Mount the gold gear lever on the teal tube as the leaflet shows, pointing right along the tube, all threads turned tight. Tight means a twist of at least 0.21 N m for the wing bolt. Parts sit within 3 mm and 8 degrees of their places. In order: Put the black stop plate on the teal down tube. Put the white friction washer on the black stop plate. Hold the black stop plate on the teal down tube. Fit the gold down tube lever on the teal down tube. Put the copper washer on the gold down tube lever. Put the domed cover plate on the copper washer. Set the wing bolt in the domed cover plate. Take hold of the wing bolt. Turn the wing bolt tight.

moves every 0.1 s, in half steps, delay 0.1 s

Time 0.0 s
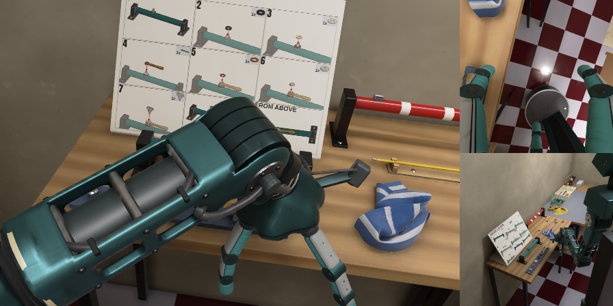C538 R529605329527596493467503406148t500416653i573542653m427542653e453558280

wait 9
R500498500
R496490501500494500500t500506500i495497500m505497500
R491478504502486500500t500512500i490494500m510494500
R483466506504476499500i490494500m510494500
R478456509504468501500t500509500i491495500m509495500
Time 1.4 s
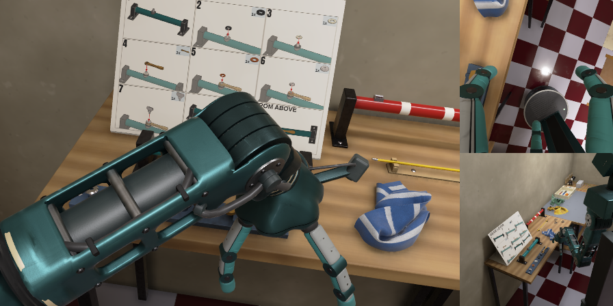C538 R528602329528596495471504404140t500422653i568539653m432539653e452558279

R474450510504464501500t500506500i491495500m509495500
R470450511504462501500t500505500i491495500m509495500
R466454512504462501500t500505500i491495500m509495500
R464456513504464501500t500507500i491495500m509495500
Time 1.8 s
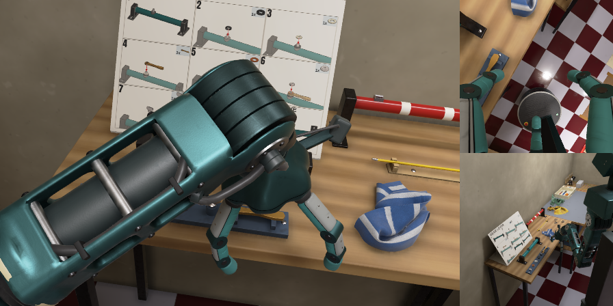C538 R523593332528596505495507400115t500432653i556533653m444533653e452558278

R460460514504464501500t500508500i490495500m509495500
R456464515505464503500t500508500i490494500m510494500
R452470514505464503500t500508500i490494500m510494500
R450474514504462501500t500508500i490494495m510494496
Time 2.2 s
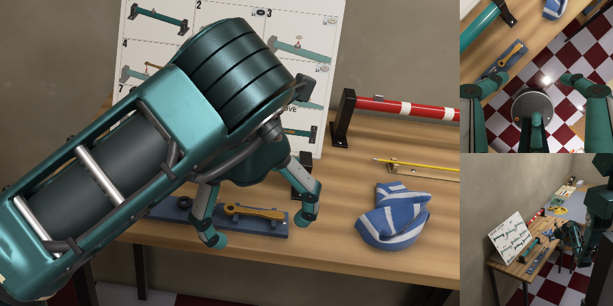C538 R514584335525596515522510403093t500441653i546526653m454527653e452558278

R446482513504462501500t500508499i490494490m510494490
R443488512504464501500t500508500i490494487m510494487
R443494510505464503500t500511496i490494488m510494487
R443496510505462503500t500512492i490494492m510494492
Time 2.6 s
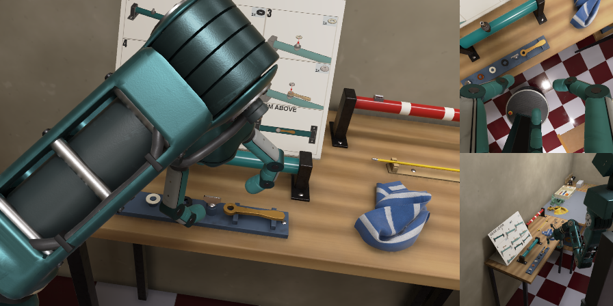C538 R503580337519595524547513412066t500450652i532519644m467519644e450558278

R442498508504462501500t500512488i492495496m508495496
R444498505504464501500t500512487i498499499m503499499
R453500503502472501500t500510492i498499500m503498500
R466500502502480501500t500508496i499499500
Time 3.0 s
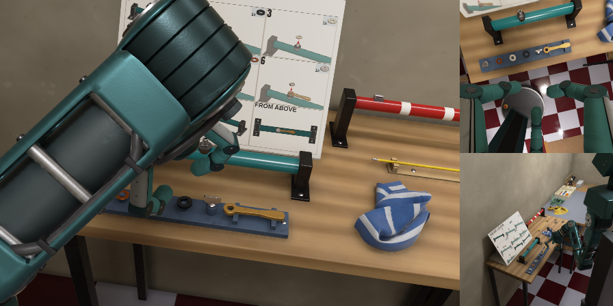C538 R490579339511594532568516429041t500466641i523513637m477513637e447559276

R482500500502488501500t500506499
Rt500498502i494496497m506497497
Rt500494501i499500500m500500499
Rt500500499m499501500
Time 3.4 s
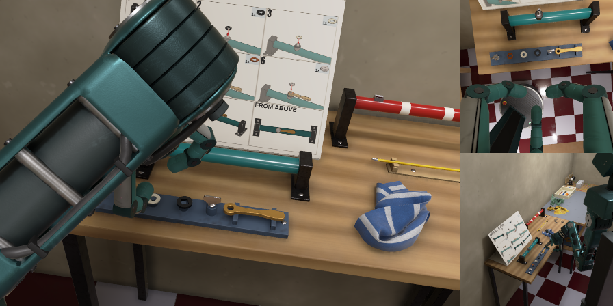C538 R485579339507594534575517436033t500473637i521512636m479512636e446559276

Rt500505498 B501500501
B510500508
B525500519
B538501530
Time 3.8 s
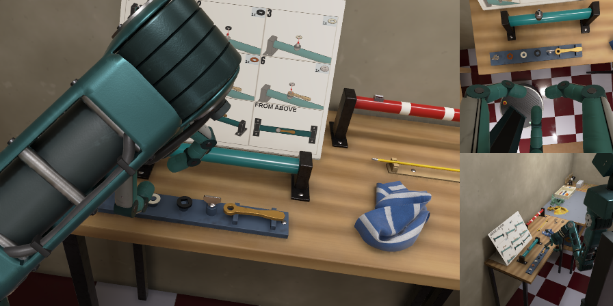C538 R486579340507594534575517436033t500474636i521512636m479512636e447559277

R509506510498500500500 B541501533
B533501527
B517500513
R491494490
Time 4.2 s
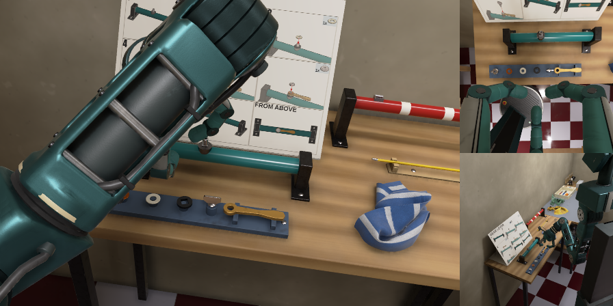C538 R492580357504594534580517443032t500475636i521512636m478512636e457559289

hold
hold
hold
hold
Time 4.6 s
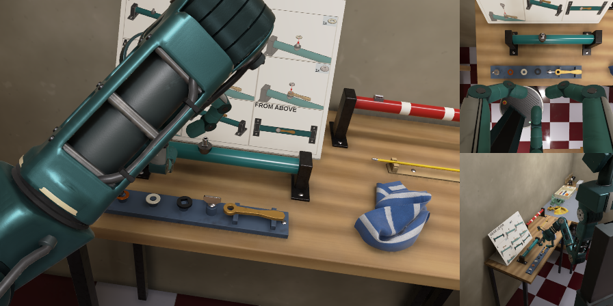C538 R489579355505594534581517443032t500475636i521512636m478512636e458559290

hold
hold
hold
hold
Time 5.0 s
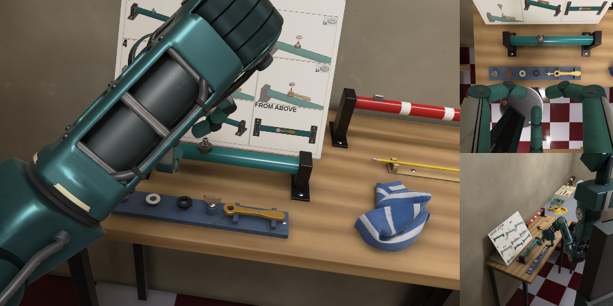C538 R491580357504594534580517443032t500475636i521512636m478512636e458559290

hold
R504518509494496499500
R506536517488490501500
R506556523482484500500
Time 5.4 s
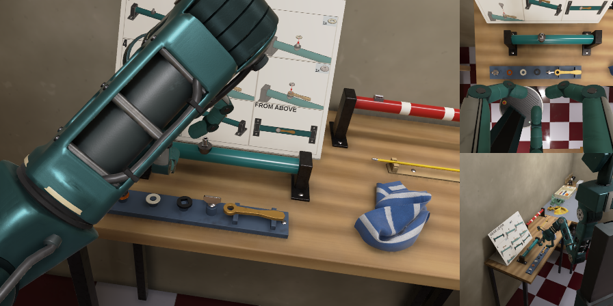C538 R491580357504594533581516444032t500475636i521512636m478512636e458559290

R505570528477478499500
R503582530475476498500
R505584530473476498500
R504580524475478500500
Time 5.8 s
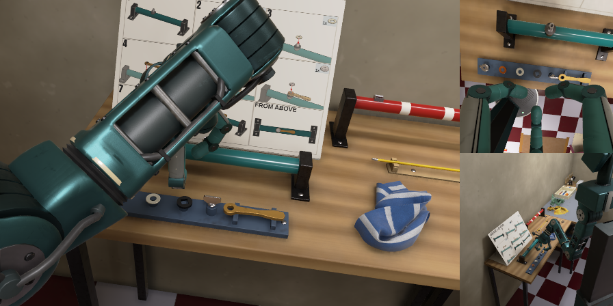C538 R492595362501598518588508454032t500475636i521512636m478512636e463557297

R503570520479480499500
R502554510484484500500
R501534504489490498500
R500516500496496499500
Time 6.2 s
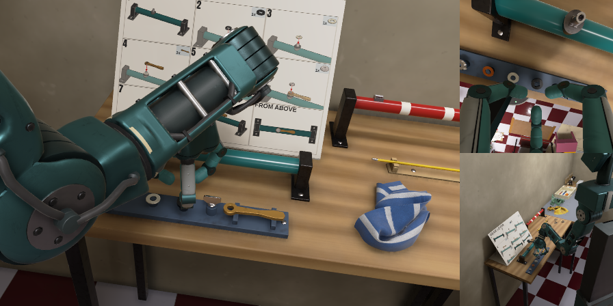C538 R492609365500600502594501467032t500475636i521512636m478512636e468554306

hold
R500500500
hold
hold
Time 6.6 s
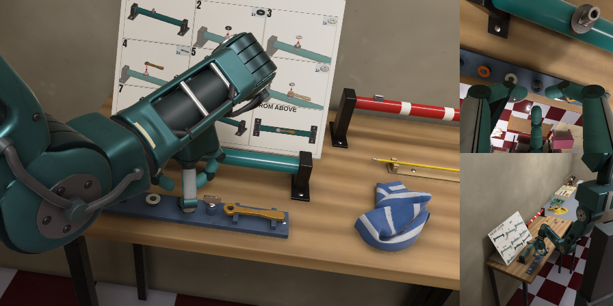C538 R492612365500600500595500468032t500475636i521512636m478512636e469554308

R500508502
R501516504
R501522506
R503526503
R502524501
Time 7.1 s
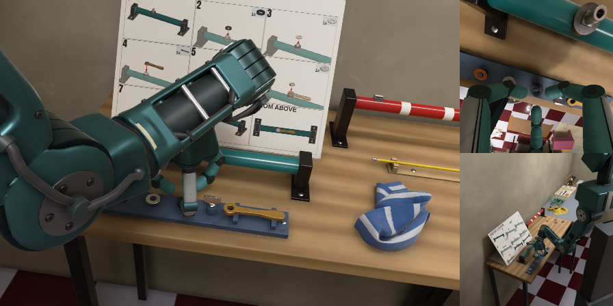C538 R493614366500600500595500468032t500475636i521512636m478512636e469553308

R500516502
R500508502
hold
hold
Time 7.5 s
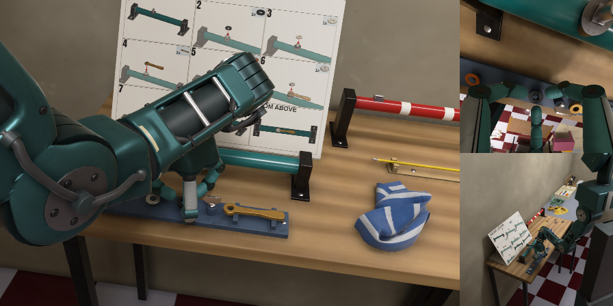C538 R493618367500600500595500468032t500475636i521512636m478512636e470553309

hold
Rt500505500i496498500m504498500
hold
Ri496497500m504498500
Rt500503500i496497500m504498500
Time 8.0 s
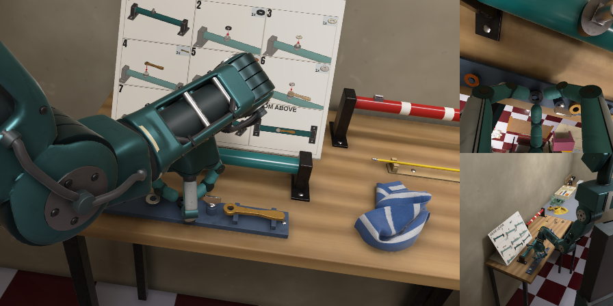C538 R493618367500600500595500468025t500480636i518511636m481511636e470553309

Rt500503500i496497500m504498500
Rt500503500i496497500m504498500
Rt500499500i496497500m501500500
Rt500500499i499499499m502499499
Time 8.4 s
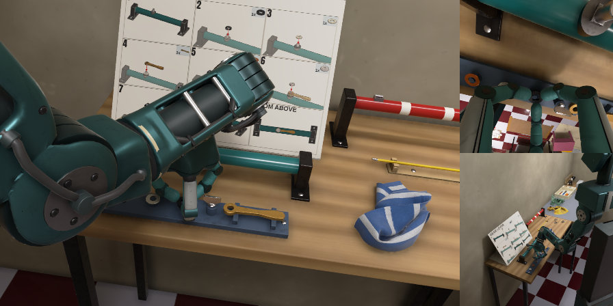C538 R493618367500600500595500468019t500482637i514508637m484509637e470553309

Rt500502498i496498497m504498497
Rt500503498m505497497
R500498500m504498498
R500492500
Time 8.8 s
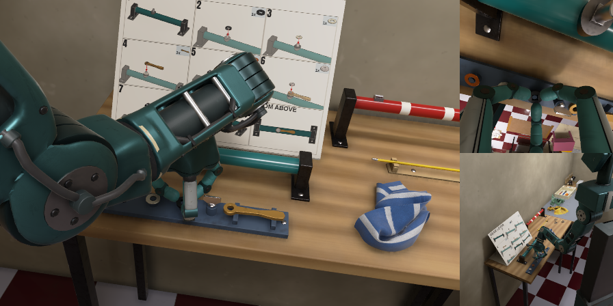C538 R493618367500600500595500468019t500481636i514508636m484509637e470553309

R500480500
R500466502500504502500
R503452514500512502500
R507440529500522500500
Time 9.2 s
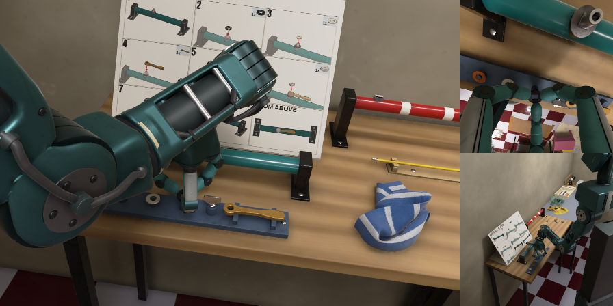C538 R493613367500600500594500466019t500481636i514508636m484509637e470553309

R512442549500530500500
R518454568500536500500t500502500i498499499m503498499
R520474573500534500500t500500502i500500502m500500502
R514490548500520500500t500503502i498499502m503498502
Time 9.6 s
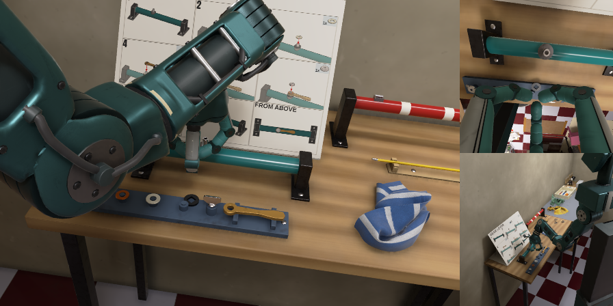C538 R496602378500600500584500446011t500484635i510506634m488507635e472551314

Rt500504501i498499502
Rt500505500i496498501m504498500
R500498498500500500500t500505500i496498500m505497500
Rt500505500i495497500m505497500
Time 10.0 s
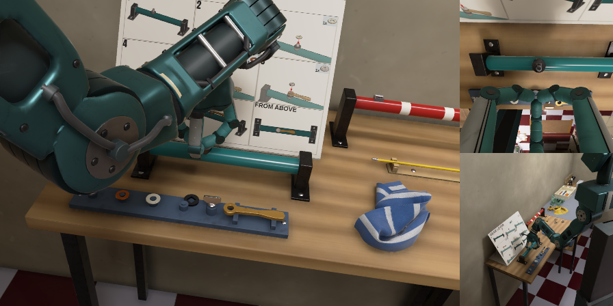C538 R497602382500600500581500442004t500488636i508505637m491505637e474548318

Rt500499500i501500500m499500500
R499504494500496500500t500492500i508504499m493504499
R496506484500488500500t500487501i513507499m488507499
R495510472500480500500t500487501i513508500m488507500
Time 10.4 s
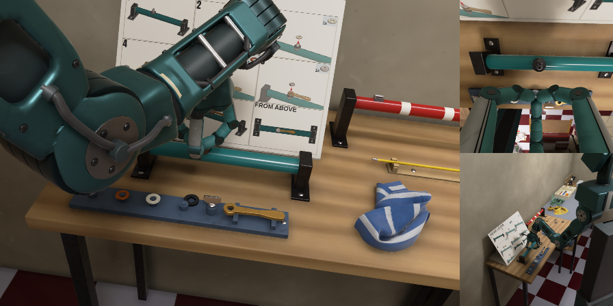C538 R497602381499600499582500443009t500486637i510506636m489506637e474548318

R495516462502472500500t500491500i509505500m491505500
R495526460502468500500t500496499
R496532464500466500500
R495538472498468500500
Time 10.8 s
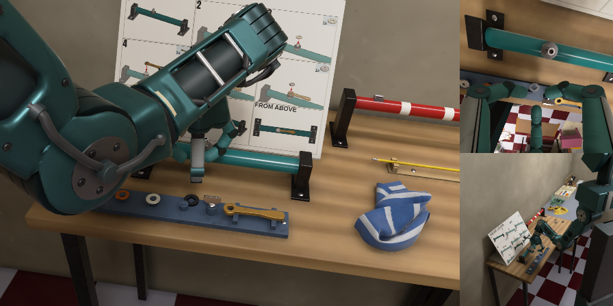C538 R496606374500600501592500461032t500475637i521512636m479512637e473550314

R497538480500470500500
R497532488500478500500
R499522494500484500500
R500512500
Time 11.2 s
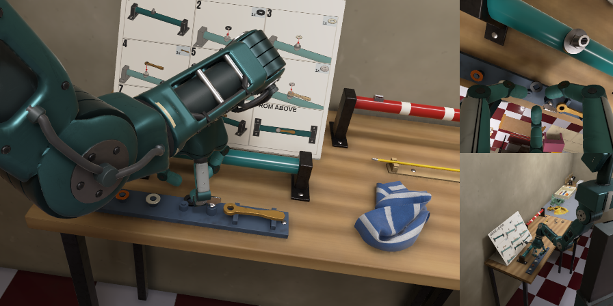C538 R495613370500600500598500479033t500475637i521512636m479512637e473551314

hold
hold
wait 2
R500508500
R500516500500498498500
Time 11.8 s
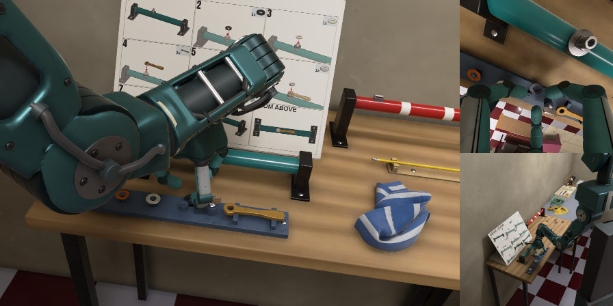C538 R495614370500600500598500481033t500475637i521512636m479512637e473550314

R500524500
R500528500
R500524500
R500516500
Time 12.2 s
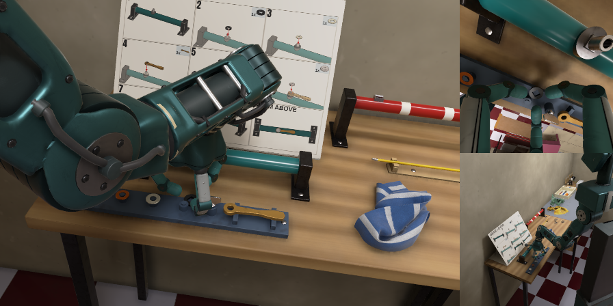C538 R495619370500600500598500482033t500475637i521512636m479512637e474550315

R500508502
hold
hold
Rt500503500i498499500m502499500
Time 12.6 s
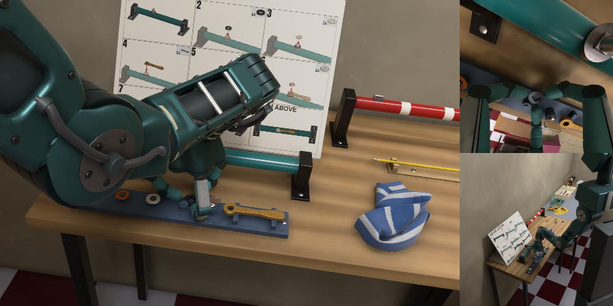C538 R495621370500600500598500482033t500475636i521512636m479512636e474549315

Rt500506500i496498500m504498500
hold
Rt500504500i496498500m504498500
Rt500503500i496498500m504498500
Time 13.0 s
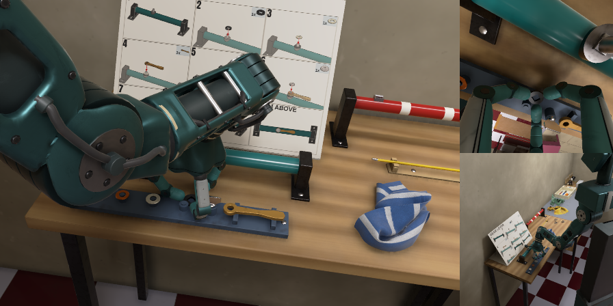C538 R495621371500600500598500482024t500481636i518510636m482511636e474550315

Rt500503500i496498500m504498500
Rt500503500i496498500m502499500
Rt500500499i498499498m502499498
Rt500501498i496498497m504497497
hold
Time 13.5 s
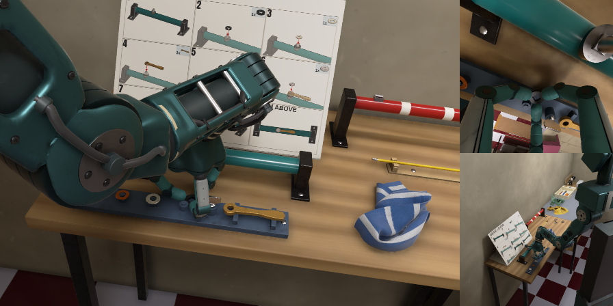C538 R495621371501600500598499482020t500482636i516509637m484509636e474550315

hold
R500494498t500502499
R500486500i496498497
R500476502500504500500
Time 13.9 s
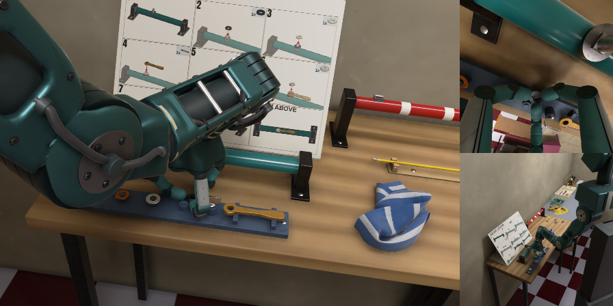C538 R495620370501600500598499482019t500482636i515509636m484509636e474550315

R500468502500508500500
R500464502500518500500
R501466504500530500500m504497497
R502466510500536502500
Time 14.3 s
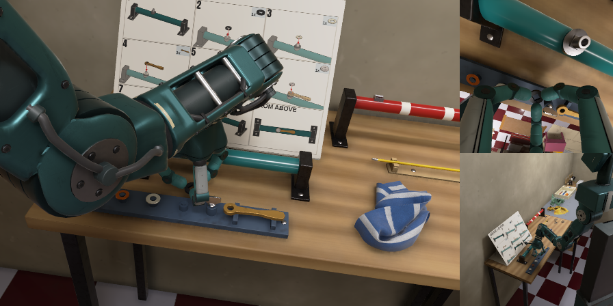C538 R495613371501600500596499473019t500482636i515509636m484509636e473551314

R503466512500538502500
R504468518500538500500
R505472519500538500500
R504474526500538500500
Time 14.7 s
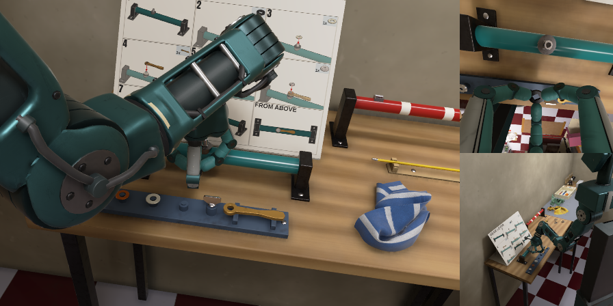C538 R496607374500600500585500448019t500482636i515509636m484509636e471552312

R505478528500538500500
R507484531500536500500i496497498
R508488533500536500500i496497498
R506492534502538500500i496497498m504497498
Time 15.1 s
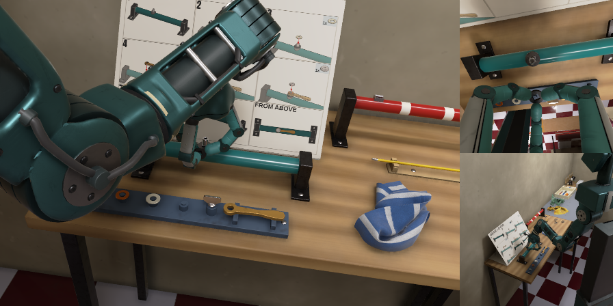C538 R497603380500600500568500427019t500482636i515509636m484509636e471551313

R506496534502538500500i496497497
R505498532500534500500i496497497m504497497
R507500529500530500500i496497497m504497497
R506504525500520500500i496497497m504497497
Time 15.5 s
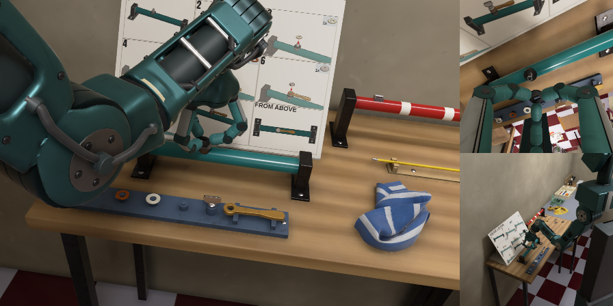C538 R498602387500600500547500412019t500482636i515509636m484509636e471550316

R505506519502510500500i496497497m504497497
R503504512501504498500i496497497m504497497
Ri496497497m504496497
Ri496497497m504496497
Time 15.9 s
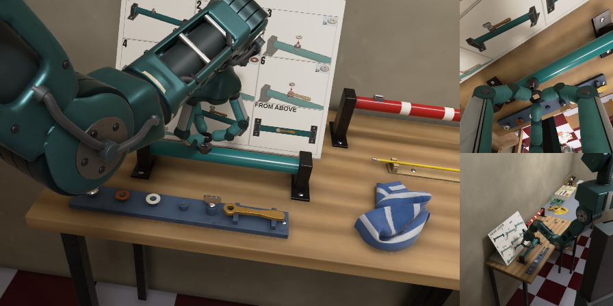C538 R499603390500600500540500409019t500482636i515509636m484509636e471549318

Ri497497497m504496497
Ri497497497m503496497
Ri497497497m503496497
Ri497497497m503496497
Ri497497497m503496497
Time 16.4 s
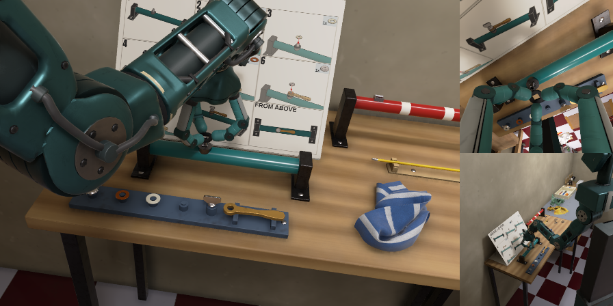C538 R499603390500600500540500409019t500482636i515509636m484509636e471549318

R500500500499500502500i497497498m503496498
R501502506495496505500i497497498m503496498
R502502510494494508500t500503498i497497498m503496498
R503504512492492510500i497497498m503496497
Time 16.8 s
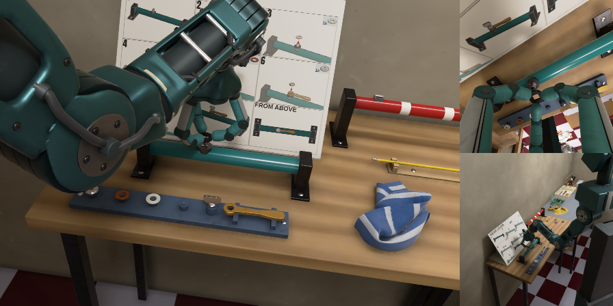C538 R499603391499600499541500409019t500482636i515509636m484509636e472548319

R501506512493496512500i497497498m503496497
R501504512493498512500i497497498m503496497
R502504508494500508500i497497498m503496497
R501506504i497497498m503496498
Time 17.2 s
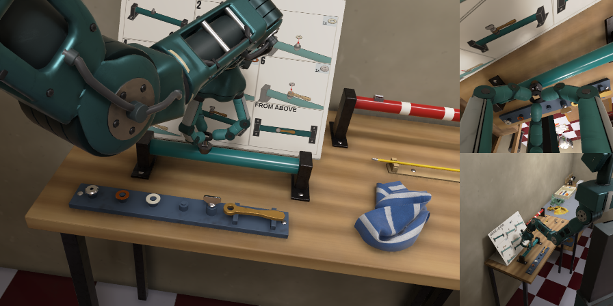C538 R499604393491599493545498411019t500482636i515509636m484509636e477543325

R498508499i497497498m503496498
R495506497i497497498m503496498
R498506499501500498500i497496498m503496497
R500510500i497496498m503496497
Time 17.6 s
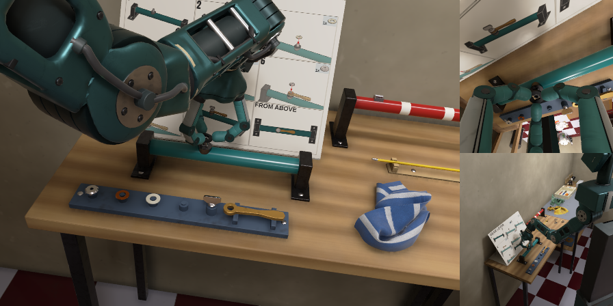C538 R499605393490599492545497411019t500482636i515509636m484509636e477543326

R500512500501500498500i497496498m503496497
R502512501i497496498m503496498
R502508501i497496498m503496498
R502506501i497496498m503496498
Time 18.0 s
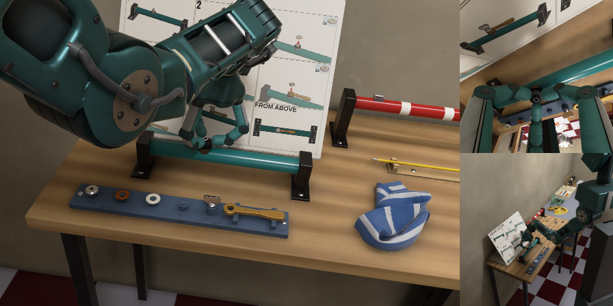C538 R499607393491599493545497410019t500482636i515509636m484509636e477543326

R500504500i497496498m503496497
R497502497i497497498m503496497
R495500497507500494500i497497498m503496497
R495502497513500485500i497497497m503496497
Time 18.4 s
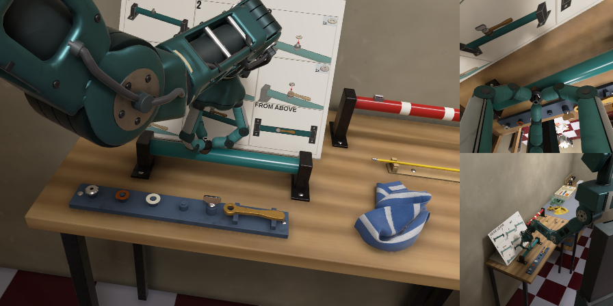C538 R499608393491599493544497410019t500482636i515509636m484509636e477543326

R498502499511500485500i497496497m503496497
R500504500i497496497m503496497
Ri497496498m503496498
Ri497496498m503496498
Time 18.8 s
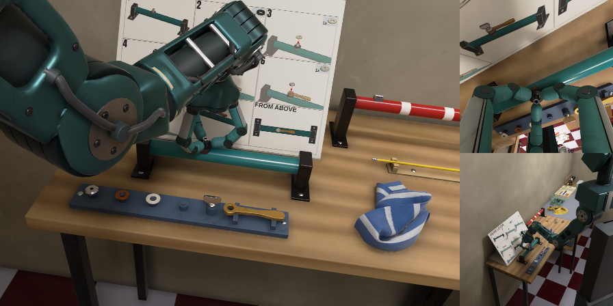C538 R499609393499600499544500410019t500482636i516509636m484509636e473547321

Ri497496498m503496498
Ri497496498m503496497
Ri497497498m503496497
Rt500501499i499498499m501498499
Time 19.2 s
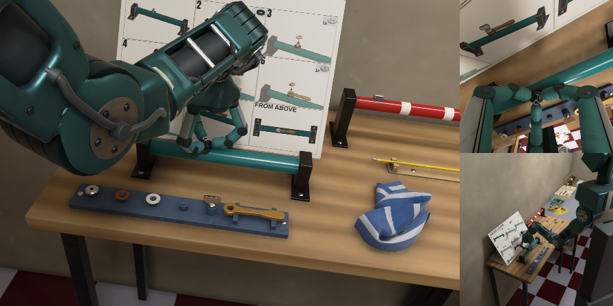C538 R499609393499600499544500410019t500482636i516509636m484509636e473547321

R500500500t500499500i501500500m500500501
Rm499501500
Rt500498500i502501500m498501500
R500494500t500497500i503502500m497502500
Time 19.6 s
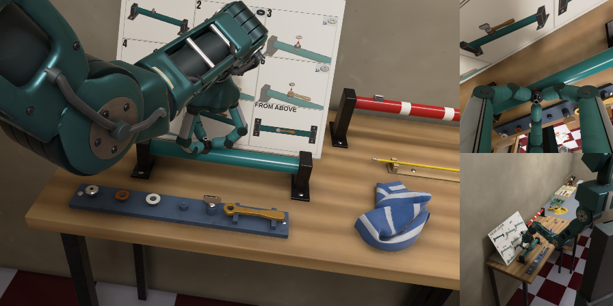C538 R499609393499600499544500410020t500481636i516509636m484509636e473547321

R500484500t500495500i505503500m496503500
R494474493502494500500
R488468482500488500500t500497501
R470474462500480500500
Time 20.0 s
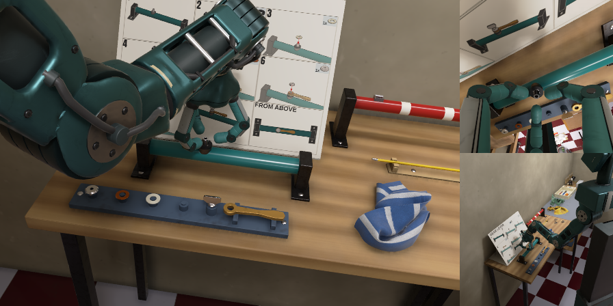C538 R498605392499600500547500412030t500477636i520512636m480512636e473547321

R455482439500470500500i501500501m499501501
R442498421500464500500
R439512418500464500500
R443530425500464500500
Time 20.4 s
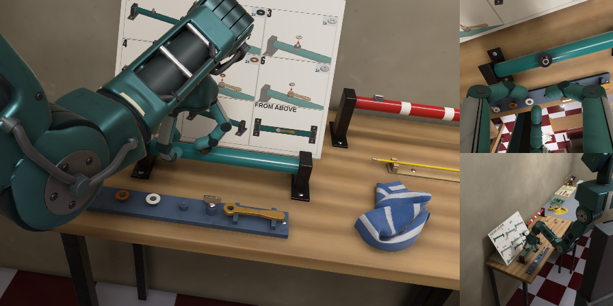C538 R489602379500600500564500424032t500476637i522512637m479512637e467553312

R453542439500468500500
R467544458498474500500
R483538479498482500500
R494524493
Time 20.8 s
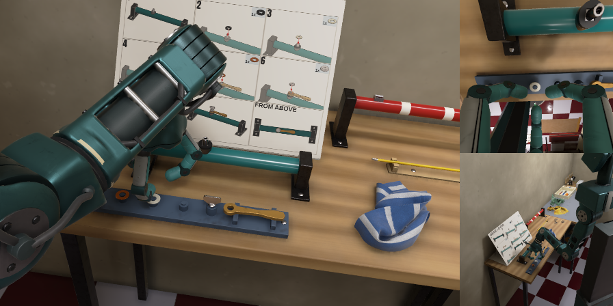C538 R480610368500600500579500439033t500476637i522512637m479512637e460557301

hold
R500500500500500500500
hold
hold
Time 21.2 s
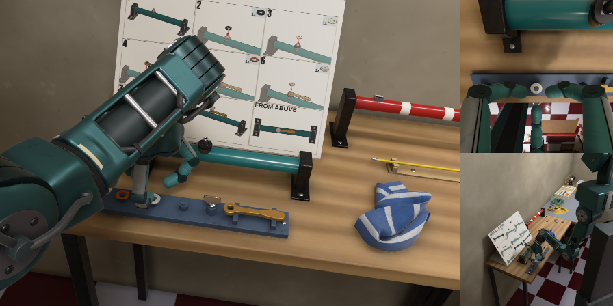C538 R480612367500600500581500441033t500476637i522512637m479512637e460557300

hold
R502508500
R502518500
R502524500
R500524500
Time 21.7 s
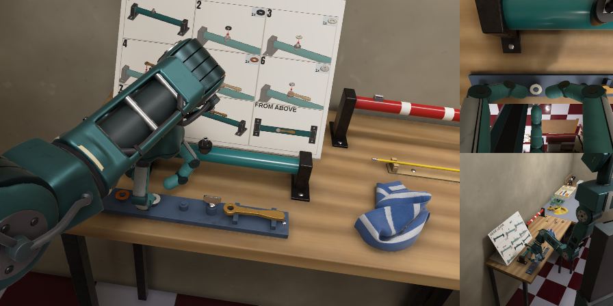C538 R480614367500600500580500441033t500476637i522512637m479512637e460557300

R500522500
R500516500
R500508500
hold
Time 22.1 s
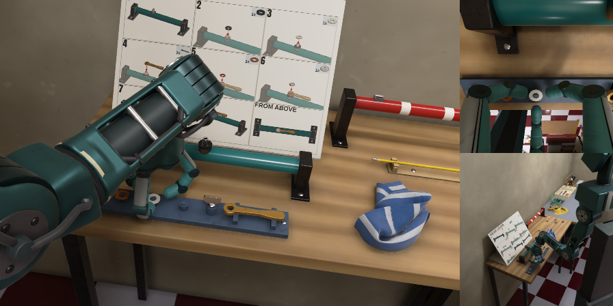C538 R480618367500600500580500441033t500476637i522512637m479512637e460557300

R500500500
hold
Rt500503500i497498500m503498500
Rt500505500i495497500m505497500
Rt500505500
Rt500504500i495497500m505497500
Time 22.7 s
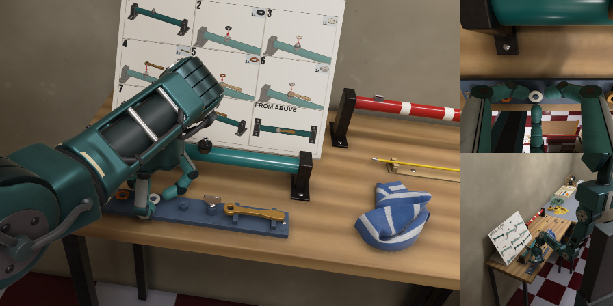C538 R480619367500600500580500441026t500479637i519511637m482511637e460557300

Rt500503500i495497500m505497500
Rt500503500i495497500m505497500
Rt500504500i495497500m505497500
Rt500500499i498499498m502499498
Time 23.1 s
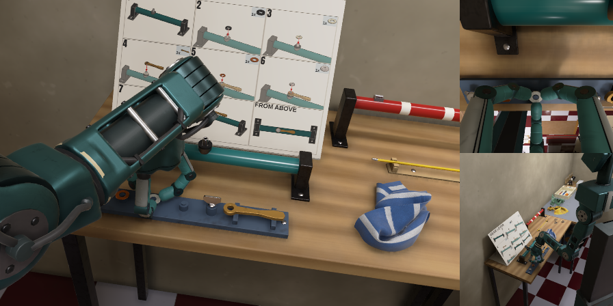C538 R480619367500600500580500441017t500482637i514508637m486508638e460557300

Rt500502498i496498496m505497496
Rt500502497
Rm504498497
R500494500
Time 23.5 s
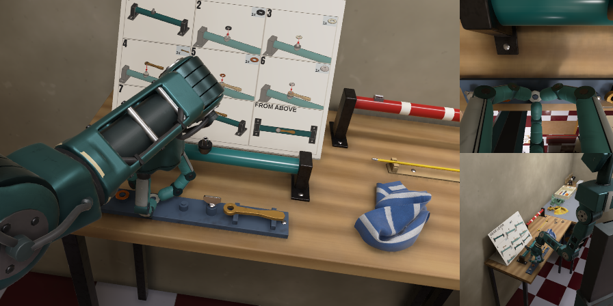C538 R480619367500600500580500441016t500482636i513508636m487508636e460557300

R500486500
R502472501
R506458507
R520444524
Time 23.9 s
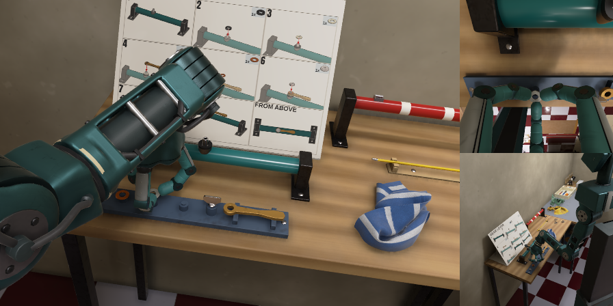C538 R480615367500600500580500441016t500482636i513508636m487508636e460557300

R535438543500500502500
R549450560
R560468570
R560486570
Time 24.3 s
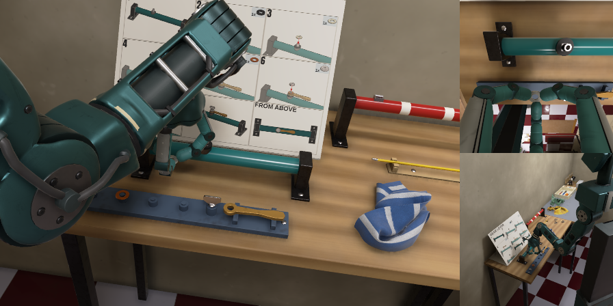C538 R488604377499600500580501441016t500482636i513508636m487508636e466554309

R555496565
R538502546
R526502531
R511502514
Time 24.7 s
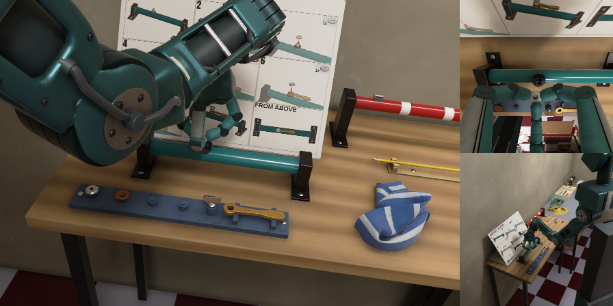C538 R498603389499600500580501441016t500482636i513508636m487508636e476545323

hold
hold
hold
hold
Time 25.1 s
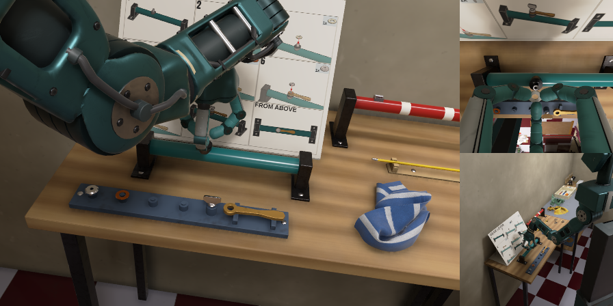C538 R499603390499600500580501441016t500482636i513508636m487508636e477544325

R500502502i497497498m503497498
R501504506i497497498m503497498
R500504510i497497498m503497498
R501506512i497497498m503497498
R502506510500500498500i497497498m503497498
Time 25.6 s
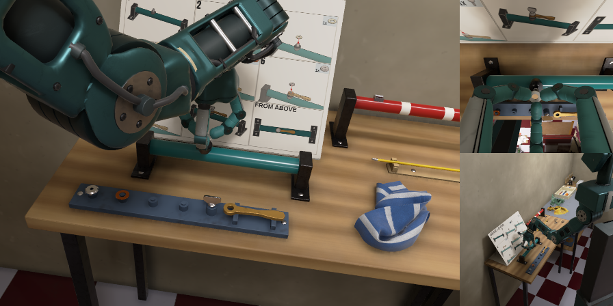C538 R499604392499600500580501441016t500482636i513508636m487508636e478543325

R501508506i497497498m503497498
R501510504i497497498m503497498
R500512502i497497497m503497497
R500512500i498497498m503497498
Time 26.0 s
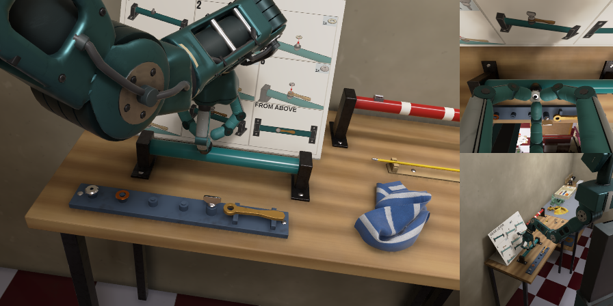C538 R499606393500600500580500441016t500482636i513508636m487508636e478542327

R500512500i498497498m503496498
R500510500i498497498m503496498
R500508500i498497498m503496498
Ri498497498m503496497
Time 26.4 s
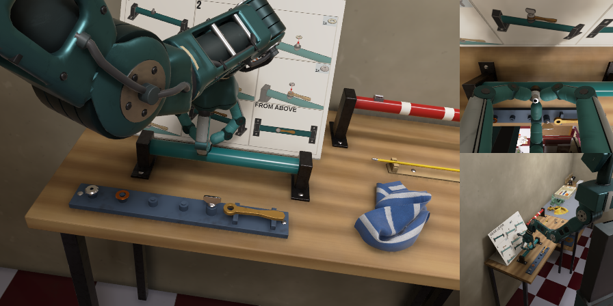C538 R499608393500600500580500441016t500482636i513508636m487508636e478542327

Ri498497498m503496498
Ri498497498m503496498
Ri498497498m502497498
Rt500501499i499499499m501498499
R500500498t500499500i500500501m500500501
Ri501501500m499501500
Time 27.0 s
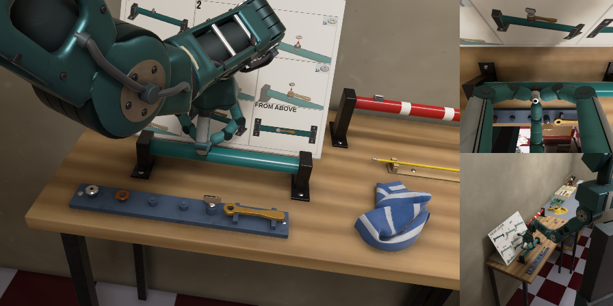C538 R499608393500600500580500441016t500482636i513508636m487508636e478541327

R500500500t500498500i502501500m498501500
R500496500t500497500i503502500m497502500
R500486500t500496500i504502500m496502500
R501480498500506500500t500491500i509505500m491505500
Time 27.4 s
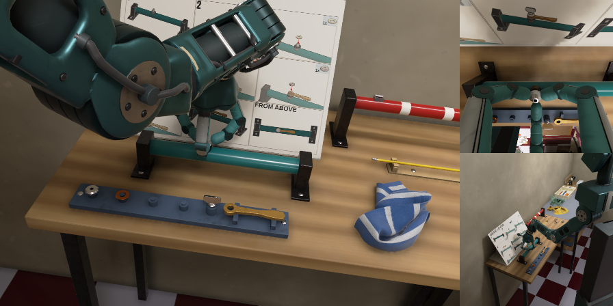C538 R499608393500600500580500441020t500480636i515509636m485509636e478542327

R503478495500512500500t500488502i512507501m487507501
R511478485500522500500t500486508i516509509m484509509
R520478471500530500500t500489509i512507509m488507509
R525484459500536502500t500493507
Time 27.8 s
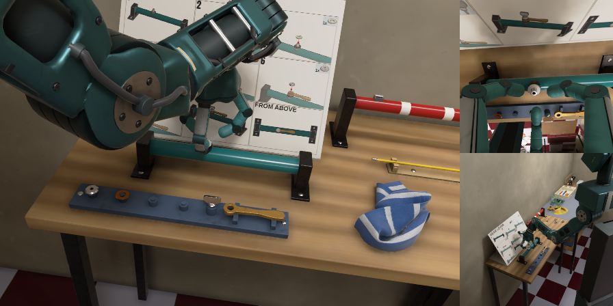C538 R500603392500600500575500434045t500468639i526515638m473515638e477544325

R528490454500538502500
R530496454500540500500
R533498455498540499500t500497502
R533502455498540500500t500500501
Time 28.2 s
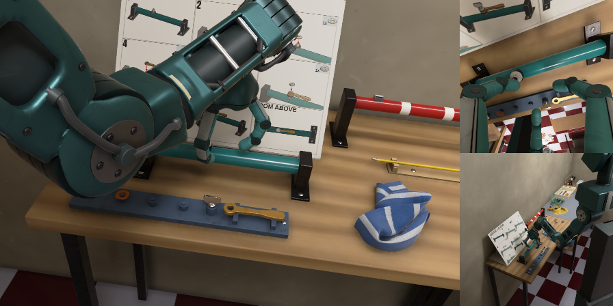C538 R506601383500600501555501416061t500461646i534519645m466519645e475549316

R531504456500538500500t500501500
R530510454500538500500t500501499
R530512454500538498500
R528514454500540498500
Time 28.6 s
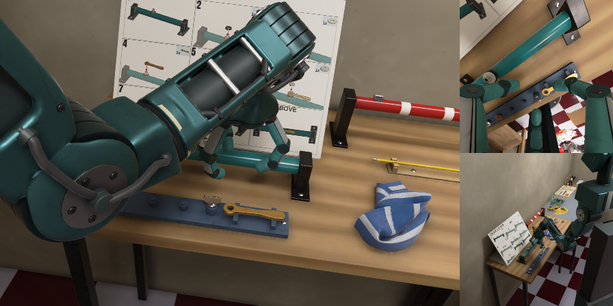C538 R513602373499600500529500404061t500461646i534519645m466519645e473552308

R529518456500540500500
R526522461500536500500
R521528468498534500500
R513526478498526500500
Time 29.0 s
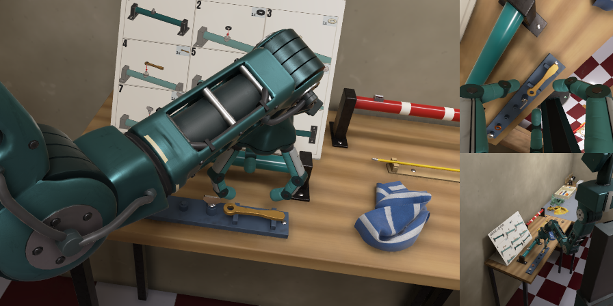C538 R519605364499600501501501400061t500461646i534519645m466519645e471555302

R508520490500518500500
R503514495500510498500
hold
hold
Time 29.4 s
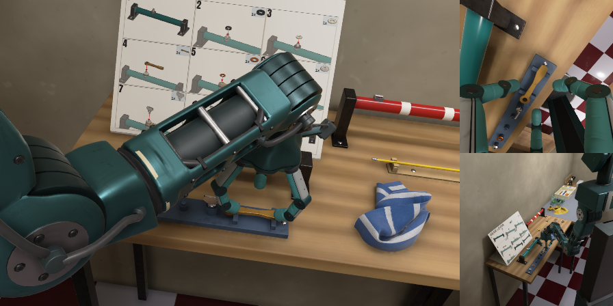C538 R521610361499600500486500401061t500461646i534519645m466519645e469556300

hold
hold
Rt500501505i495497502m505497502
Rt500504505
Rt500504505i495497502m505497502
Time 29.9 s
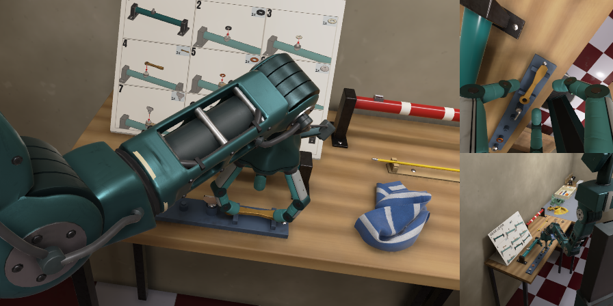C538 R521610361500600500486500401059t500461649i532519646m468518646e469556300

Rt500506503i495497502m505497502
Rt500509502i495497502m505497502
Rt500510501i495497502m505497502
Ri495497502m505497502
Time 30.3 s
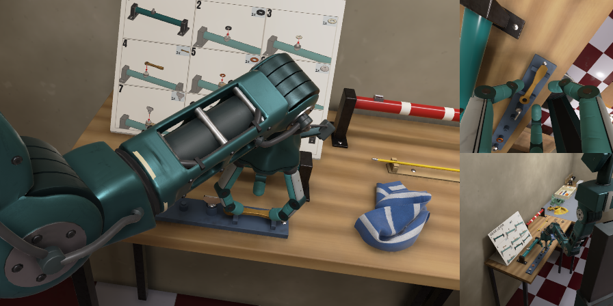C538 R521610361500600500486500401044t500469653i526515649m474515649e469556300

Ri494497502m506497502
Ri494497502m506497502
Ri494497501m506497501
Ri494497501m506497501
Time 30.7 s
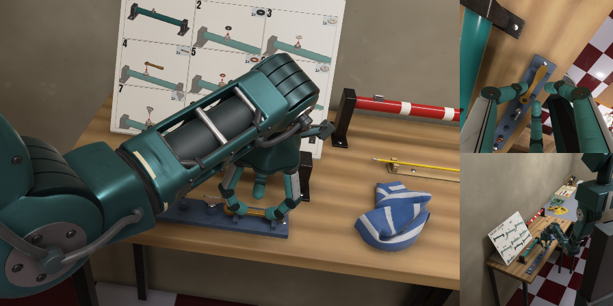C538 R521610361500600500486500401032t500474653i520512651m480512651e469556300

hold
R500502500
R500508502
R500514502
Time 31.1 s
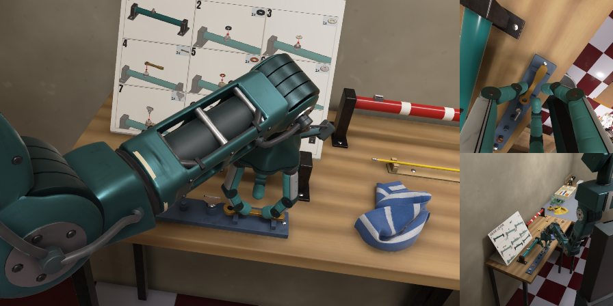C538 R521610361500600500486500401025t500474653i516509652m484509652e469556300

R500518502
R500522500
R500518500
R500514500
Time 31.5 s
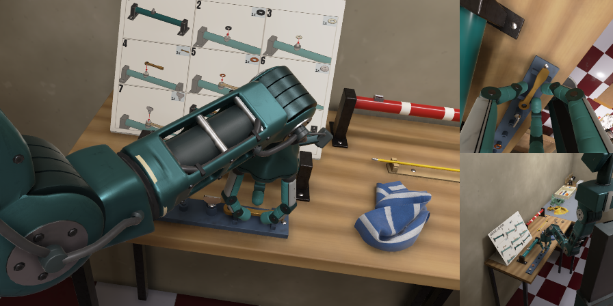C538 R521614361500600500486500401024t500474653i515509652m485509652e469556300

R500508500
hold
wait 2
Rt500506500
hold
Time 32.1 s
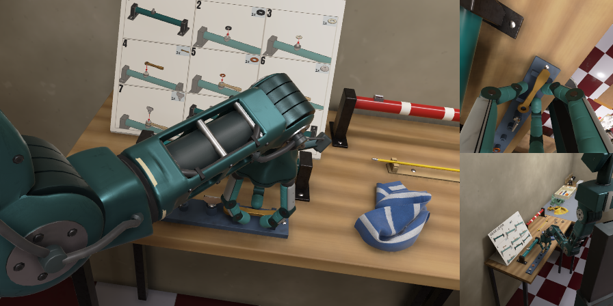C538 R521616361500600500486500401024t500474653i515509652m485509652e469556300

Rt500506500
Rt500507500
Rt500507499
Rt500508498
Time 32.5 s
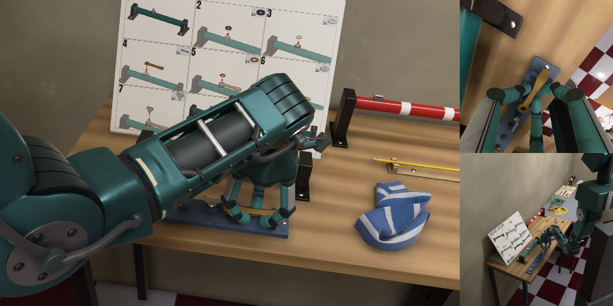C538 R521616361500600500486500401019t500482653i515509652m485509652e469556300

Rt500508498
Rt500507499m500500501
Ri499500501
Rm501499501
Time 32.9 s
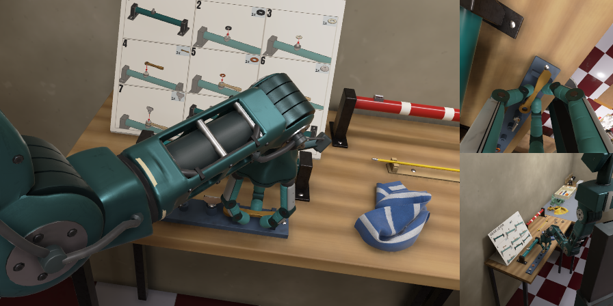C538 R521616361500600500486500401017t500486654i516509653m484509653e469556300

Rm502499500
Ri498499499m502499499
R500500500m502499498
R500496500
R500490500
R499474504
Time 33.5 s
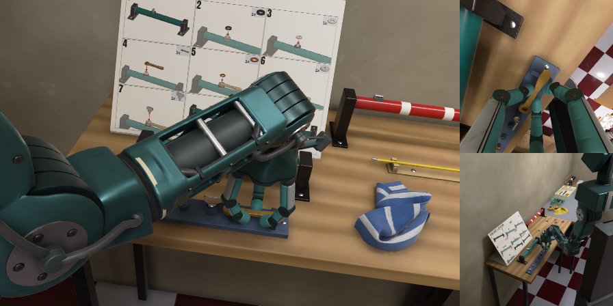C538 R521615361500600500486500401017t500486654i516509653m484509652e469556300

R496458511500500502500
R488444534501500504500
R479440557501500506500
R471452579
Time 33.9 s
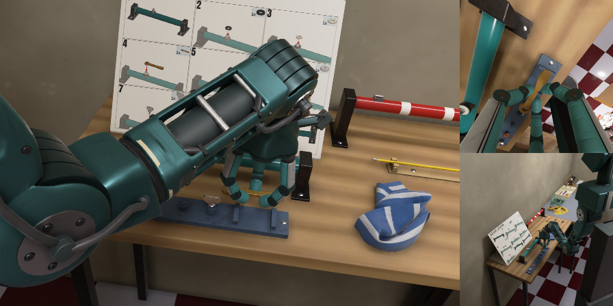C538 R519606366498600500486500401017t500486654i516509653m484509652e470555302

R468470592499500506500
R466488592499500506500
R470498583
R478504561502500501500
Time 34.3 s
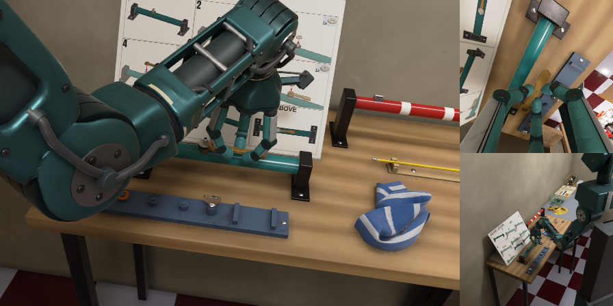C538 R512601384494600500486499401017t500486654i516509653m484509652e473551313

R485504539502500501500
R492502516
hold
hold
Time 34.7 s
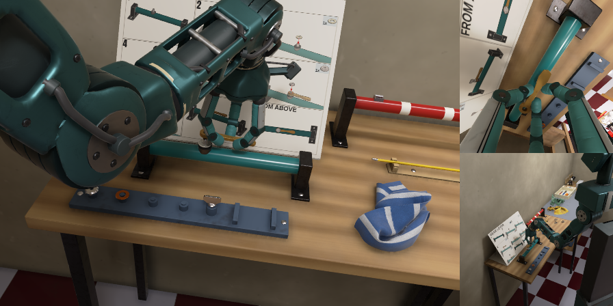C538 R509601391493600501486500401017t500486654i516509653m484509652e474548319

R502500500
hold
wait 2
R500502500504500499500
R500506498508500498500
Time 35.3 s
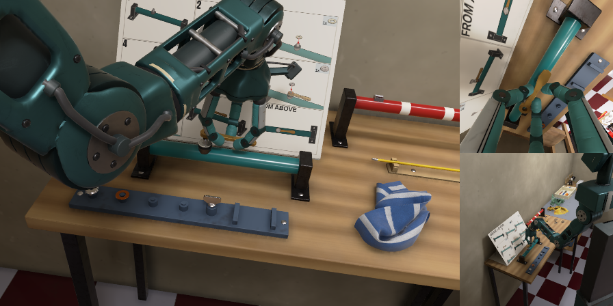C538 R509601391493600501486500401017t500486654i516509653m484509652e474548319

R500508498
R500508498
R498506500
R496506501
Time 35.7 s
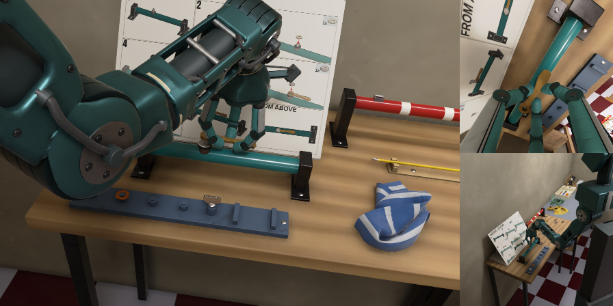C538 R509602391494600504486503401017t500486654i516509653m484509652e473549317

R496504501498500492500
R498502500499500486500
R498504500500500492500
R500508500500500502500
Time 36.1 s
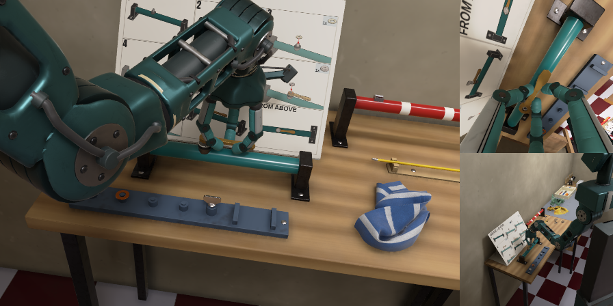C538 R509603391499600504487503401017t500486654i516509653m484509652e471550316

R504510499501500514500
R504510499503500520500
R504506499502500516500
hold
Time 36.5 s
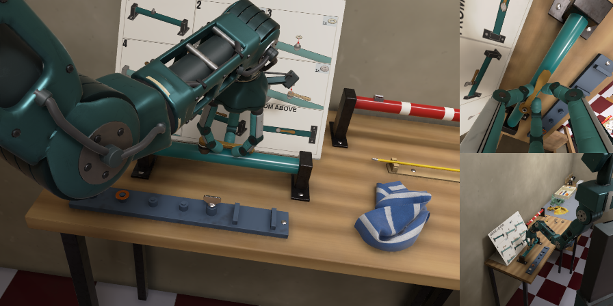C538 R509605391492600505486503401017t500486654i516509653m484509652e474549317

Ri500500499m501500500
hold
Rt500496499i502501500m498501500
Ri503502500m497502500
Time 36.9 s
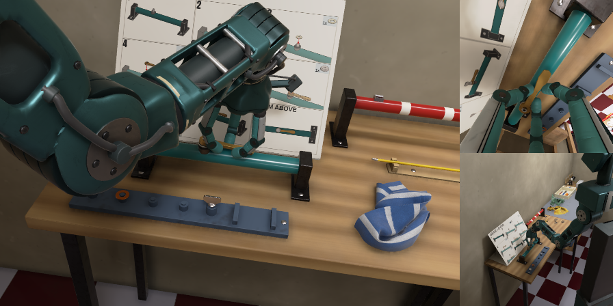C538 R509605391489599505486503401017t500486654i516509652m484509653e475548317

Rt500496499i504502501m496502500
Rt500495499i502501501m496502500
Rt500496500m499500500
Rt500499500i499500500
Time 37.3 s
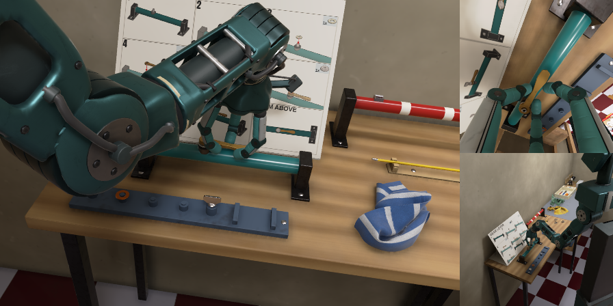C538 R509605391489599505486503401025t500481653i519511653m481511652e475548317

Rt500502500
Ri499499499
hold
hold
R500498498t500481495i515509493m486508493
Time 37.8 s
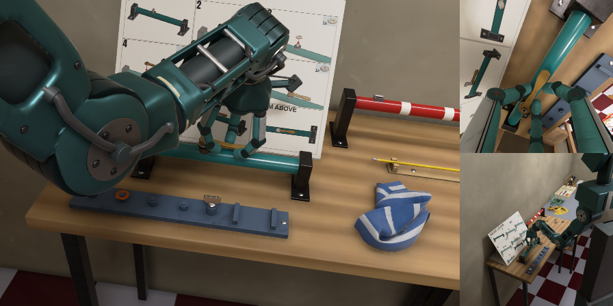C538 R509605391489599505486503401024t500481653i518510653m481511652e475548317

R499494494t500484489i511506485m490506485
R501486494t500489484i508505485m492504485
R501480496500498500500t500501488i500500490m501500490
R495476497500492500500t500506494i495497497m506497497
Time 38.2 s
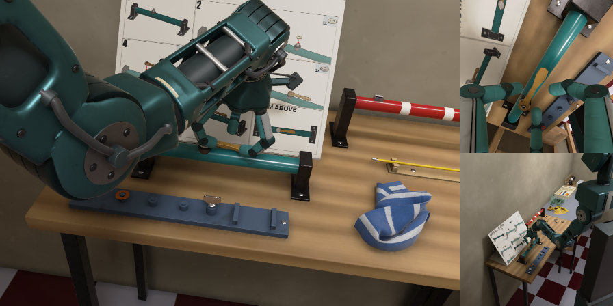C538 R509604390489599505486503401047t500467640i527516638m473516638e474549317

R485476495500484498500i497498499m503498499
R466480486501474496500i496498500m504498500
R449484477501468496500t500498502i498499499m502499499
R442490471501464496500t500501500i491495496m509495496
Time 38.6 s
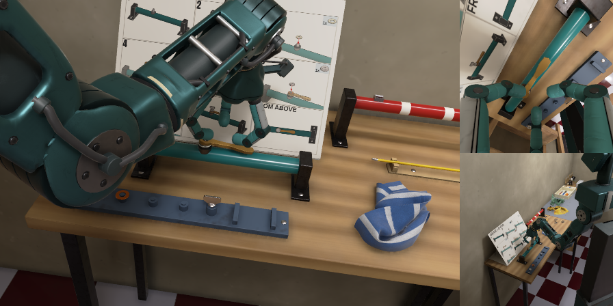C538 R505599388491599504500504400037t500473637i523513637m477513637e473550315

R439494469499462496500t500503498i497498498m503499498
R437502470499460496500t500509495i493496496m507496496
R437506470500460498500t500502499i503502502m496502502
R439510469500460498500t500500501
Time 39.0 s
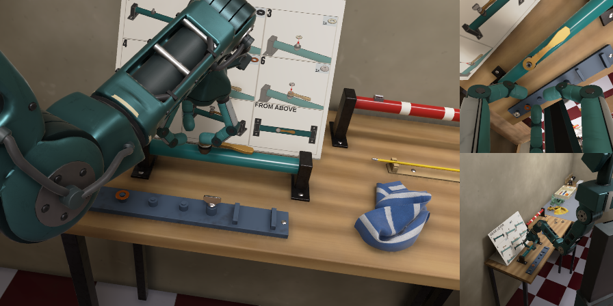C538 R492598382494600502528504404025t500477635i517510634m483510633e467554310

R441510469499462496500
R439514469501460496500
R441520469501460496500
R444526470499462496500
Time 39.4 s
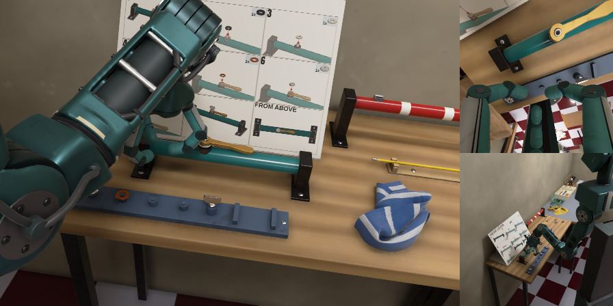C538 R479601375496600501554503416032t500476636i521512636m479512636e461556304

R446532474499462496500
R456538478500464498500
R467540481500468498500
R481534490500476498500
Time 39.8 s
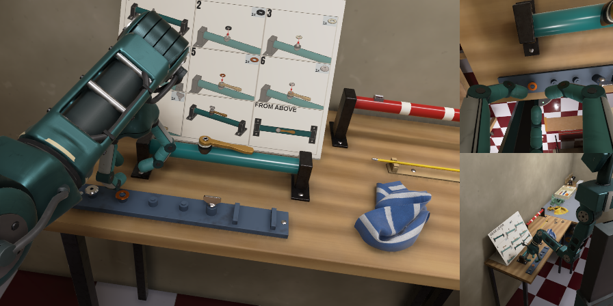C538 R469608370499600500574501433032t500476636i521512636m478512636e457558298

R491524496501486498500
R498512500502494500500
hold
hold
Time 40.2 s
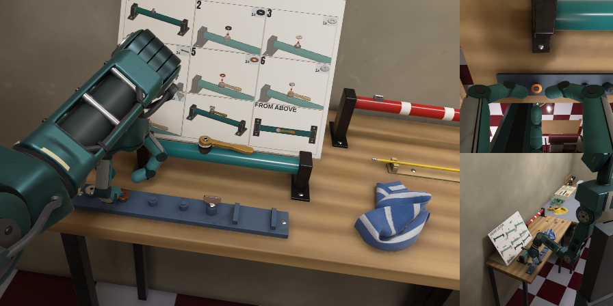C538 R467612369500600501581500441032t500476636i521512636m478512636e456558297

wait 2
R502508500
R502516500498500500500
R502524500
R502526500
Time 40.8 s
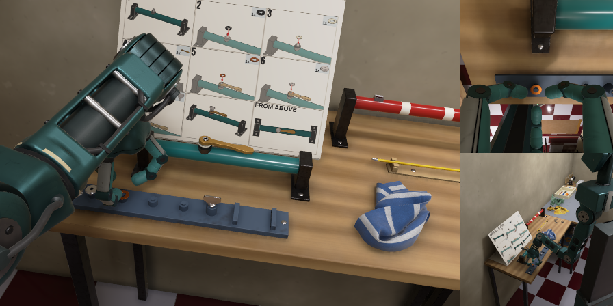C538 R468614369500600500581500441032t500476636i521512636m478512636e456558298

R502522500
R500516500
hold
hold
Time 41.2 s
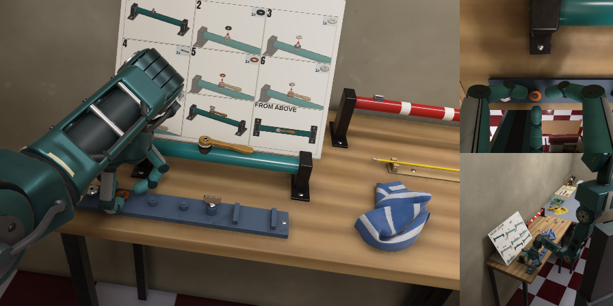C538 R468618369500600500581500441032t500476636i521512636m478512636e456558298

hold
Rt500506500i496498500m504498500
hold
Ri496498500m504498500
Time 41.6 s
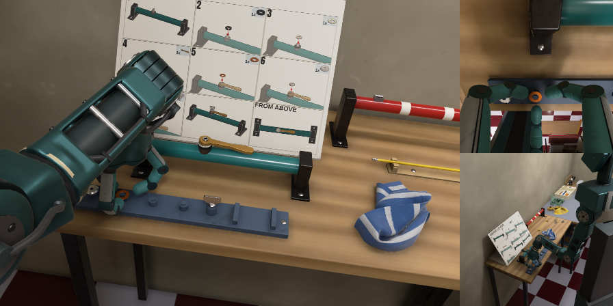C538 R468619369500600500581500441029t500478636i520511636m480512636e456558298

Rt500503500i496498500m504498500
Rt500503500i496498500m504498500
Rt500503500i496498500m504498500
Rt500503500i496498500m504498500
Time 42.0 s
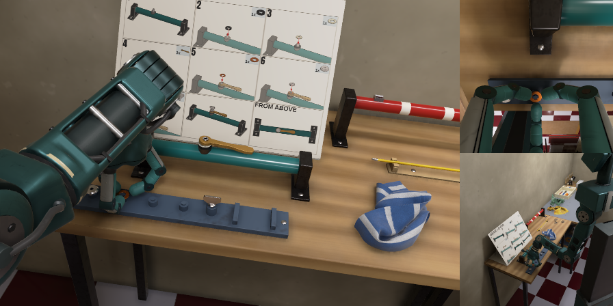C538 R468619369500600500581500441018t500483636i515509636m484509636e456558298

Rt500504500i496498500m504498500
Rt500499500i498499500m500500501
Rt500501499i498499498m502499498
Rt500502497i496497496m504497496
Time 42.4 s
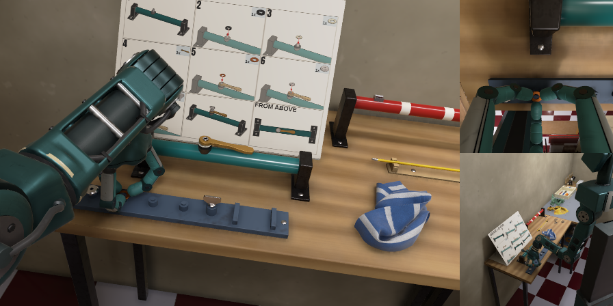C538 R468618369500600500581500441015t500484637i513508637m486508637e456558298

Ri497498497m503498497
R500498500t500503498i496498498m504498498
R500490500
R502478500i497498498
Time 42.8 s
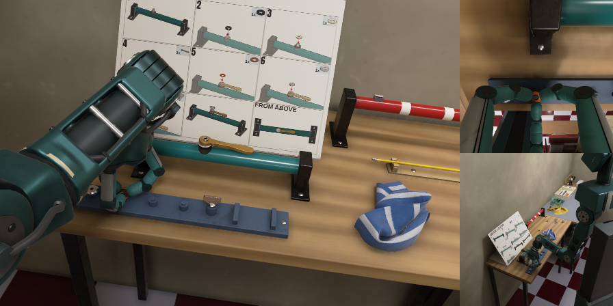C538 R468618369500600500581500441014t500484636i513507636m486508636e456558298

R504468501
R515456511
R532444523
R552446537
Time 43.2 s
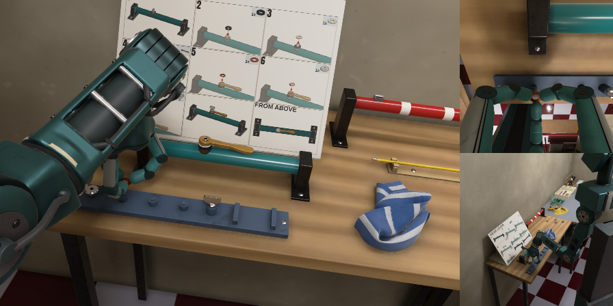C538 R470611370500600500580500441014t500484636i512507636m486508636e457558299

R566458546
R576474552
R579484555
R574494552
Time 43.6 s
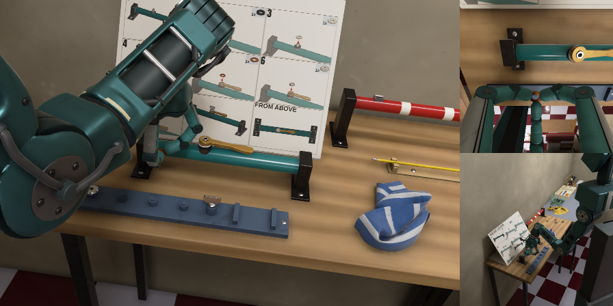C538 R484603380500600500580500441014t500484636i512507636m486508636e465554311

R569500547
R556502536i496497497m504497497
R539502526i496497497m504497497
R522504513i496497497m504496497
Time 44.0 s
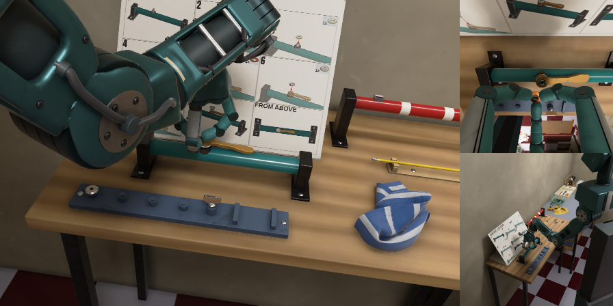C538 R497603389500600499581500441014t500484636i512507636m486508636e475546322

R508502506t500503499i497497498m503497498
Ri497497498m503497498
Ri497497498m503497498
Ri497497498m503497498
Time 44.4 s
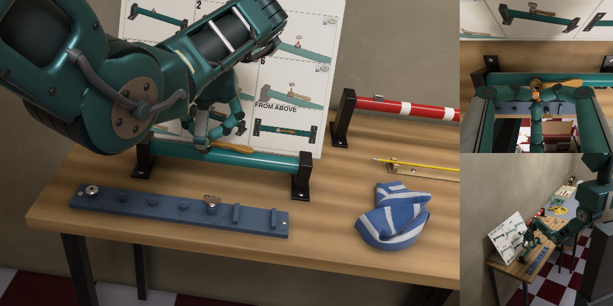C538 R499603390500600500581500441014t500484637i512507637m486508637e477544325

Ri497497497m503497497
Ri497497497m503497497
Ri497497497m503497497
Ri498497498m503497498
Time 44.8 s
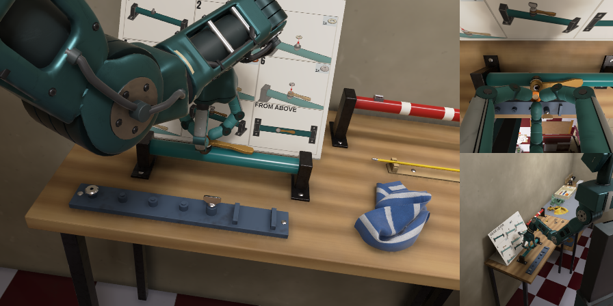C538 R499603390500600500581500441014t500484637i512507636m486508636e477544324

R500500502500500502500i498497498m503496498
R502502508501500506500i498497498m503496498
R505504511502500508500i498497498m503496498
R505504511502500510500i498497498m503496498
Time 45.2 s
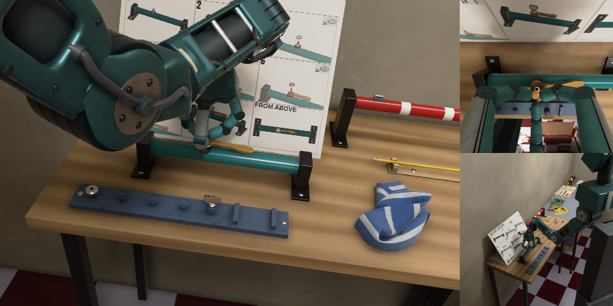C538 R499604391497600500581502441014t500484637i512507636m486508636e478543325

R504504509502502510500i498497498m503496498
R504506507502502508500i498497498m503496498
R501510504i498497498m503496497
R500508502i498497498m503496497
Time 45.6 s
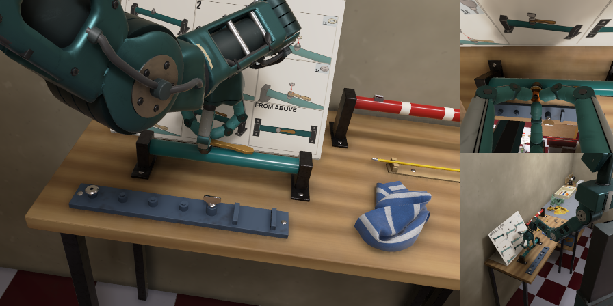C538 R499605393491600502580508440014t500484637i512507636m486508637e481540328

Ri498497498m503496497
Ri498497498m503496498
Ri498497498m503496498
Ri498497498m503496498
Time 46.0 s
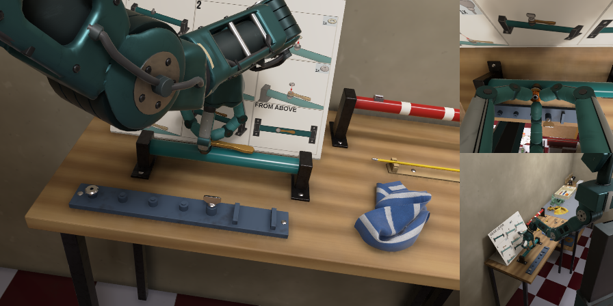C538 R499606393491600502580508440014t500484637i512507636m486508637e481540328

Ri498498498m502497498
Rt500501499i499499499m501499499
R500498500t500499500i501500500m499500500
Ri501501500m499501500
R500498500t500497500i502501500m498501500
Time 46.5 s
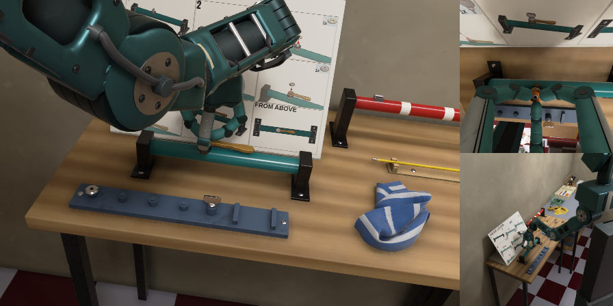C538 R499605393491600502580508440014t500484637i513507637m486508637e481540328

R500492500t500497500i503502500m497502500
R498484500t500492500i508505500m493504500
R491476496
R477472489
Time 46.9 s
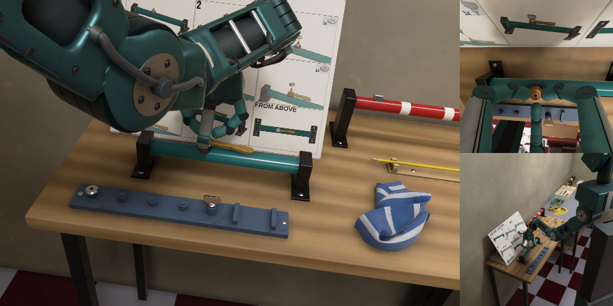C538 R499604393492600502580508440022t500480637i516509636m483510637e481540328

R453476476500498498500t500499500
R430482463497498497500
R418492456497500497500
R413498455499500496500
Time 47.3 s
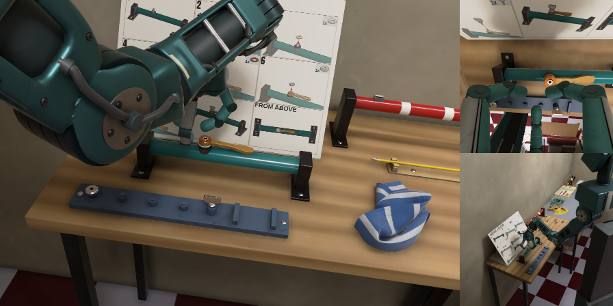C538 R491599389493600501580506441033t500475637i521512637m479512637e474547322

R411506455499500496500
R413514455499500496500
R416522456499500496500
R418530458499500496500
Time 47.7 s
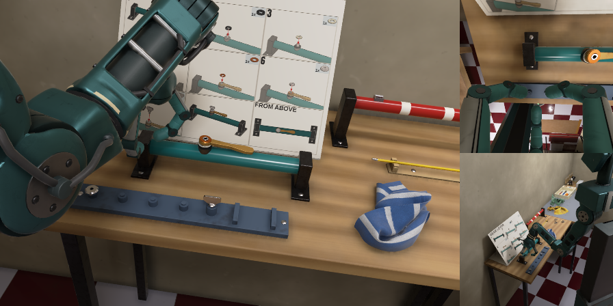C538 R472600379496600501580503441033t500475637i521512637m479512637e462555309

R428538464499500496500
R441546469
R462542480500500498500
R483534490
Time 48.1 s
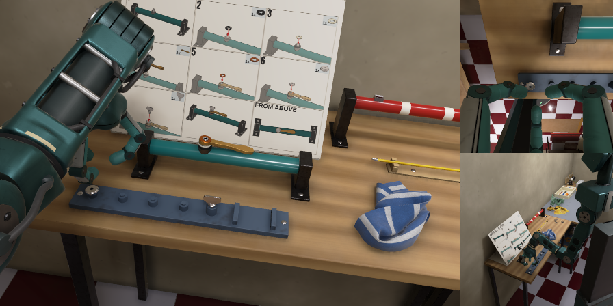C538 R457607371499600500580501441033t500475637i521512637m479512637e454558298

R495520497
hold
hold
hold
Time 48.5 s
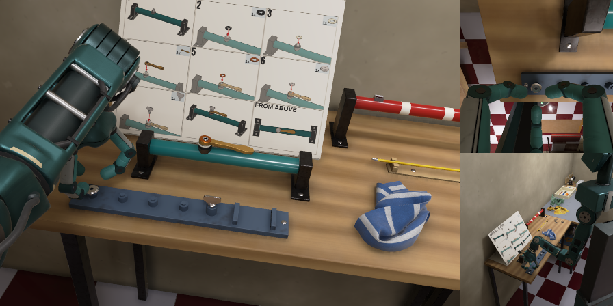C538 R455612370500600500580500441033t500475637i521512637m479512637e453559296

hold
R500508502
R500516502
R500524502
R500526502
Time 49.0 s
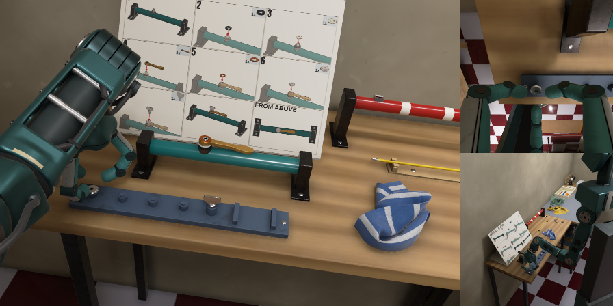C538 R455614370500600500580500441033t500475637i521512637m479512637e453559296

R500522502
R500516500
R500508500
hold
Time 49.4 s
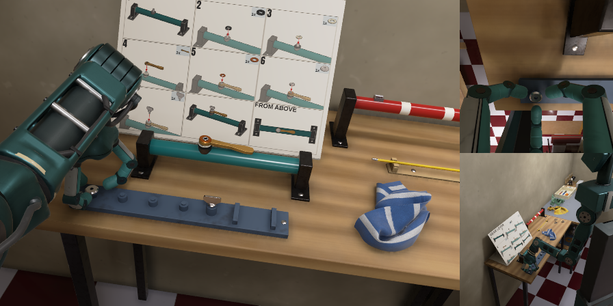C538 R455618370500600500580500441033t500475637i521512637m479512637e453559296

hold
Rt500504500i497499500m503498500
Rt500506500i496497500m505497500
hold
Rt500504500i496497500m505497500
Rt500503500i496497500m505497500
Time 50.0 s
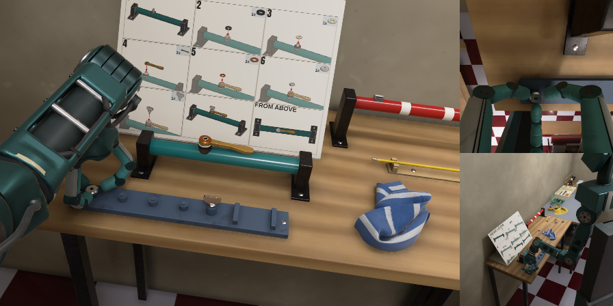C538 R455619370500600500580500441024t500480637i518511637m482510637e453559296

Rt500503500i496497500
Rt500504500i495497500m505497500
Rt500504500i495497500m505497500
Rt500501498i498499498m502499498
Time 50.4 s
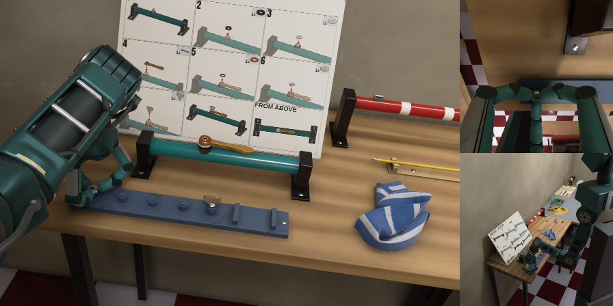C538 R455618370500600500580500441015t500484637i514508637m487508637e453559296

Rt500502497i496497496m505497496
Rm505497495
R500494500
R500486500t500503498i495497496
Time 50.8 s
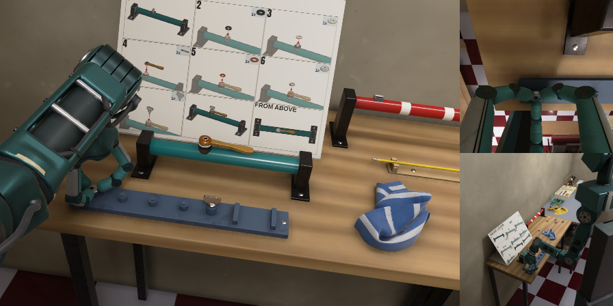C538 R455618370500600500580500441015t500484636i514508637m487507637e453559296

R502474501
R510462506
R530452513
R551446523
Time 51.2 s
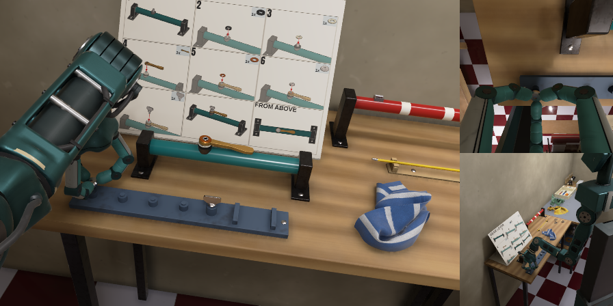C538 R456613371500600500580500441014t500483636i513508636m487507636e453559296

R569454533
R579466537
R583478538
R585486539
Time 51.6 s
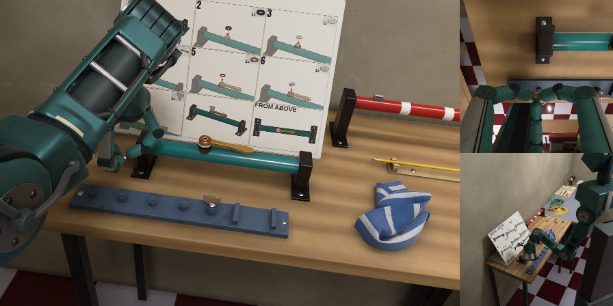C538 R469604377500600500580500441014t500483636i513508636m487507636e459556306

R587492539500500498500
R585496537i496497498
R579500537
R569502533
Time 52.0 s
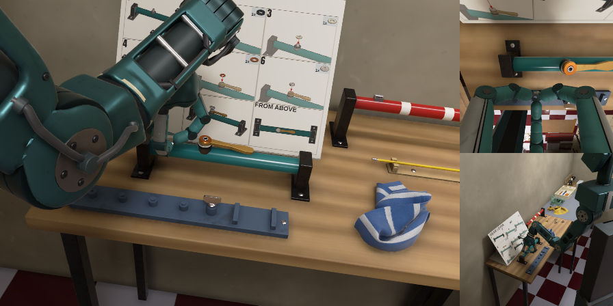C538 R487602385500600500581500441014t500483636i513508636m487507636e469550317

R553504522
R534502514
R516502506
hold
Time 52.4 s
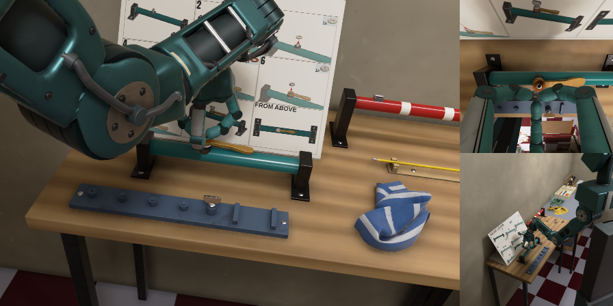C538 R498603390500600500580500441014t500483636i513508636m488507636e477544324

hold
hold
hold
R501500504500500502500i497497498m504496496
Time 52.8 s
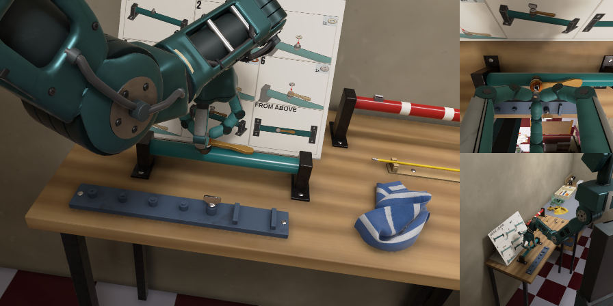C538 R499603390500600500580500441014t500483636i513508636m488507636e477544325

R502502508502500508500
R502504510503500512500i497497498m504496496
R502508510501500514500i497497498m504496496
R504508509501500512500i497497498m504496496
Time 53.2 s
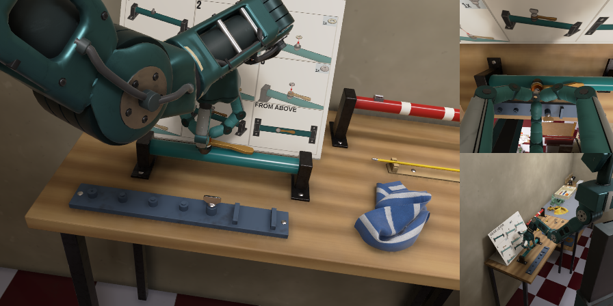C538 R499604392495600501580505441014t500483636i513508636m488507636e479542326

R503508505502500508500i497497498m504496496
R500506500i497497498m504496496
R498504499i497497498m504496496
Rt500504497i497497498m504496496
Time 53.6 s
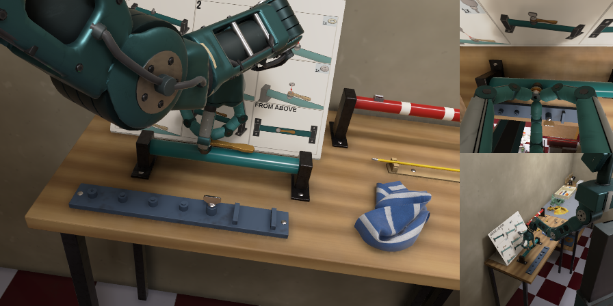C538 R499605393490599502580509441014t500483636i513508636m488507636e482540328

Ri497497498m504496496
Ri497497498m504496496
Rt500503498i498498499m503497498
Rt500501500i499499500m501499500
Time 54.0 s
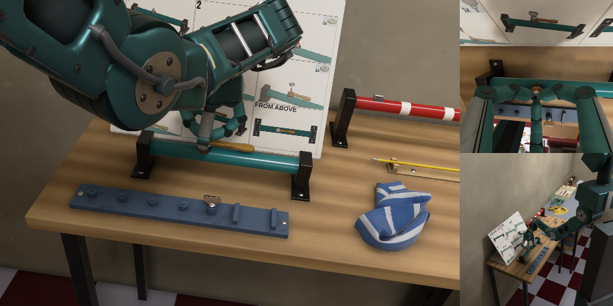C538 R499605393490599502580509441014t500483636i513508636m487507636e481540328

R500498500t500499500i501500500m499500500
Rt500498500i501501500m499501500
R500498500t500497500i502501500m498501500
R500490500t500497500i503502500m497502500
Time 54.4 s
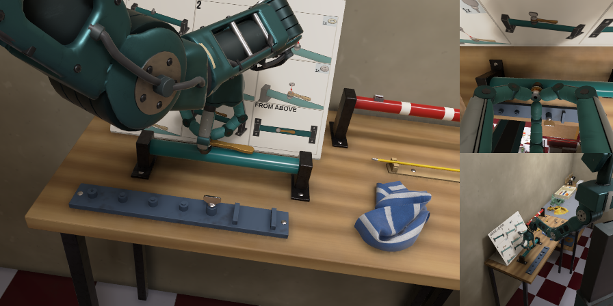C538 R499605393490599502580509441016t500482636i514508636m487508636e481540328

R500482500500502500500t500494500i506504500m493504500
R500480498498508500500t500489500i510506500m489507500
R501482494498516499500t500486504i514508505m485509505
R502480483498524499500t500486509i514508510m485509510
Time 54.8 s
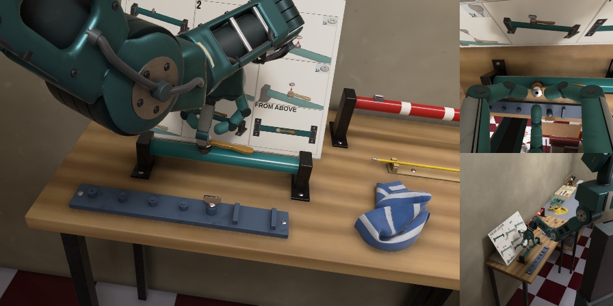C538 R499602392490599501578509438034t500473637i521512636m479512636e481540327

R503480470497532497500t500490509
R505482462497538497500i506503505
R507488459499538496500t500497502
R506496457497538497500t500497502
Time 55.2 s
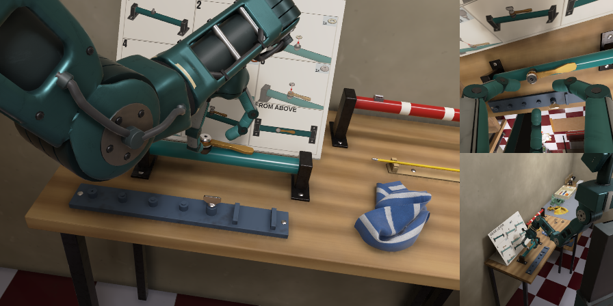C538 R500598386492600502561506421061t500461646i533519646m466520646e477547320

R506500457497538497500t500499500
R506502457497538497500t500501499
R507506459497538497500
R507508459497538497500
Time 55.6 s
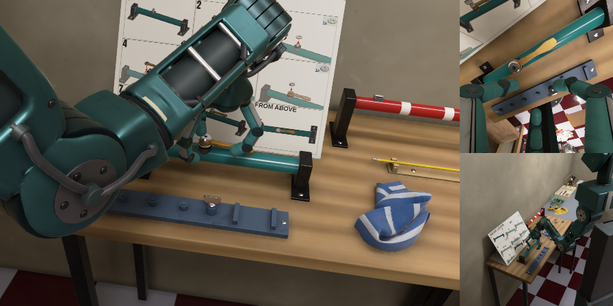C538 R501598377495600502537504407062t500461646i534520646m466520646e471552310

R505510460497538497500
R505514460497538497500
R505518462497538497500
R505522468497536497500
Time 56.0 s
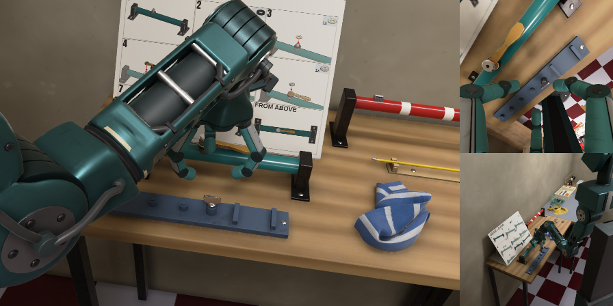C538 R503600369498600501510501401062t500461646i534520646m466520646e465556302

R505524476497530497500
R501520487498522499500
R501514496500514498500
hold
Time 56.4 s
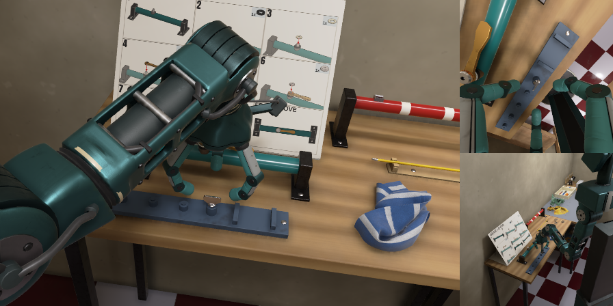C538 R503605365499600500490500400062t500461646i534520646m466520646e461558297

R500502500
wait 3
Rt500501505i495497502m505497502
Rt500504505
Rt500504505i495497502m505497502
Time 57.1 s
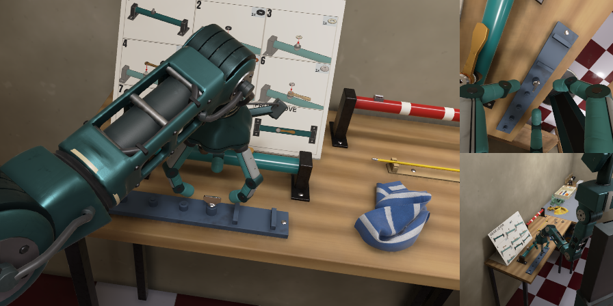C538 R503605365500600500489500401061t500461647i533519646m466519646e461558297

Rt500505504i495497502m505497502
Rt500506503i495497502m505497502
Rt500508502i495497502m505497502
Rt500511500i495497502m506497502
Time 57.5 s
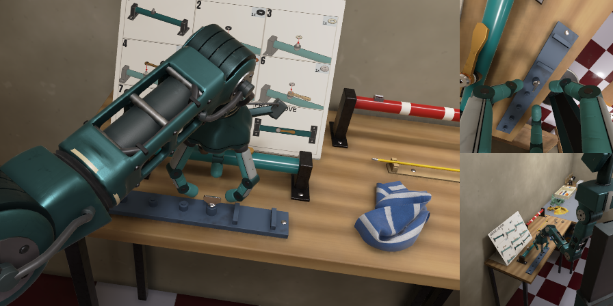C538 R503605365500600500489500401048t500467653i527516649m472516649e461558297

Rt500511499i494497502m506497502
Ri494497501m506497501
Ri494497501m506497501
Ri494497501m506497501
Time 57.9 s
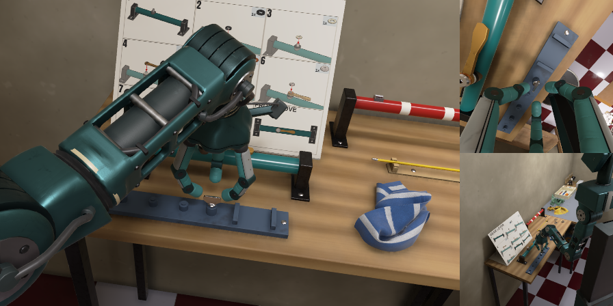C538 R503605365500600500489500401030t500479653i521512651m479512652e461558297

hold
R500502500
R500508500
R498516499500502500500
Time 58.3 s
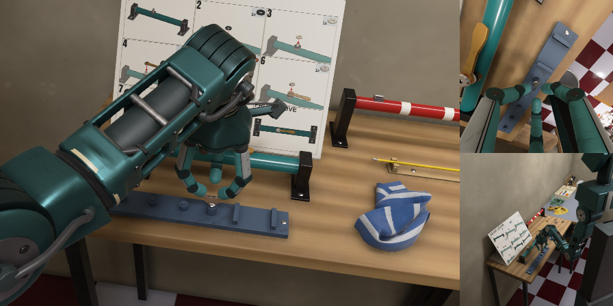C538 R503605365500600500489500401021t500480652i516509652m484509653e461558297

R498524499
R500528498
R500524500
R500518500
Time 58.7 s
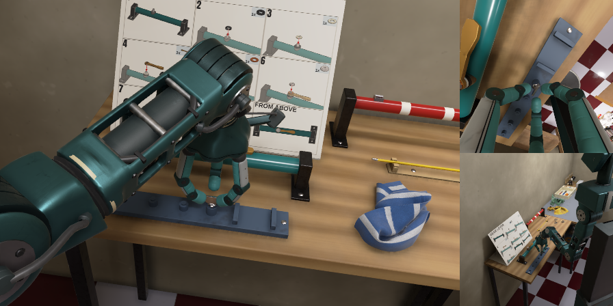C538 R503610365500600500488500401021t500480652i516509652m484509653e460558296

hold
hold
hold
R500500500t500508499i496498500m504497500
hold
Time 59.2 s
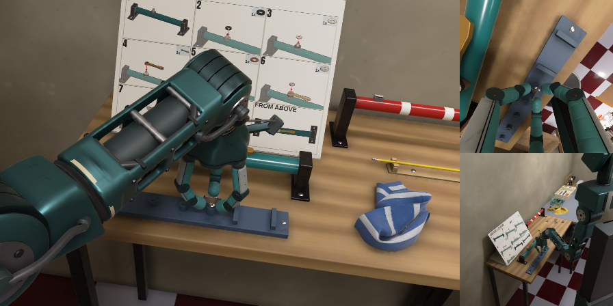C538 R503612365500600500488500401021t500480652i516509652m484509653e460558296

Rt500509499i496498501m505497500
Rt500510497i497498500
Rt500510497
Rt500510496i497499499
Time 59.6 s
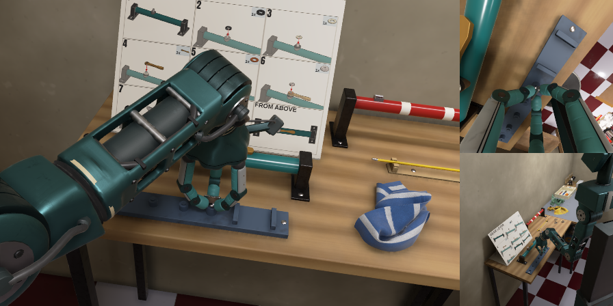C538 R503612365500600500488500401009t500490651i512507653m488507653e460558296

Rt500510496i496498498m503498498
Rt500511496i495497498m504498498
Rt500511495i493496497m505497497
Ri492495496m506496496
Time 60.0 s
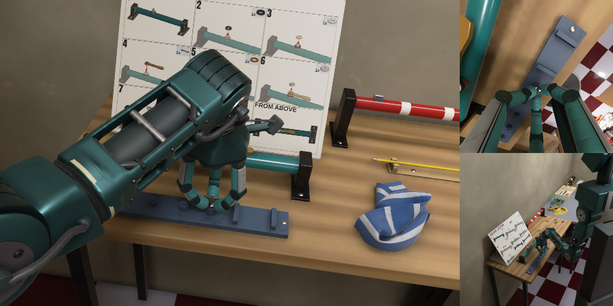C538 R503612365500600500488500401007t500492652i512507653m488507653e460558296

Rm507496496
hold
hold
R500494500
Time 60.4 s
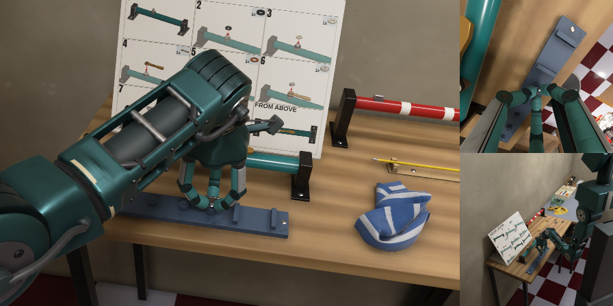C538 R503612365500600500488500401006t500492652i512507653m488507653e460558296

R500488500
R500482500
R500478500
R500472502500494500500
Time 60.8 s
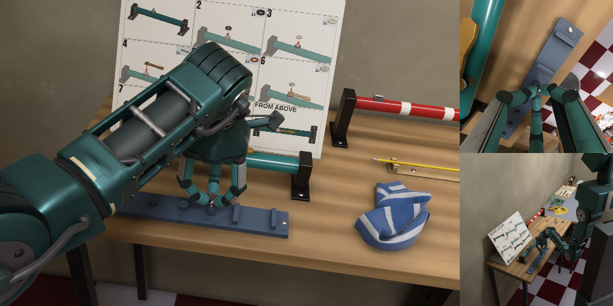C538 R503609365500600500488500401006t500492652i512507653m488507653e460558296

R499466506500486500500
R498456517500476500500
R495450532498470500500
R493454549498466500500
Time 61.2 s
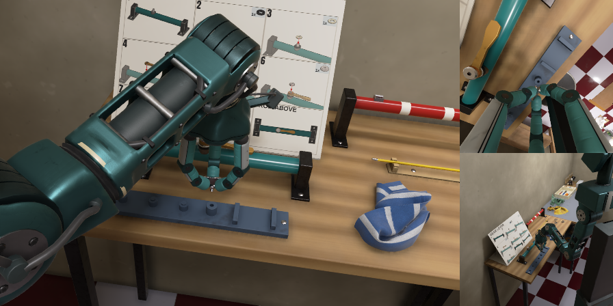C538 R503601367500600500500500400006t500492652i512507653m488507653e462557298

R490466562500464502500
R490478568500464502500
R488486571500466502500
R487496565500468500500
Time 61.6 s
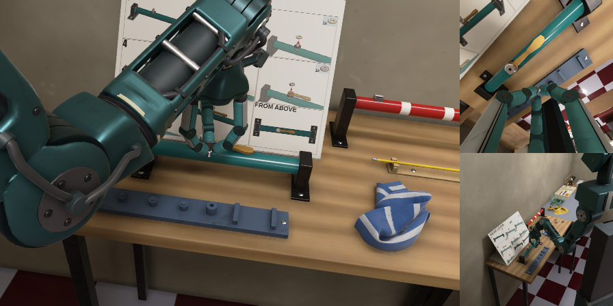C538 R501595380500600499526500403006t500492652i512507653m488507653e468554309

R489500558502472500500
R492502545502480500500
R495502530500490500500
R497502515
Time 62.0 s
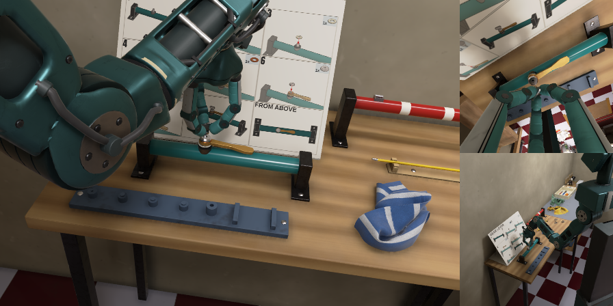C538 R499595391500600500542500409006t500492652i512507653m488507653e472549319

hold
hold
hold
hold
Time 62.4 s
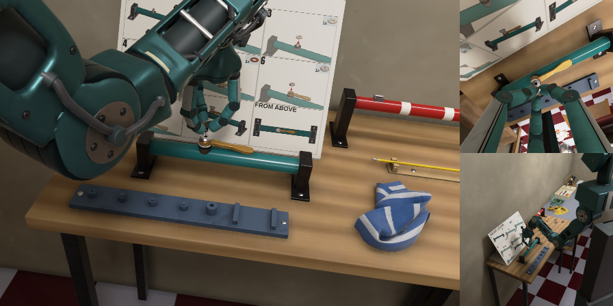C538 R499595392500600499543499410006t500492652i512507653m488507653e473548321

hold
R500500502502500500500
R502502501
R502502501
R502504501
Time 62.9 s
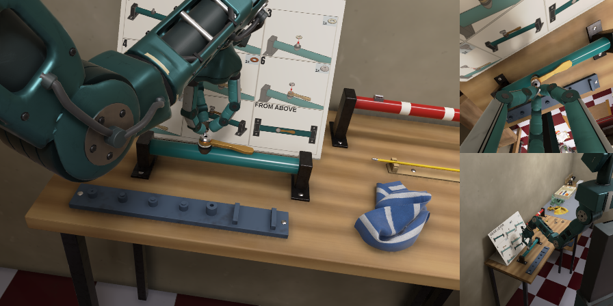C538 R499595392500600500543500410006t500492652i512507653m488507653e472548320

R500506502
R500508502
R500510500
R500510500
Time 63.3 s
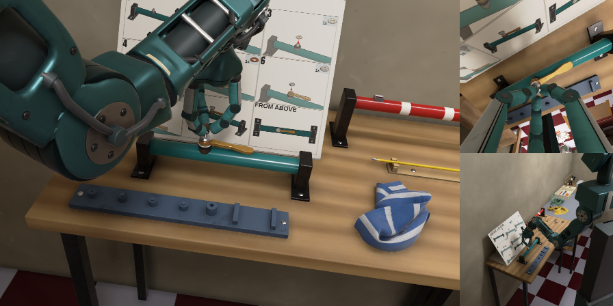C538 R499597393500600500543500410006t500492652i512507653m488507653e473548321

R500510498
R500508500
hold
R500502498
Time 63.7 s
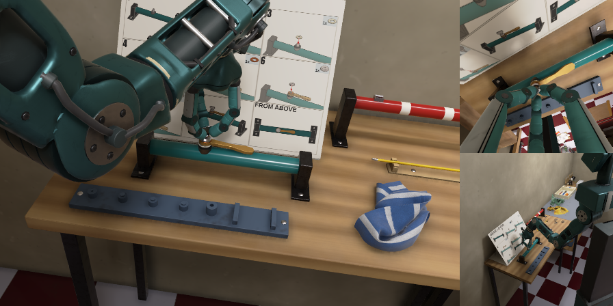C538 R499599393500600500543500410006t500492652i511506653m489506652e472548320

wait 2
Rt500495499i504502500m496502500
hold
Rt500495499
Rt500494499i504502499m496502499
Rt500494499i504502499m496502499
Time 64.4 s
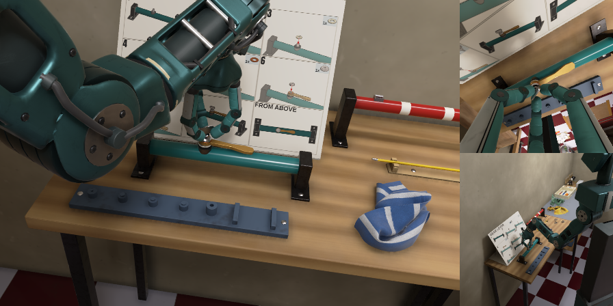C538 R499599392500600500543500410013t500487651i514508653m486508652e472548320

Rt500492501i504503500m495503500
Rt500491502i506503501m494504501
Ri505503501
hold
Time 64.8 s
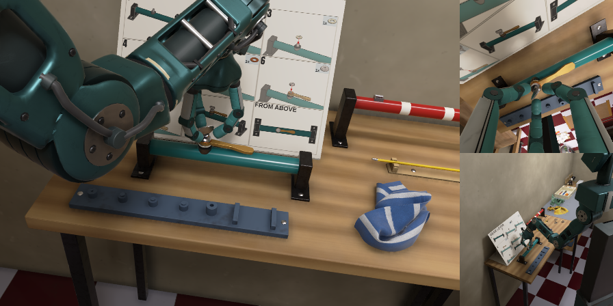C538 R499599392500600500543500410026t500479652i518511652m481511652e472548320

Ri502501500
hold
hold
R527498500
R544496504
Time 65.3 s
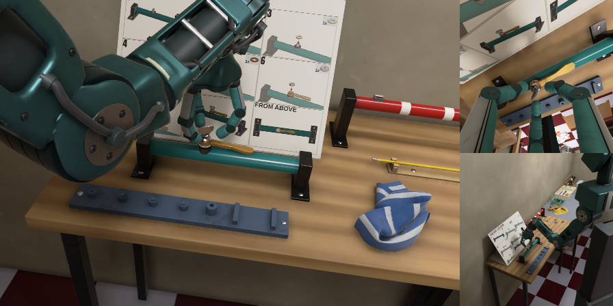C538 R499599392500600500543500410034t500475653i522513653m478512652e472548320

R504496526500496502500
R448498539500492502500
R442500491500492500500
R475500440500492498500
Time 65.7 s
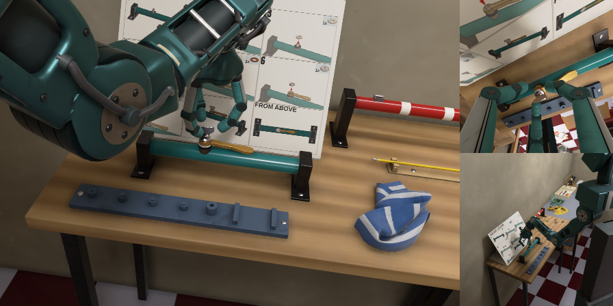C538 R497598397499600500546501411034t500475653i522513653m477513653e474545324

R533502455500492500500
R564500511500492502500
R523498552500492500500
R459500551500492500500
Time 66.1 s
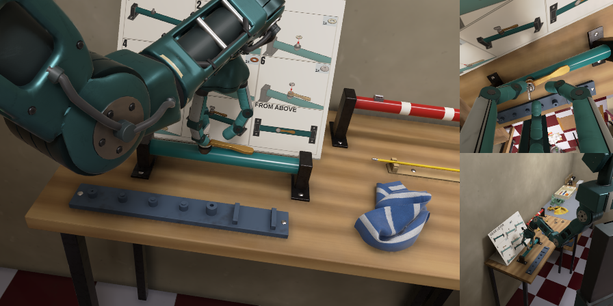C538 R503598392500600501551501414035t500474653i522513653m478513652e475546321

R444502491500490500500
R479500437500492500500
R533498459500492500500
R563500516500492500500
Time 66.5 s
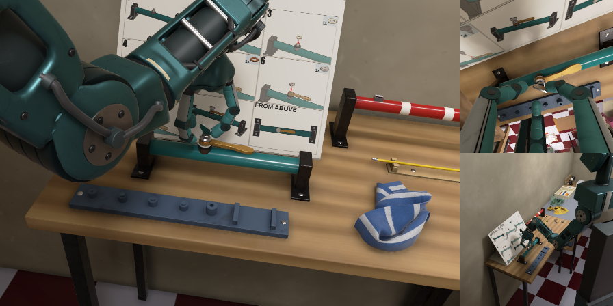C538 R497599389500600500557500418035t500474653i523513653m478513652e472548320

R519498553500492500500
R456502548500492500500
R446504488500490500500
R483500436500492500500
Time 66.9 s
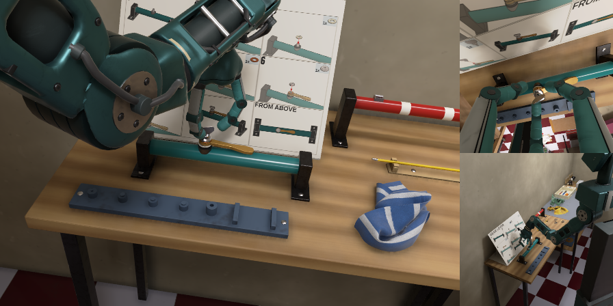C538 R497599397499600500562500421035t500474653i522513653m477513653e476543326

R536498463500492500500
R560498521500492500500
R513498553500492500500
R453502544500492500500
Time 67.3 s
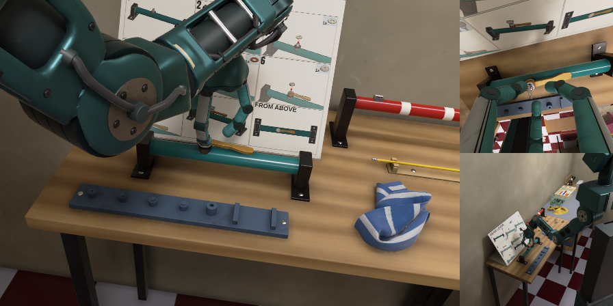C538 R503598393500600500567500425035t500474653i522513653m478513652e478544324

R449504483500490500500
R489500435502492500500
R539498464502492500500
R559498525500492500500
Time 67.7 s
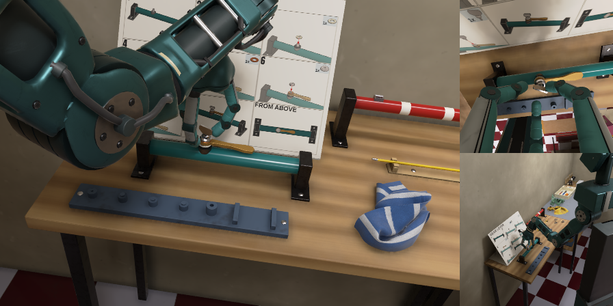C538 R497599389500600501571500430035t500474653i523513653m478513652e474546322

R509498555500492500500
R448502539498492500500
R448504480498490500500
R494500433500492500500
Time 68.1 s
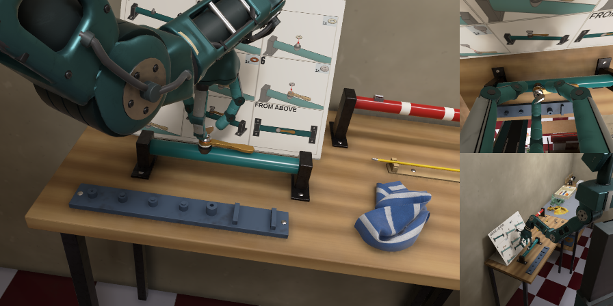C538 R497599396499600500576500435035t500474653i522513653m477513653e477541328

R542498467502492500500
R559500531500492500500
R509498555500492500500
R445500536500492500500
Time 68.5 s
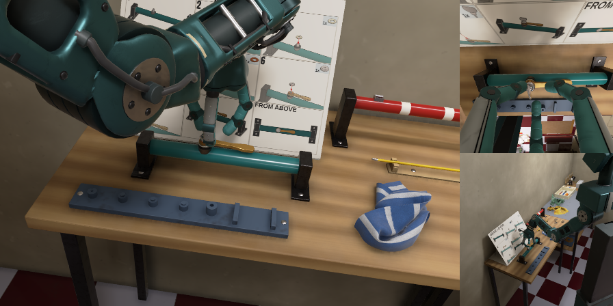C538 R503598394500600501579501439035t500474653i522513653m478513652e480541327

R445504478500492500500
R494500433500492500500
R540498462500492500500
R558500527500492500500
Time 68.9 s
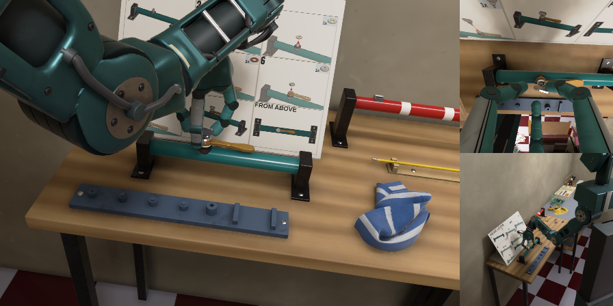C538 R498599389500600500583500444035t500474653i523513653m478513652e476544324

R522500558500492500500i499499499
R452502540500492500500i499500500
R438502490498492500500t500501500
R485498436500492500500
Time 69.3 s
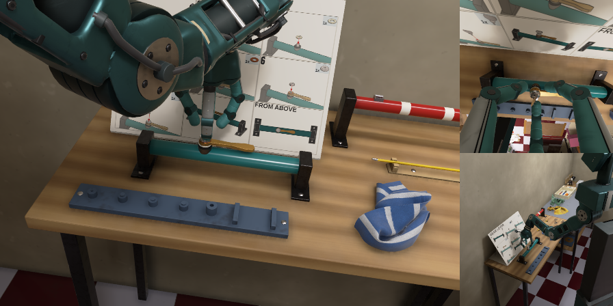C538 R497599397499600500586501449035t500474653i522513652m477513653e480538331

R535496448502492500500
R553500508500492500500
R539500559500494500500i499499499
R477502549498494500500
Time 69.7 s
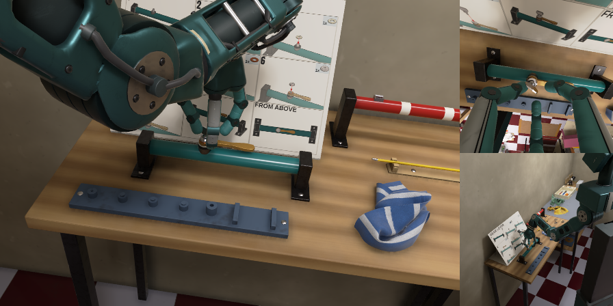C538 R502599392499600500589501455035t500474653i522513653m478513652e481540328

R433502512500492498500t500501499
R461502456500490498500
R517498432502492500500
R549498474500494502500
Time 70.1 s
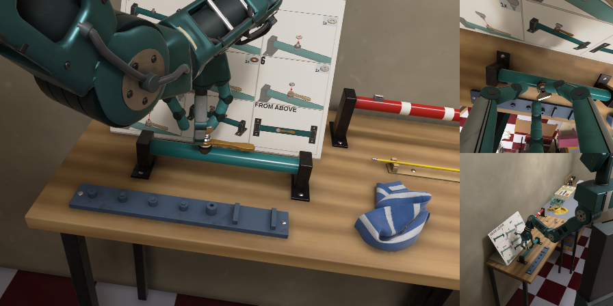C538 R496599392500600500592500460034t500475652i522513652m478513653e478541329

R548502536499494502500i499500500
R517500564500494500500
R457500537501492498500
R432502490500492498500t500502500
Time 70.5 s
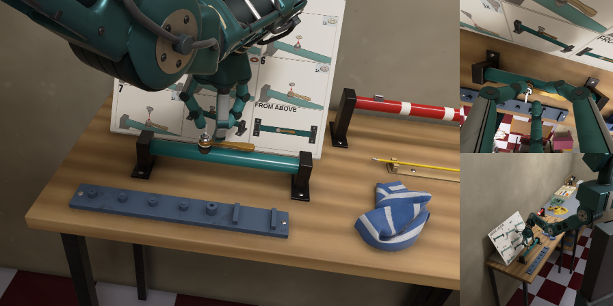C538 R503599397499600500593501464035t500474652i522513652m478513652e484533334

R480500441500492500500t500501500
R527496432500486502500
R535498467500476500500
R519502504498466500500t500499500i495497498
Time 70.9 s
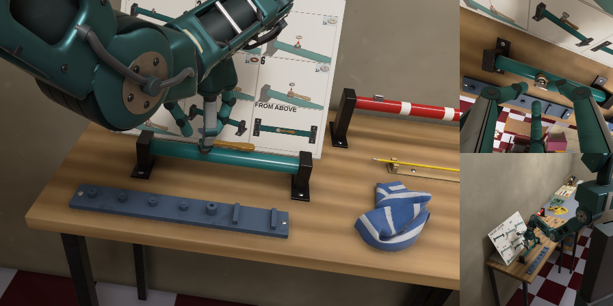C538 R499599388500600501596500474037t500475652i526515654m478513652e480540328

R503502522498460500500i493496497
R497500521500460500500i497498499
R495498512500460500500i501500500
R497498505500466500500
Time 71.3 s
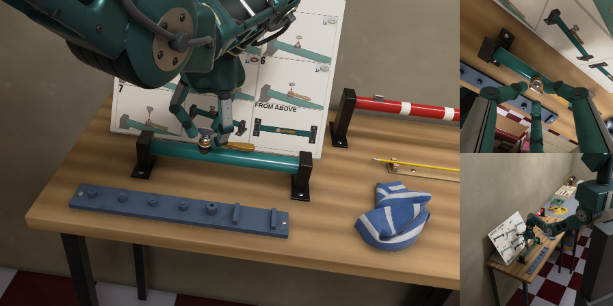C538 R500599391499600500600501501032t500474652i519511651m478513652e483534335

Ri502501501
R502500500500494500500
R502500500
hold
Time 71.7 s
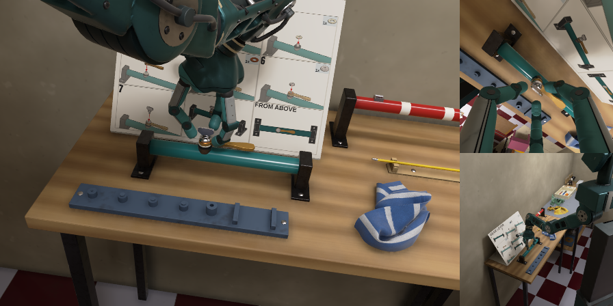C538 R500599392499600500599501513034t500474652i522512652m478513652e484530338

Rt500512500i493496501m498501500
Ri488493497
Ri487493496
Ri486492494
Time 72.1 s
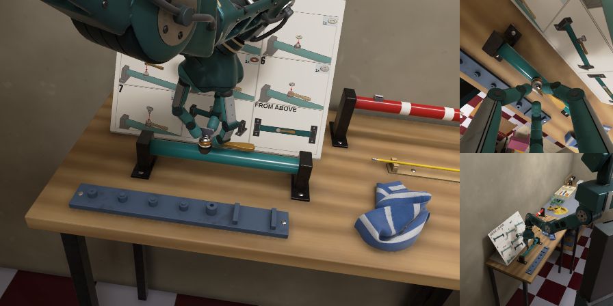C538 R500599392500600500599500513023t500484653i514508652m477514652e484530339

Ri487493494
Rt500502500i487492493
Ri486492491
Rt500503499
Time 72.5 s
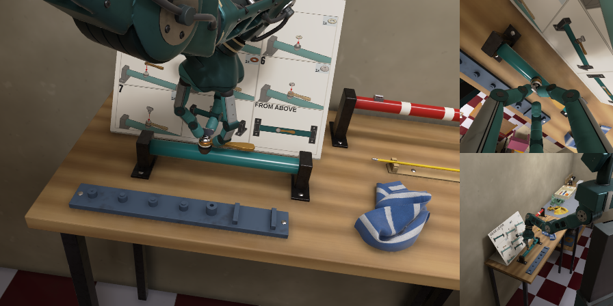C538 R500599392499600500599500513019t500485653i509505650m476514653e484529339

Rt500504498
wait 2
R499500496500534500500
R497500495500568500500
R495500495500582500500t500501500
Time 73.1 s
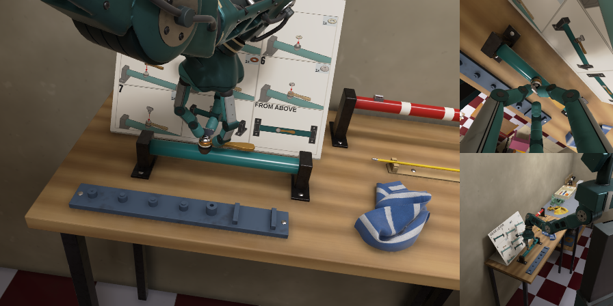C538 R500599392500600500600500506018t500486653i509505650m476514653e483531337

R495500497500584500500
R495500497500584500500
R494500499500584500500t500502499
R494500499500584500500t500503498
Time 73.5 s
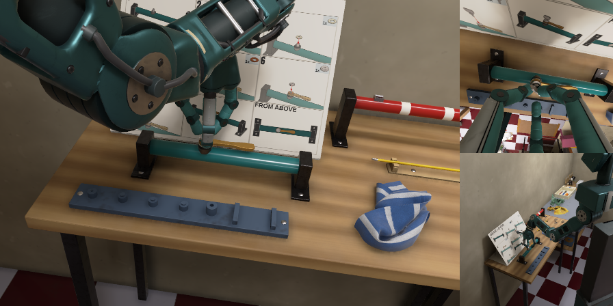C538 R499599392500600500586500449019t500485653i510506650m476514653e479541327

R494500501500584500500
R496500501500584500500
R496500501500580500500
R496500501502552500500
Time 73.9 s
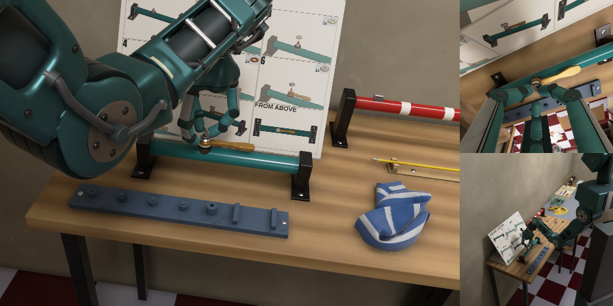C538 R498599392499600500544500410020t500486652i511506651m476514653e472548320

R498500500502522500500
hold
hold
Rt500488500i501501499m502499500
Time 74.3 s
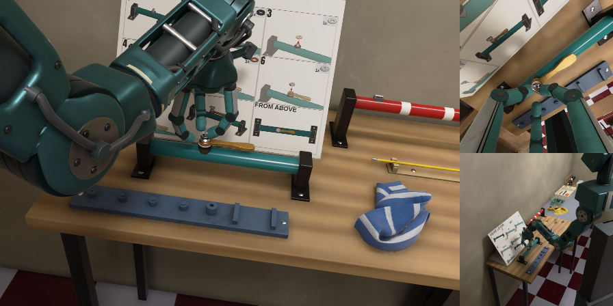C538 R498599392499600500522500403020t500486652i512507651m476514653e470550318

Rt500491497i507504499
Rt500491497i507504499
Rt500490497i507504499
Rt500493501i508505500
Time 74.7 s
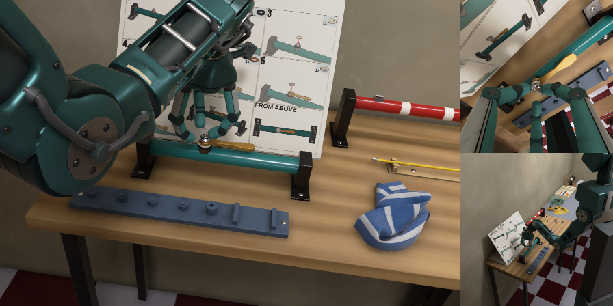C538 R498599392500600500522500402028t500478650i517510650m478513652e470550318

Rt500497503i504503502
Rt500501503i502501502
Rt500503502
Ri499499501
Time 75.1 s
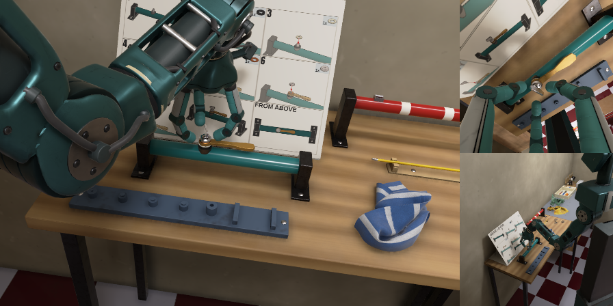C538 R498599392500600500522501402037t500472651i523514651m478513652e469550318

hold
hold
R500490500t500477500i519511500m480511500
R500480500
R499468496
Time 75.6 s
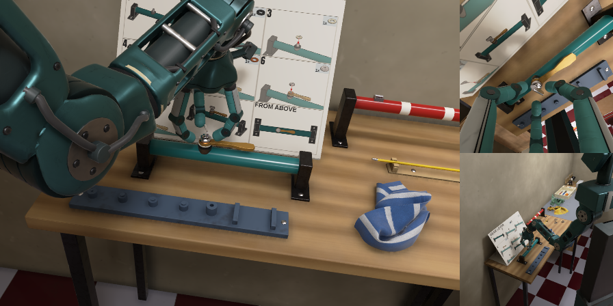C538 R498598392500600500522501402041t500471653i525514653m475514653e469550318

R500462490501498498500
R496454474507492496500
R492448457515484492500
R490450441520480489500
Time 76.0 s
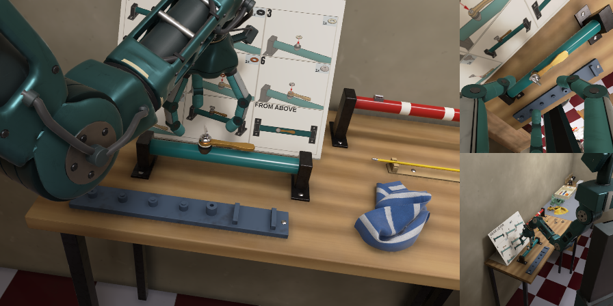C538 R497591390501600503524503403079t500452652i541524652m459524653e469551316

R490458431520478489500
R488466425520478491500
R488472425519478491500
R489478429518480490500
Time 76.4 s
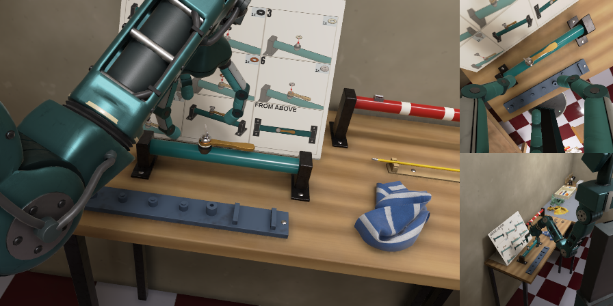C538 R495581377507598519539514409080t500451652i542524652m458524653e464556302

R490484439517482492500
R491490453511488495500
R495494470505492497500
R499498486501496498500
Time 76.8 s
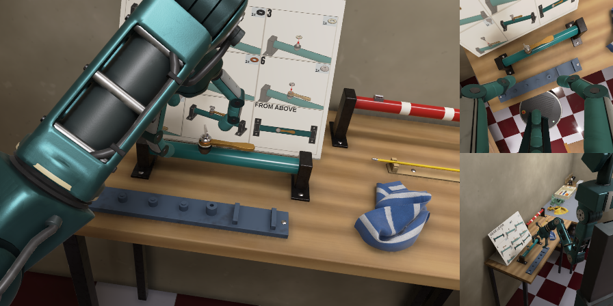C538 R493577364510594531551522417080t500451652i542524652m458524653e457559290

hold
hold
hold
hold
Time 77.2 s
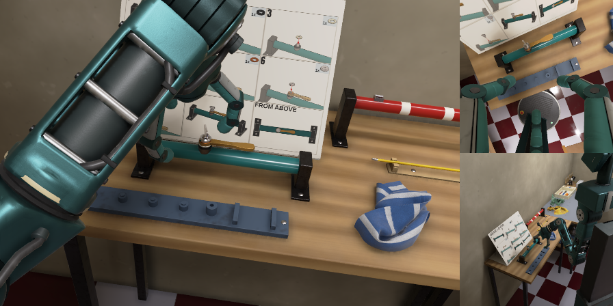C538 R493577362510594532553523418080t500451652i542524652m458524653e456559289

hold
hold
hold
hold
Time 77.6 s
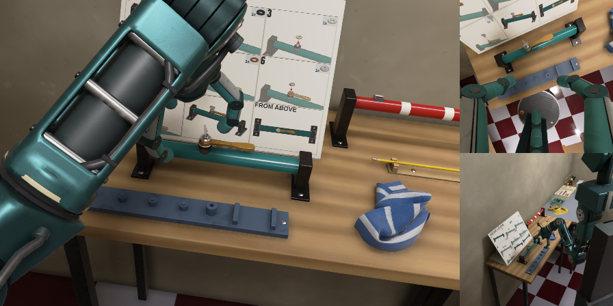C538 R493577362510594532553522418080t500451652i542524652m458524653e456559289

hold
hold
hold
hold
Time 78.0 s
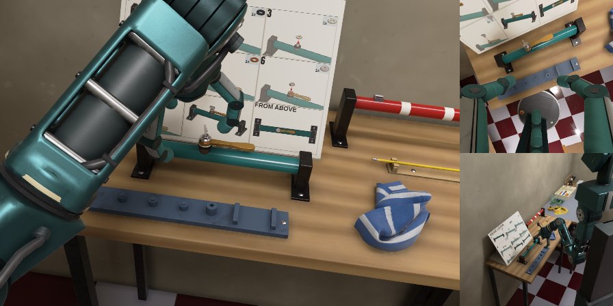C538 R493577362510594532553522418080t500451652i542524652m458524653e456559289

hold
hold
hold
hold
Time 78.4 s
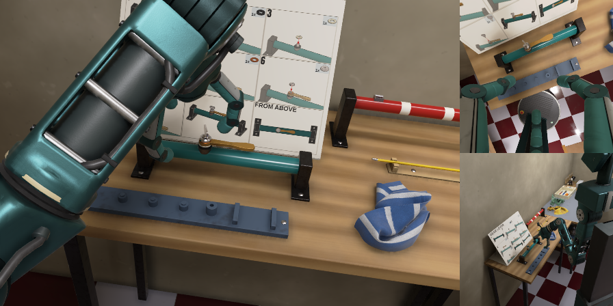C538 R493577362510594532553522418080t500451652i542524652m458524653e456559289

done
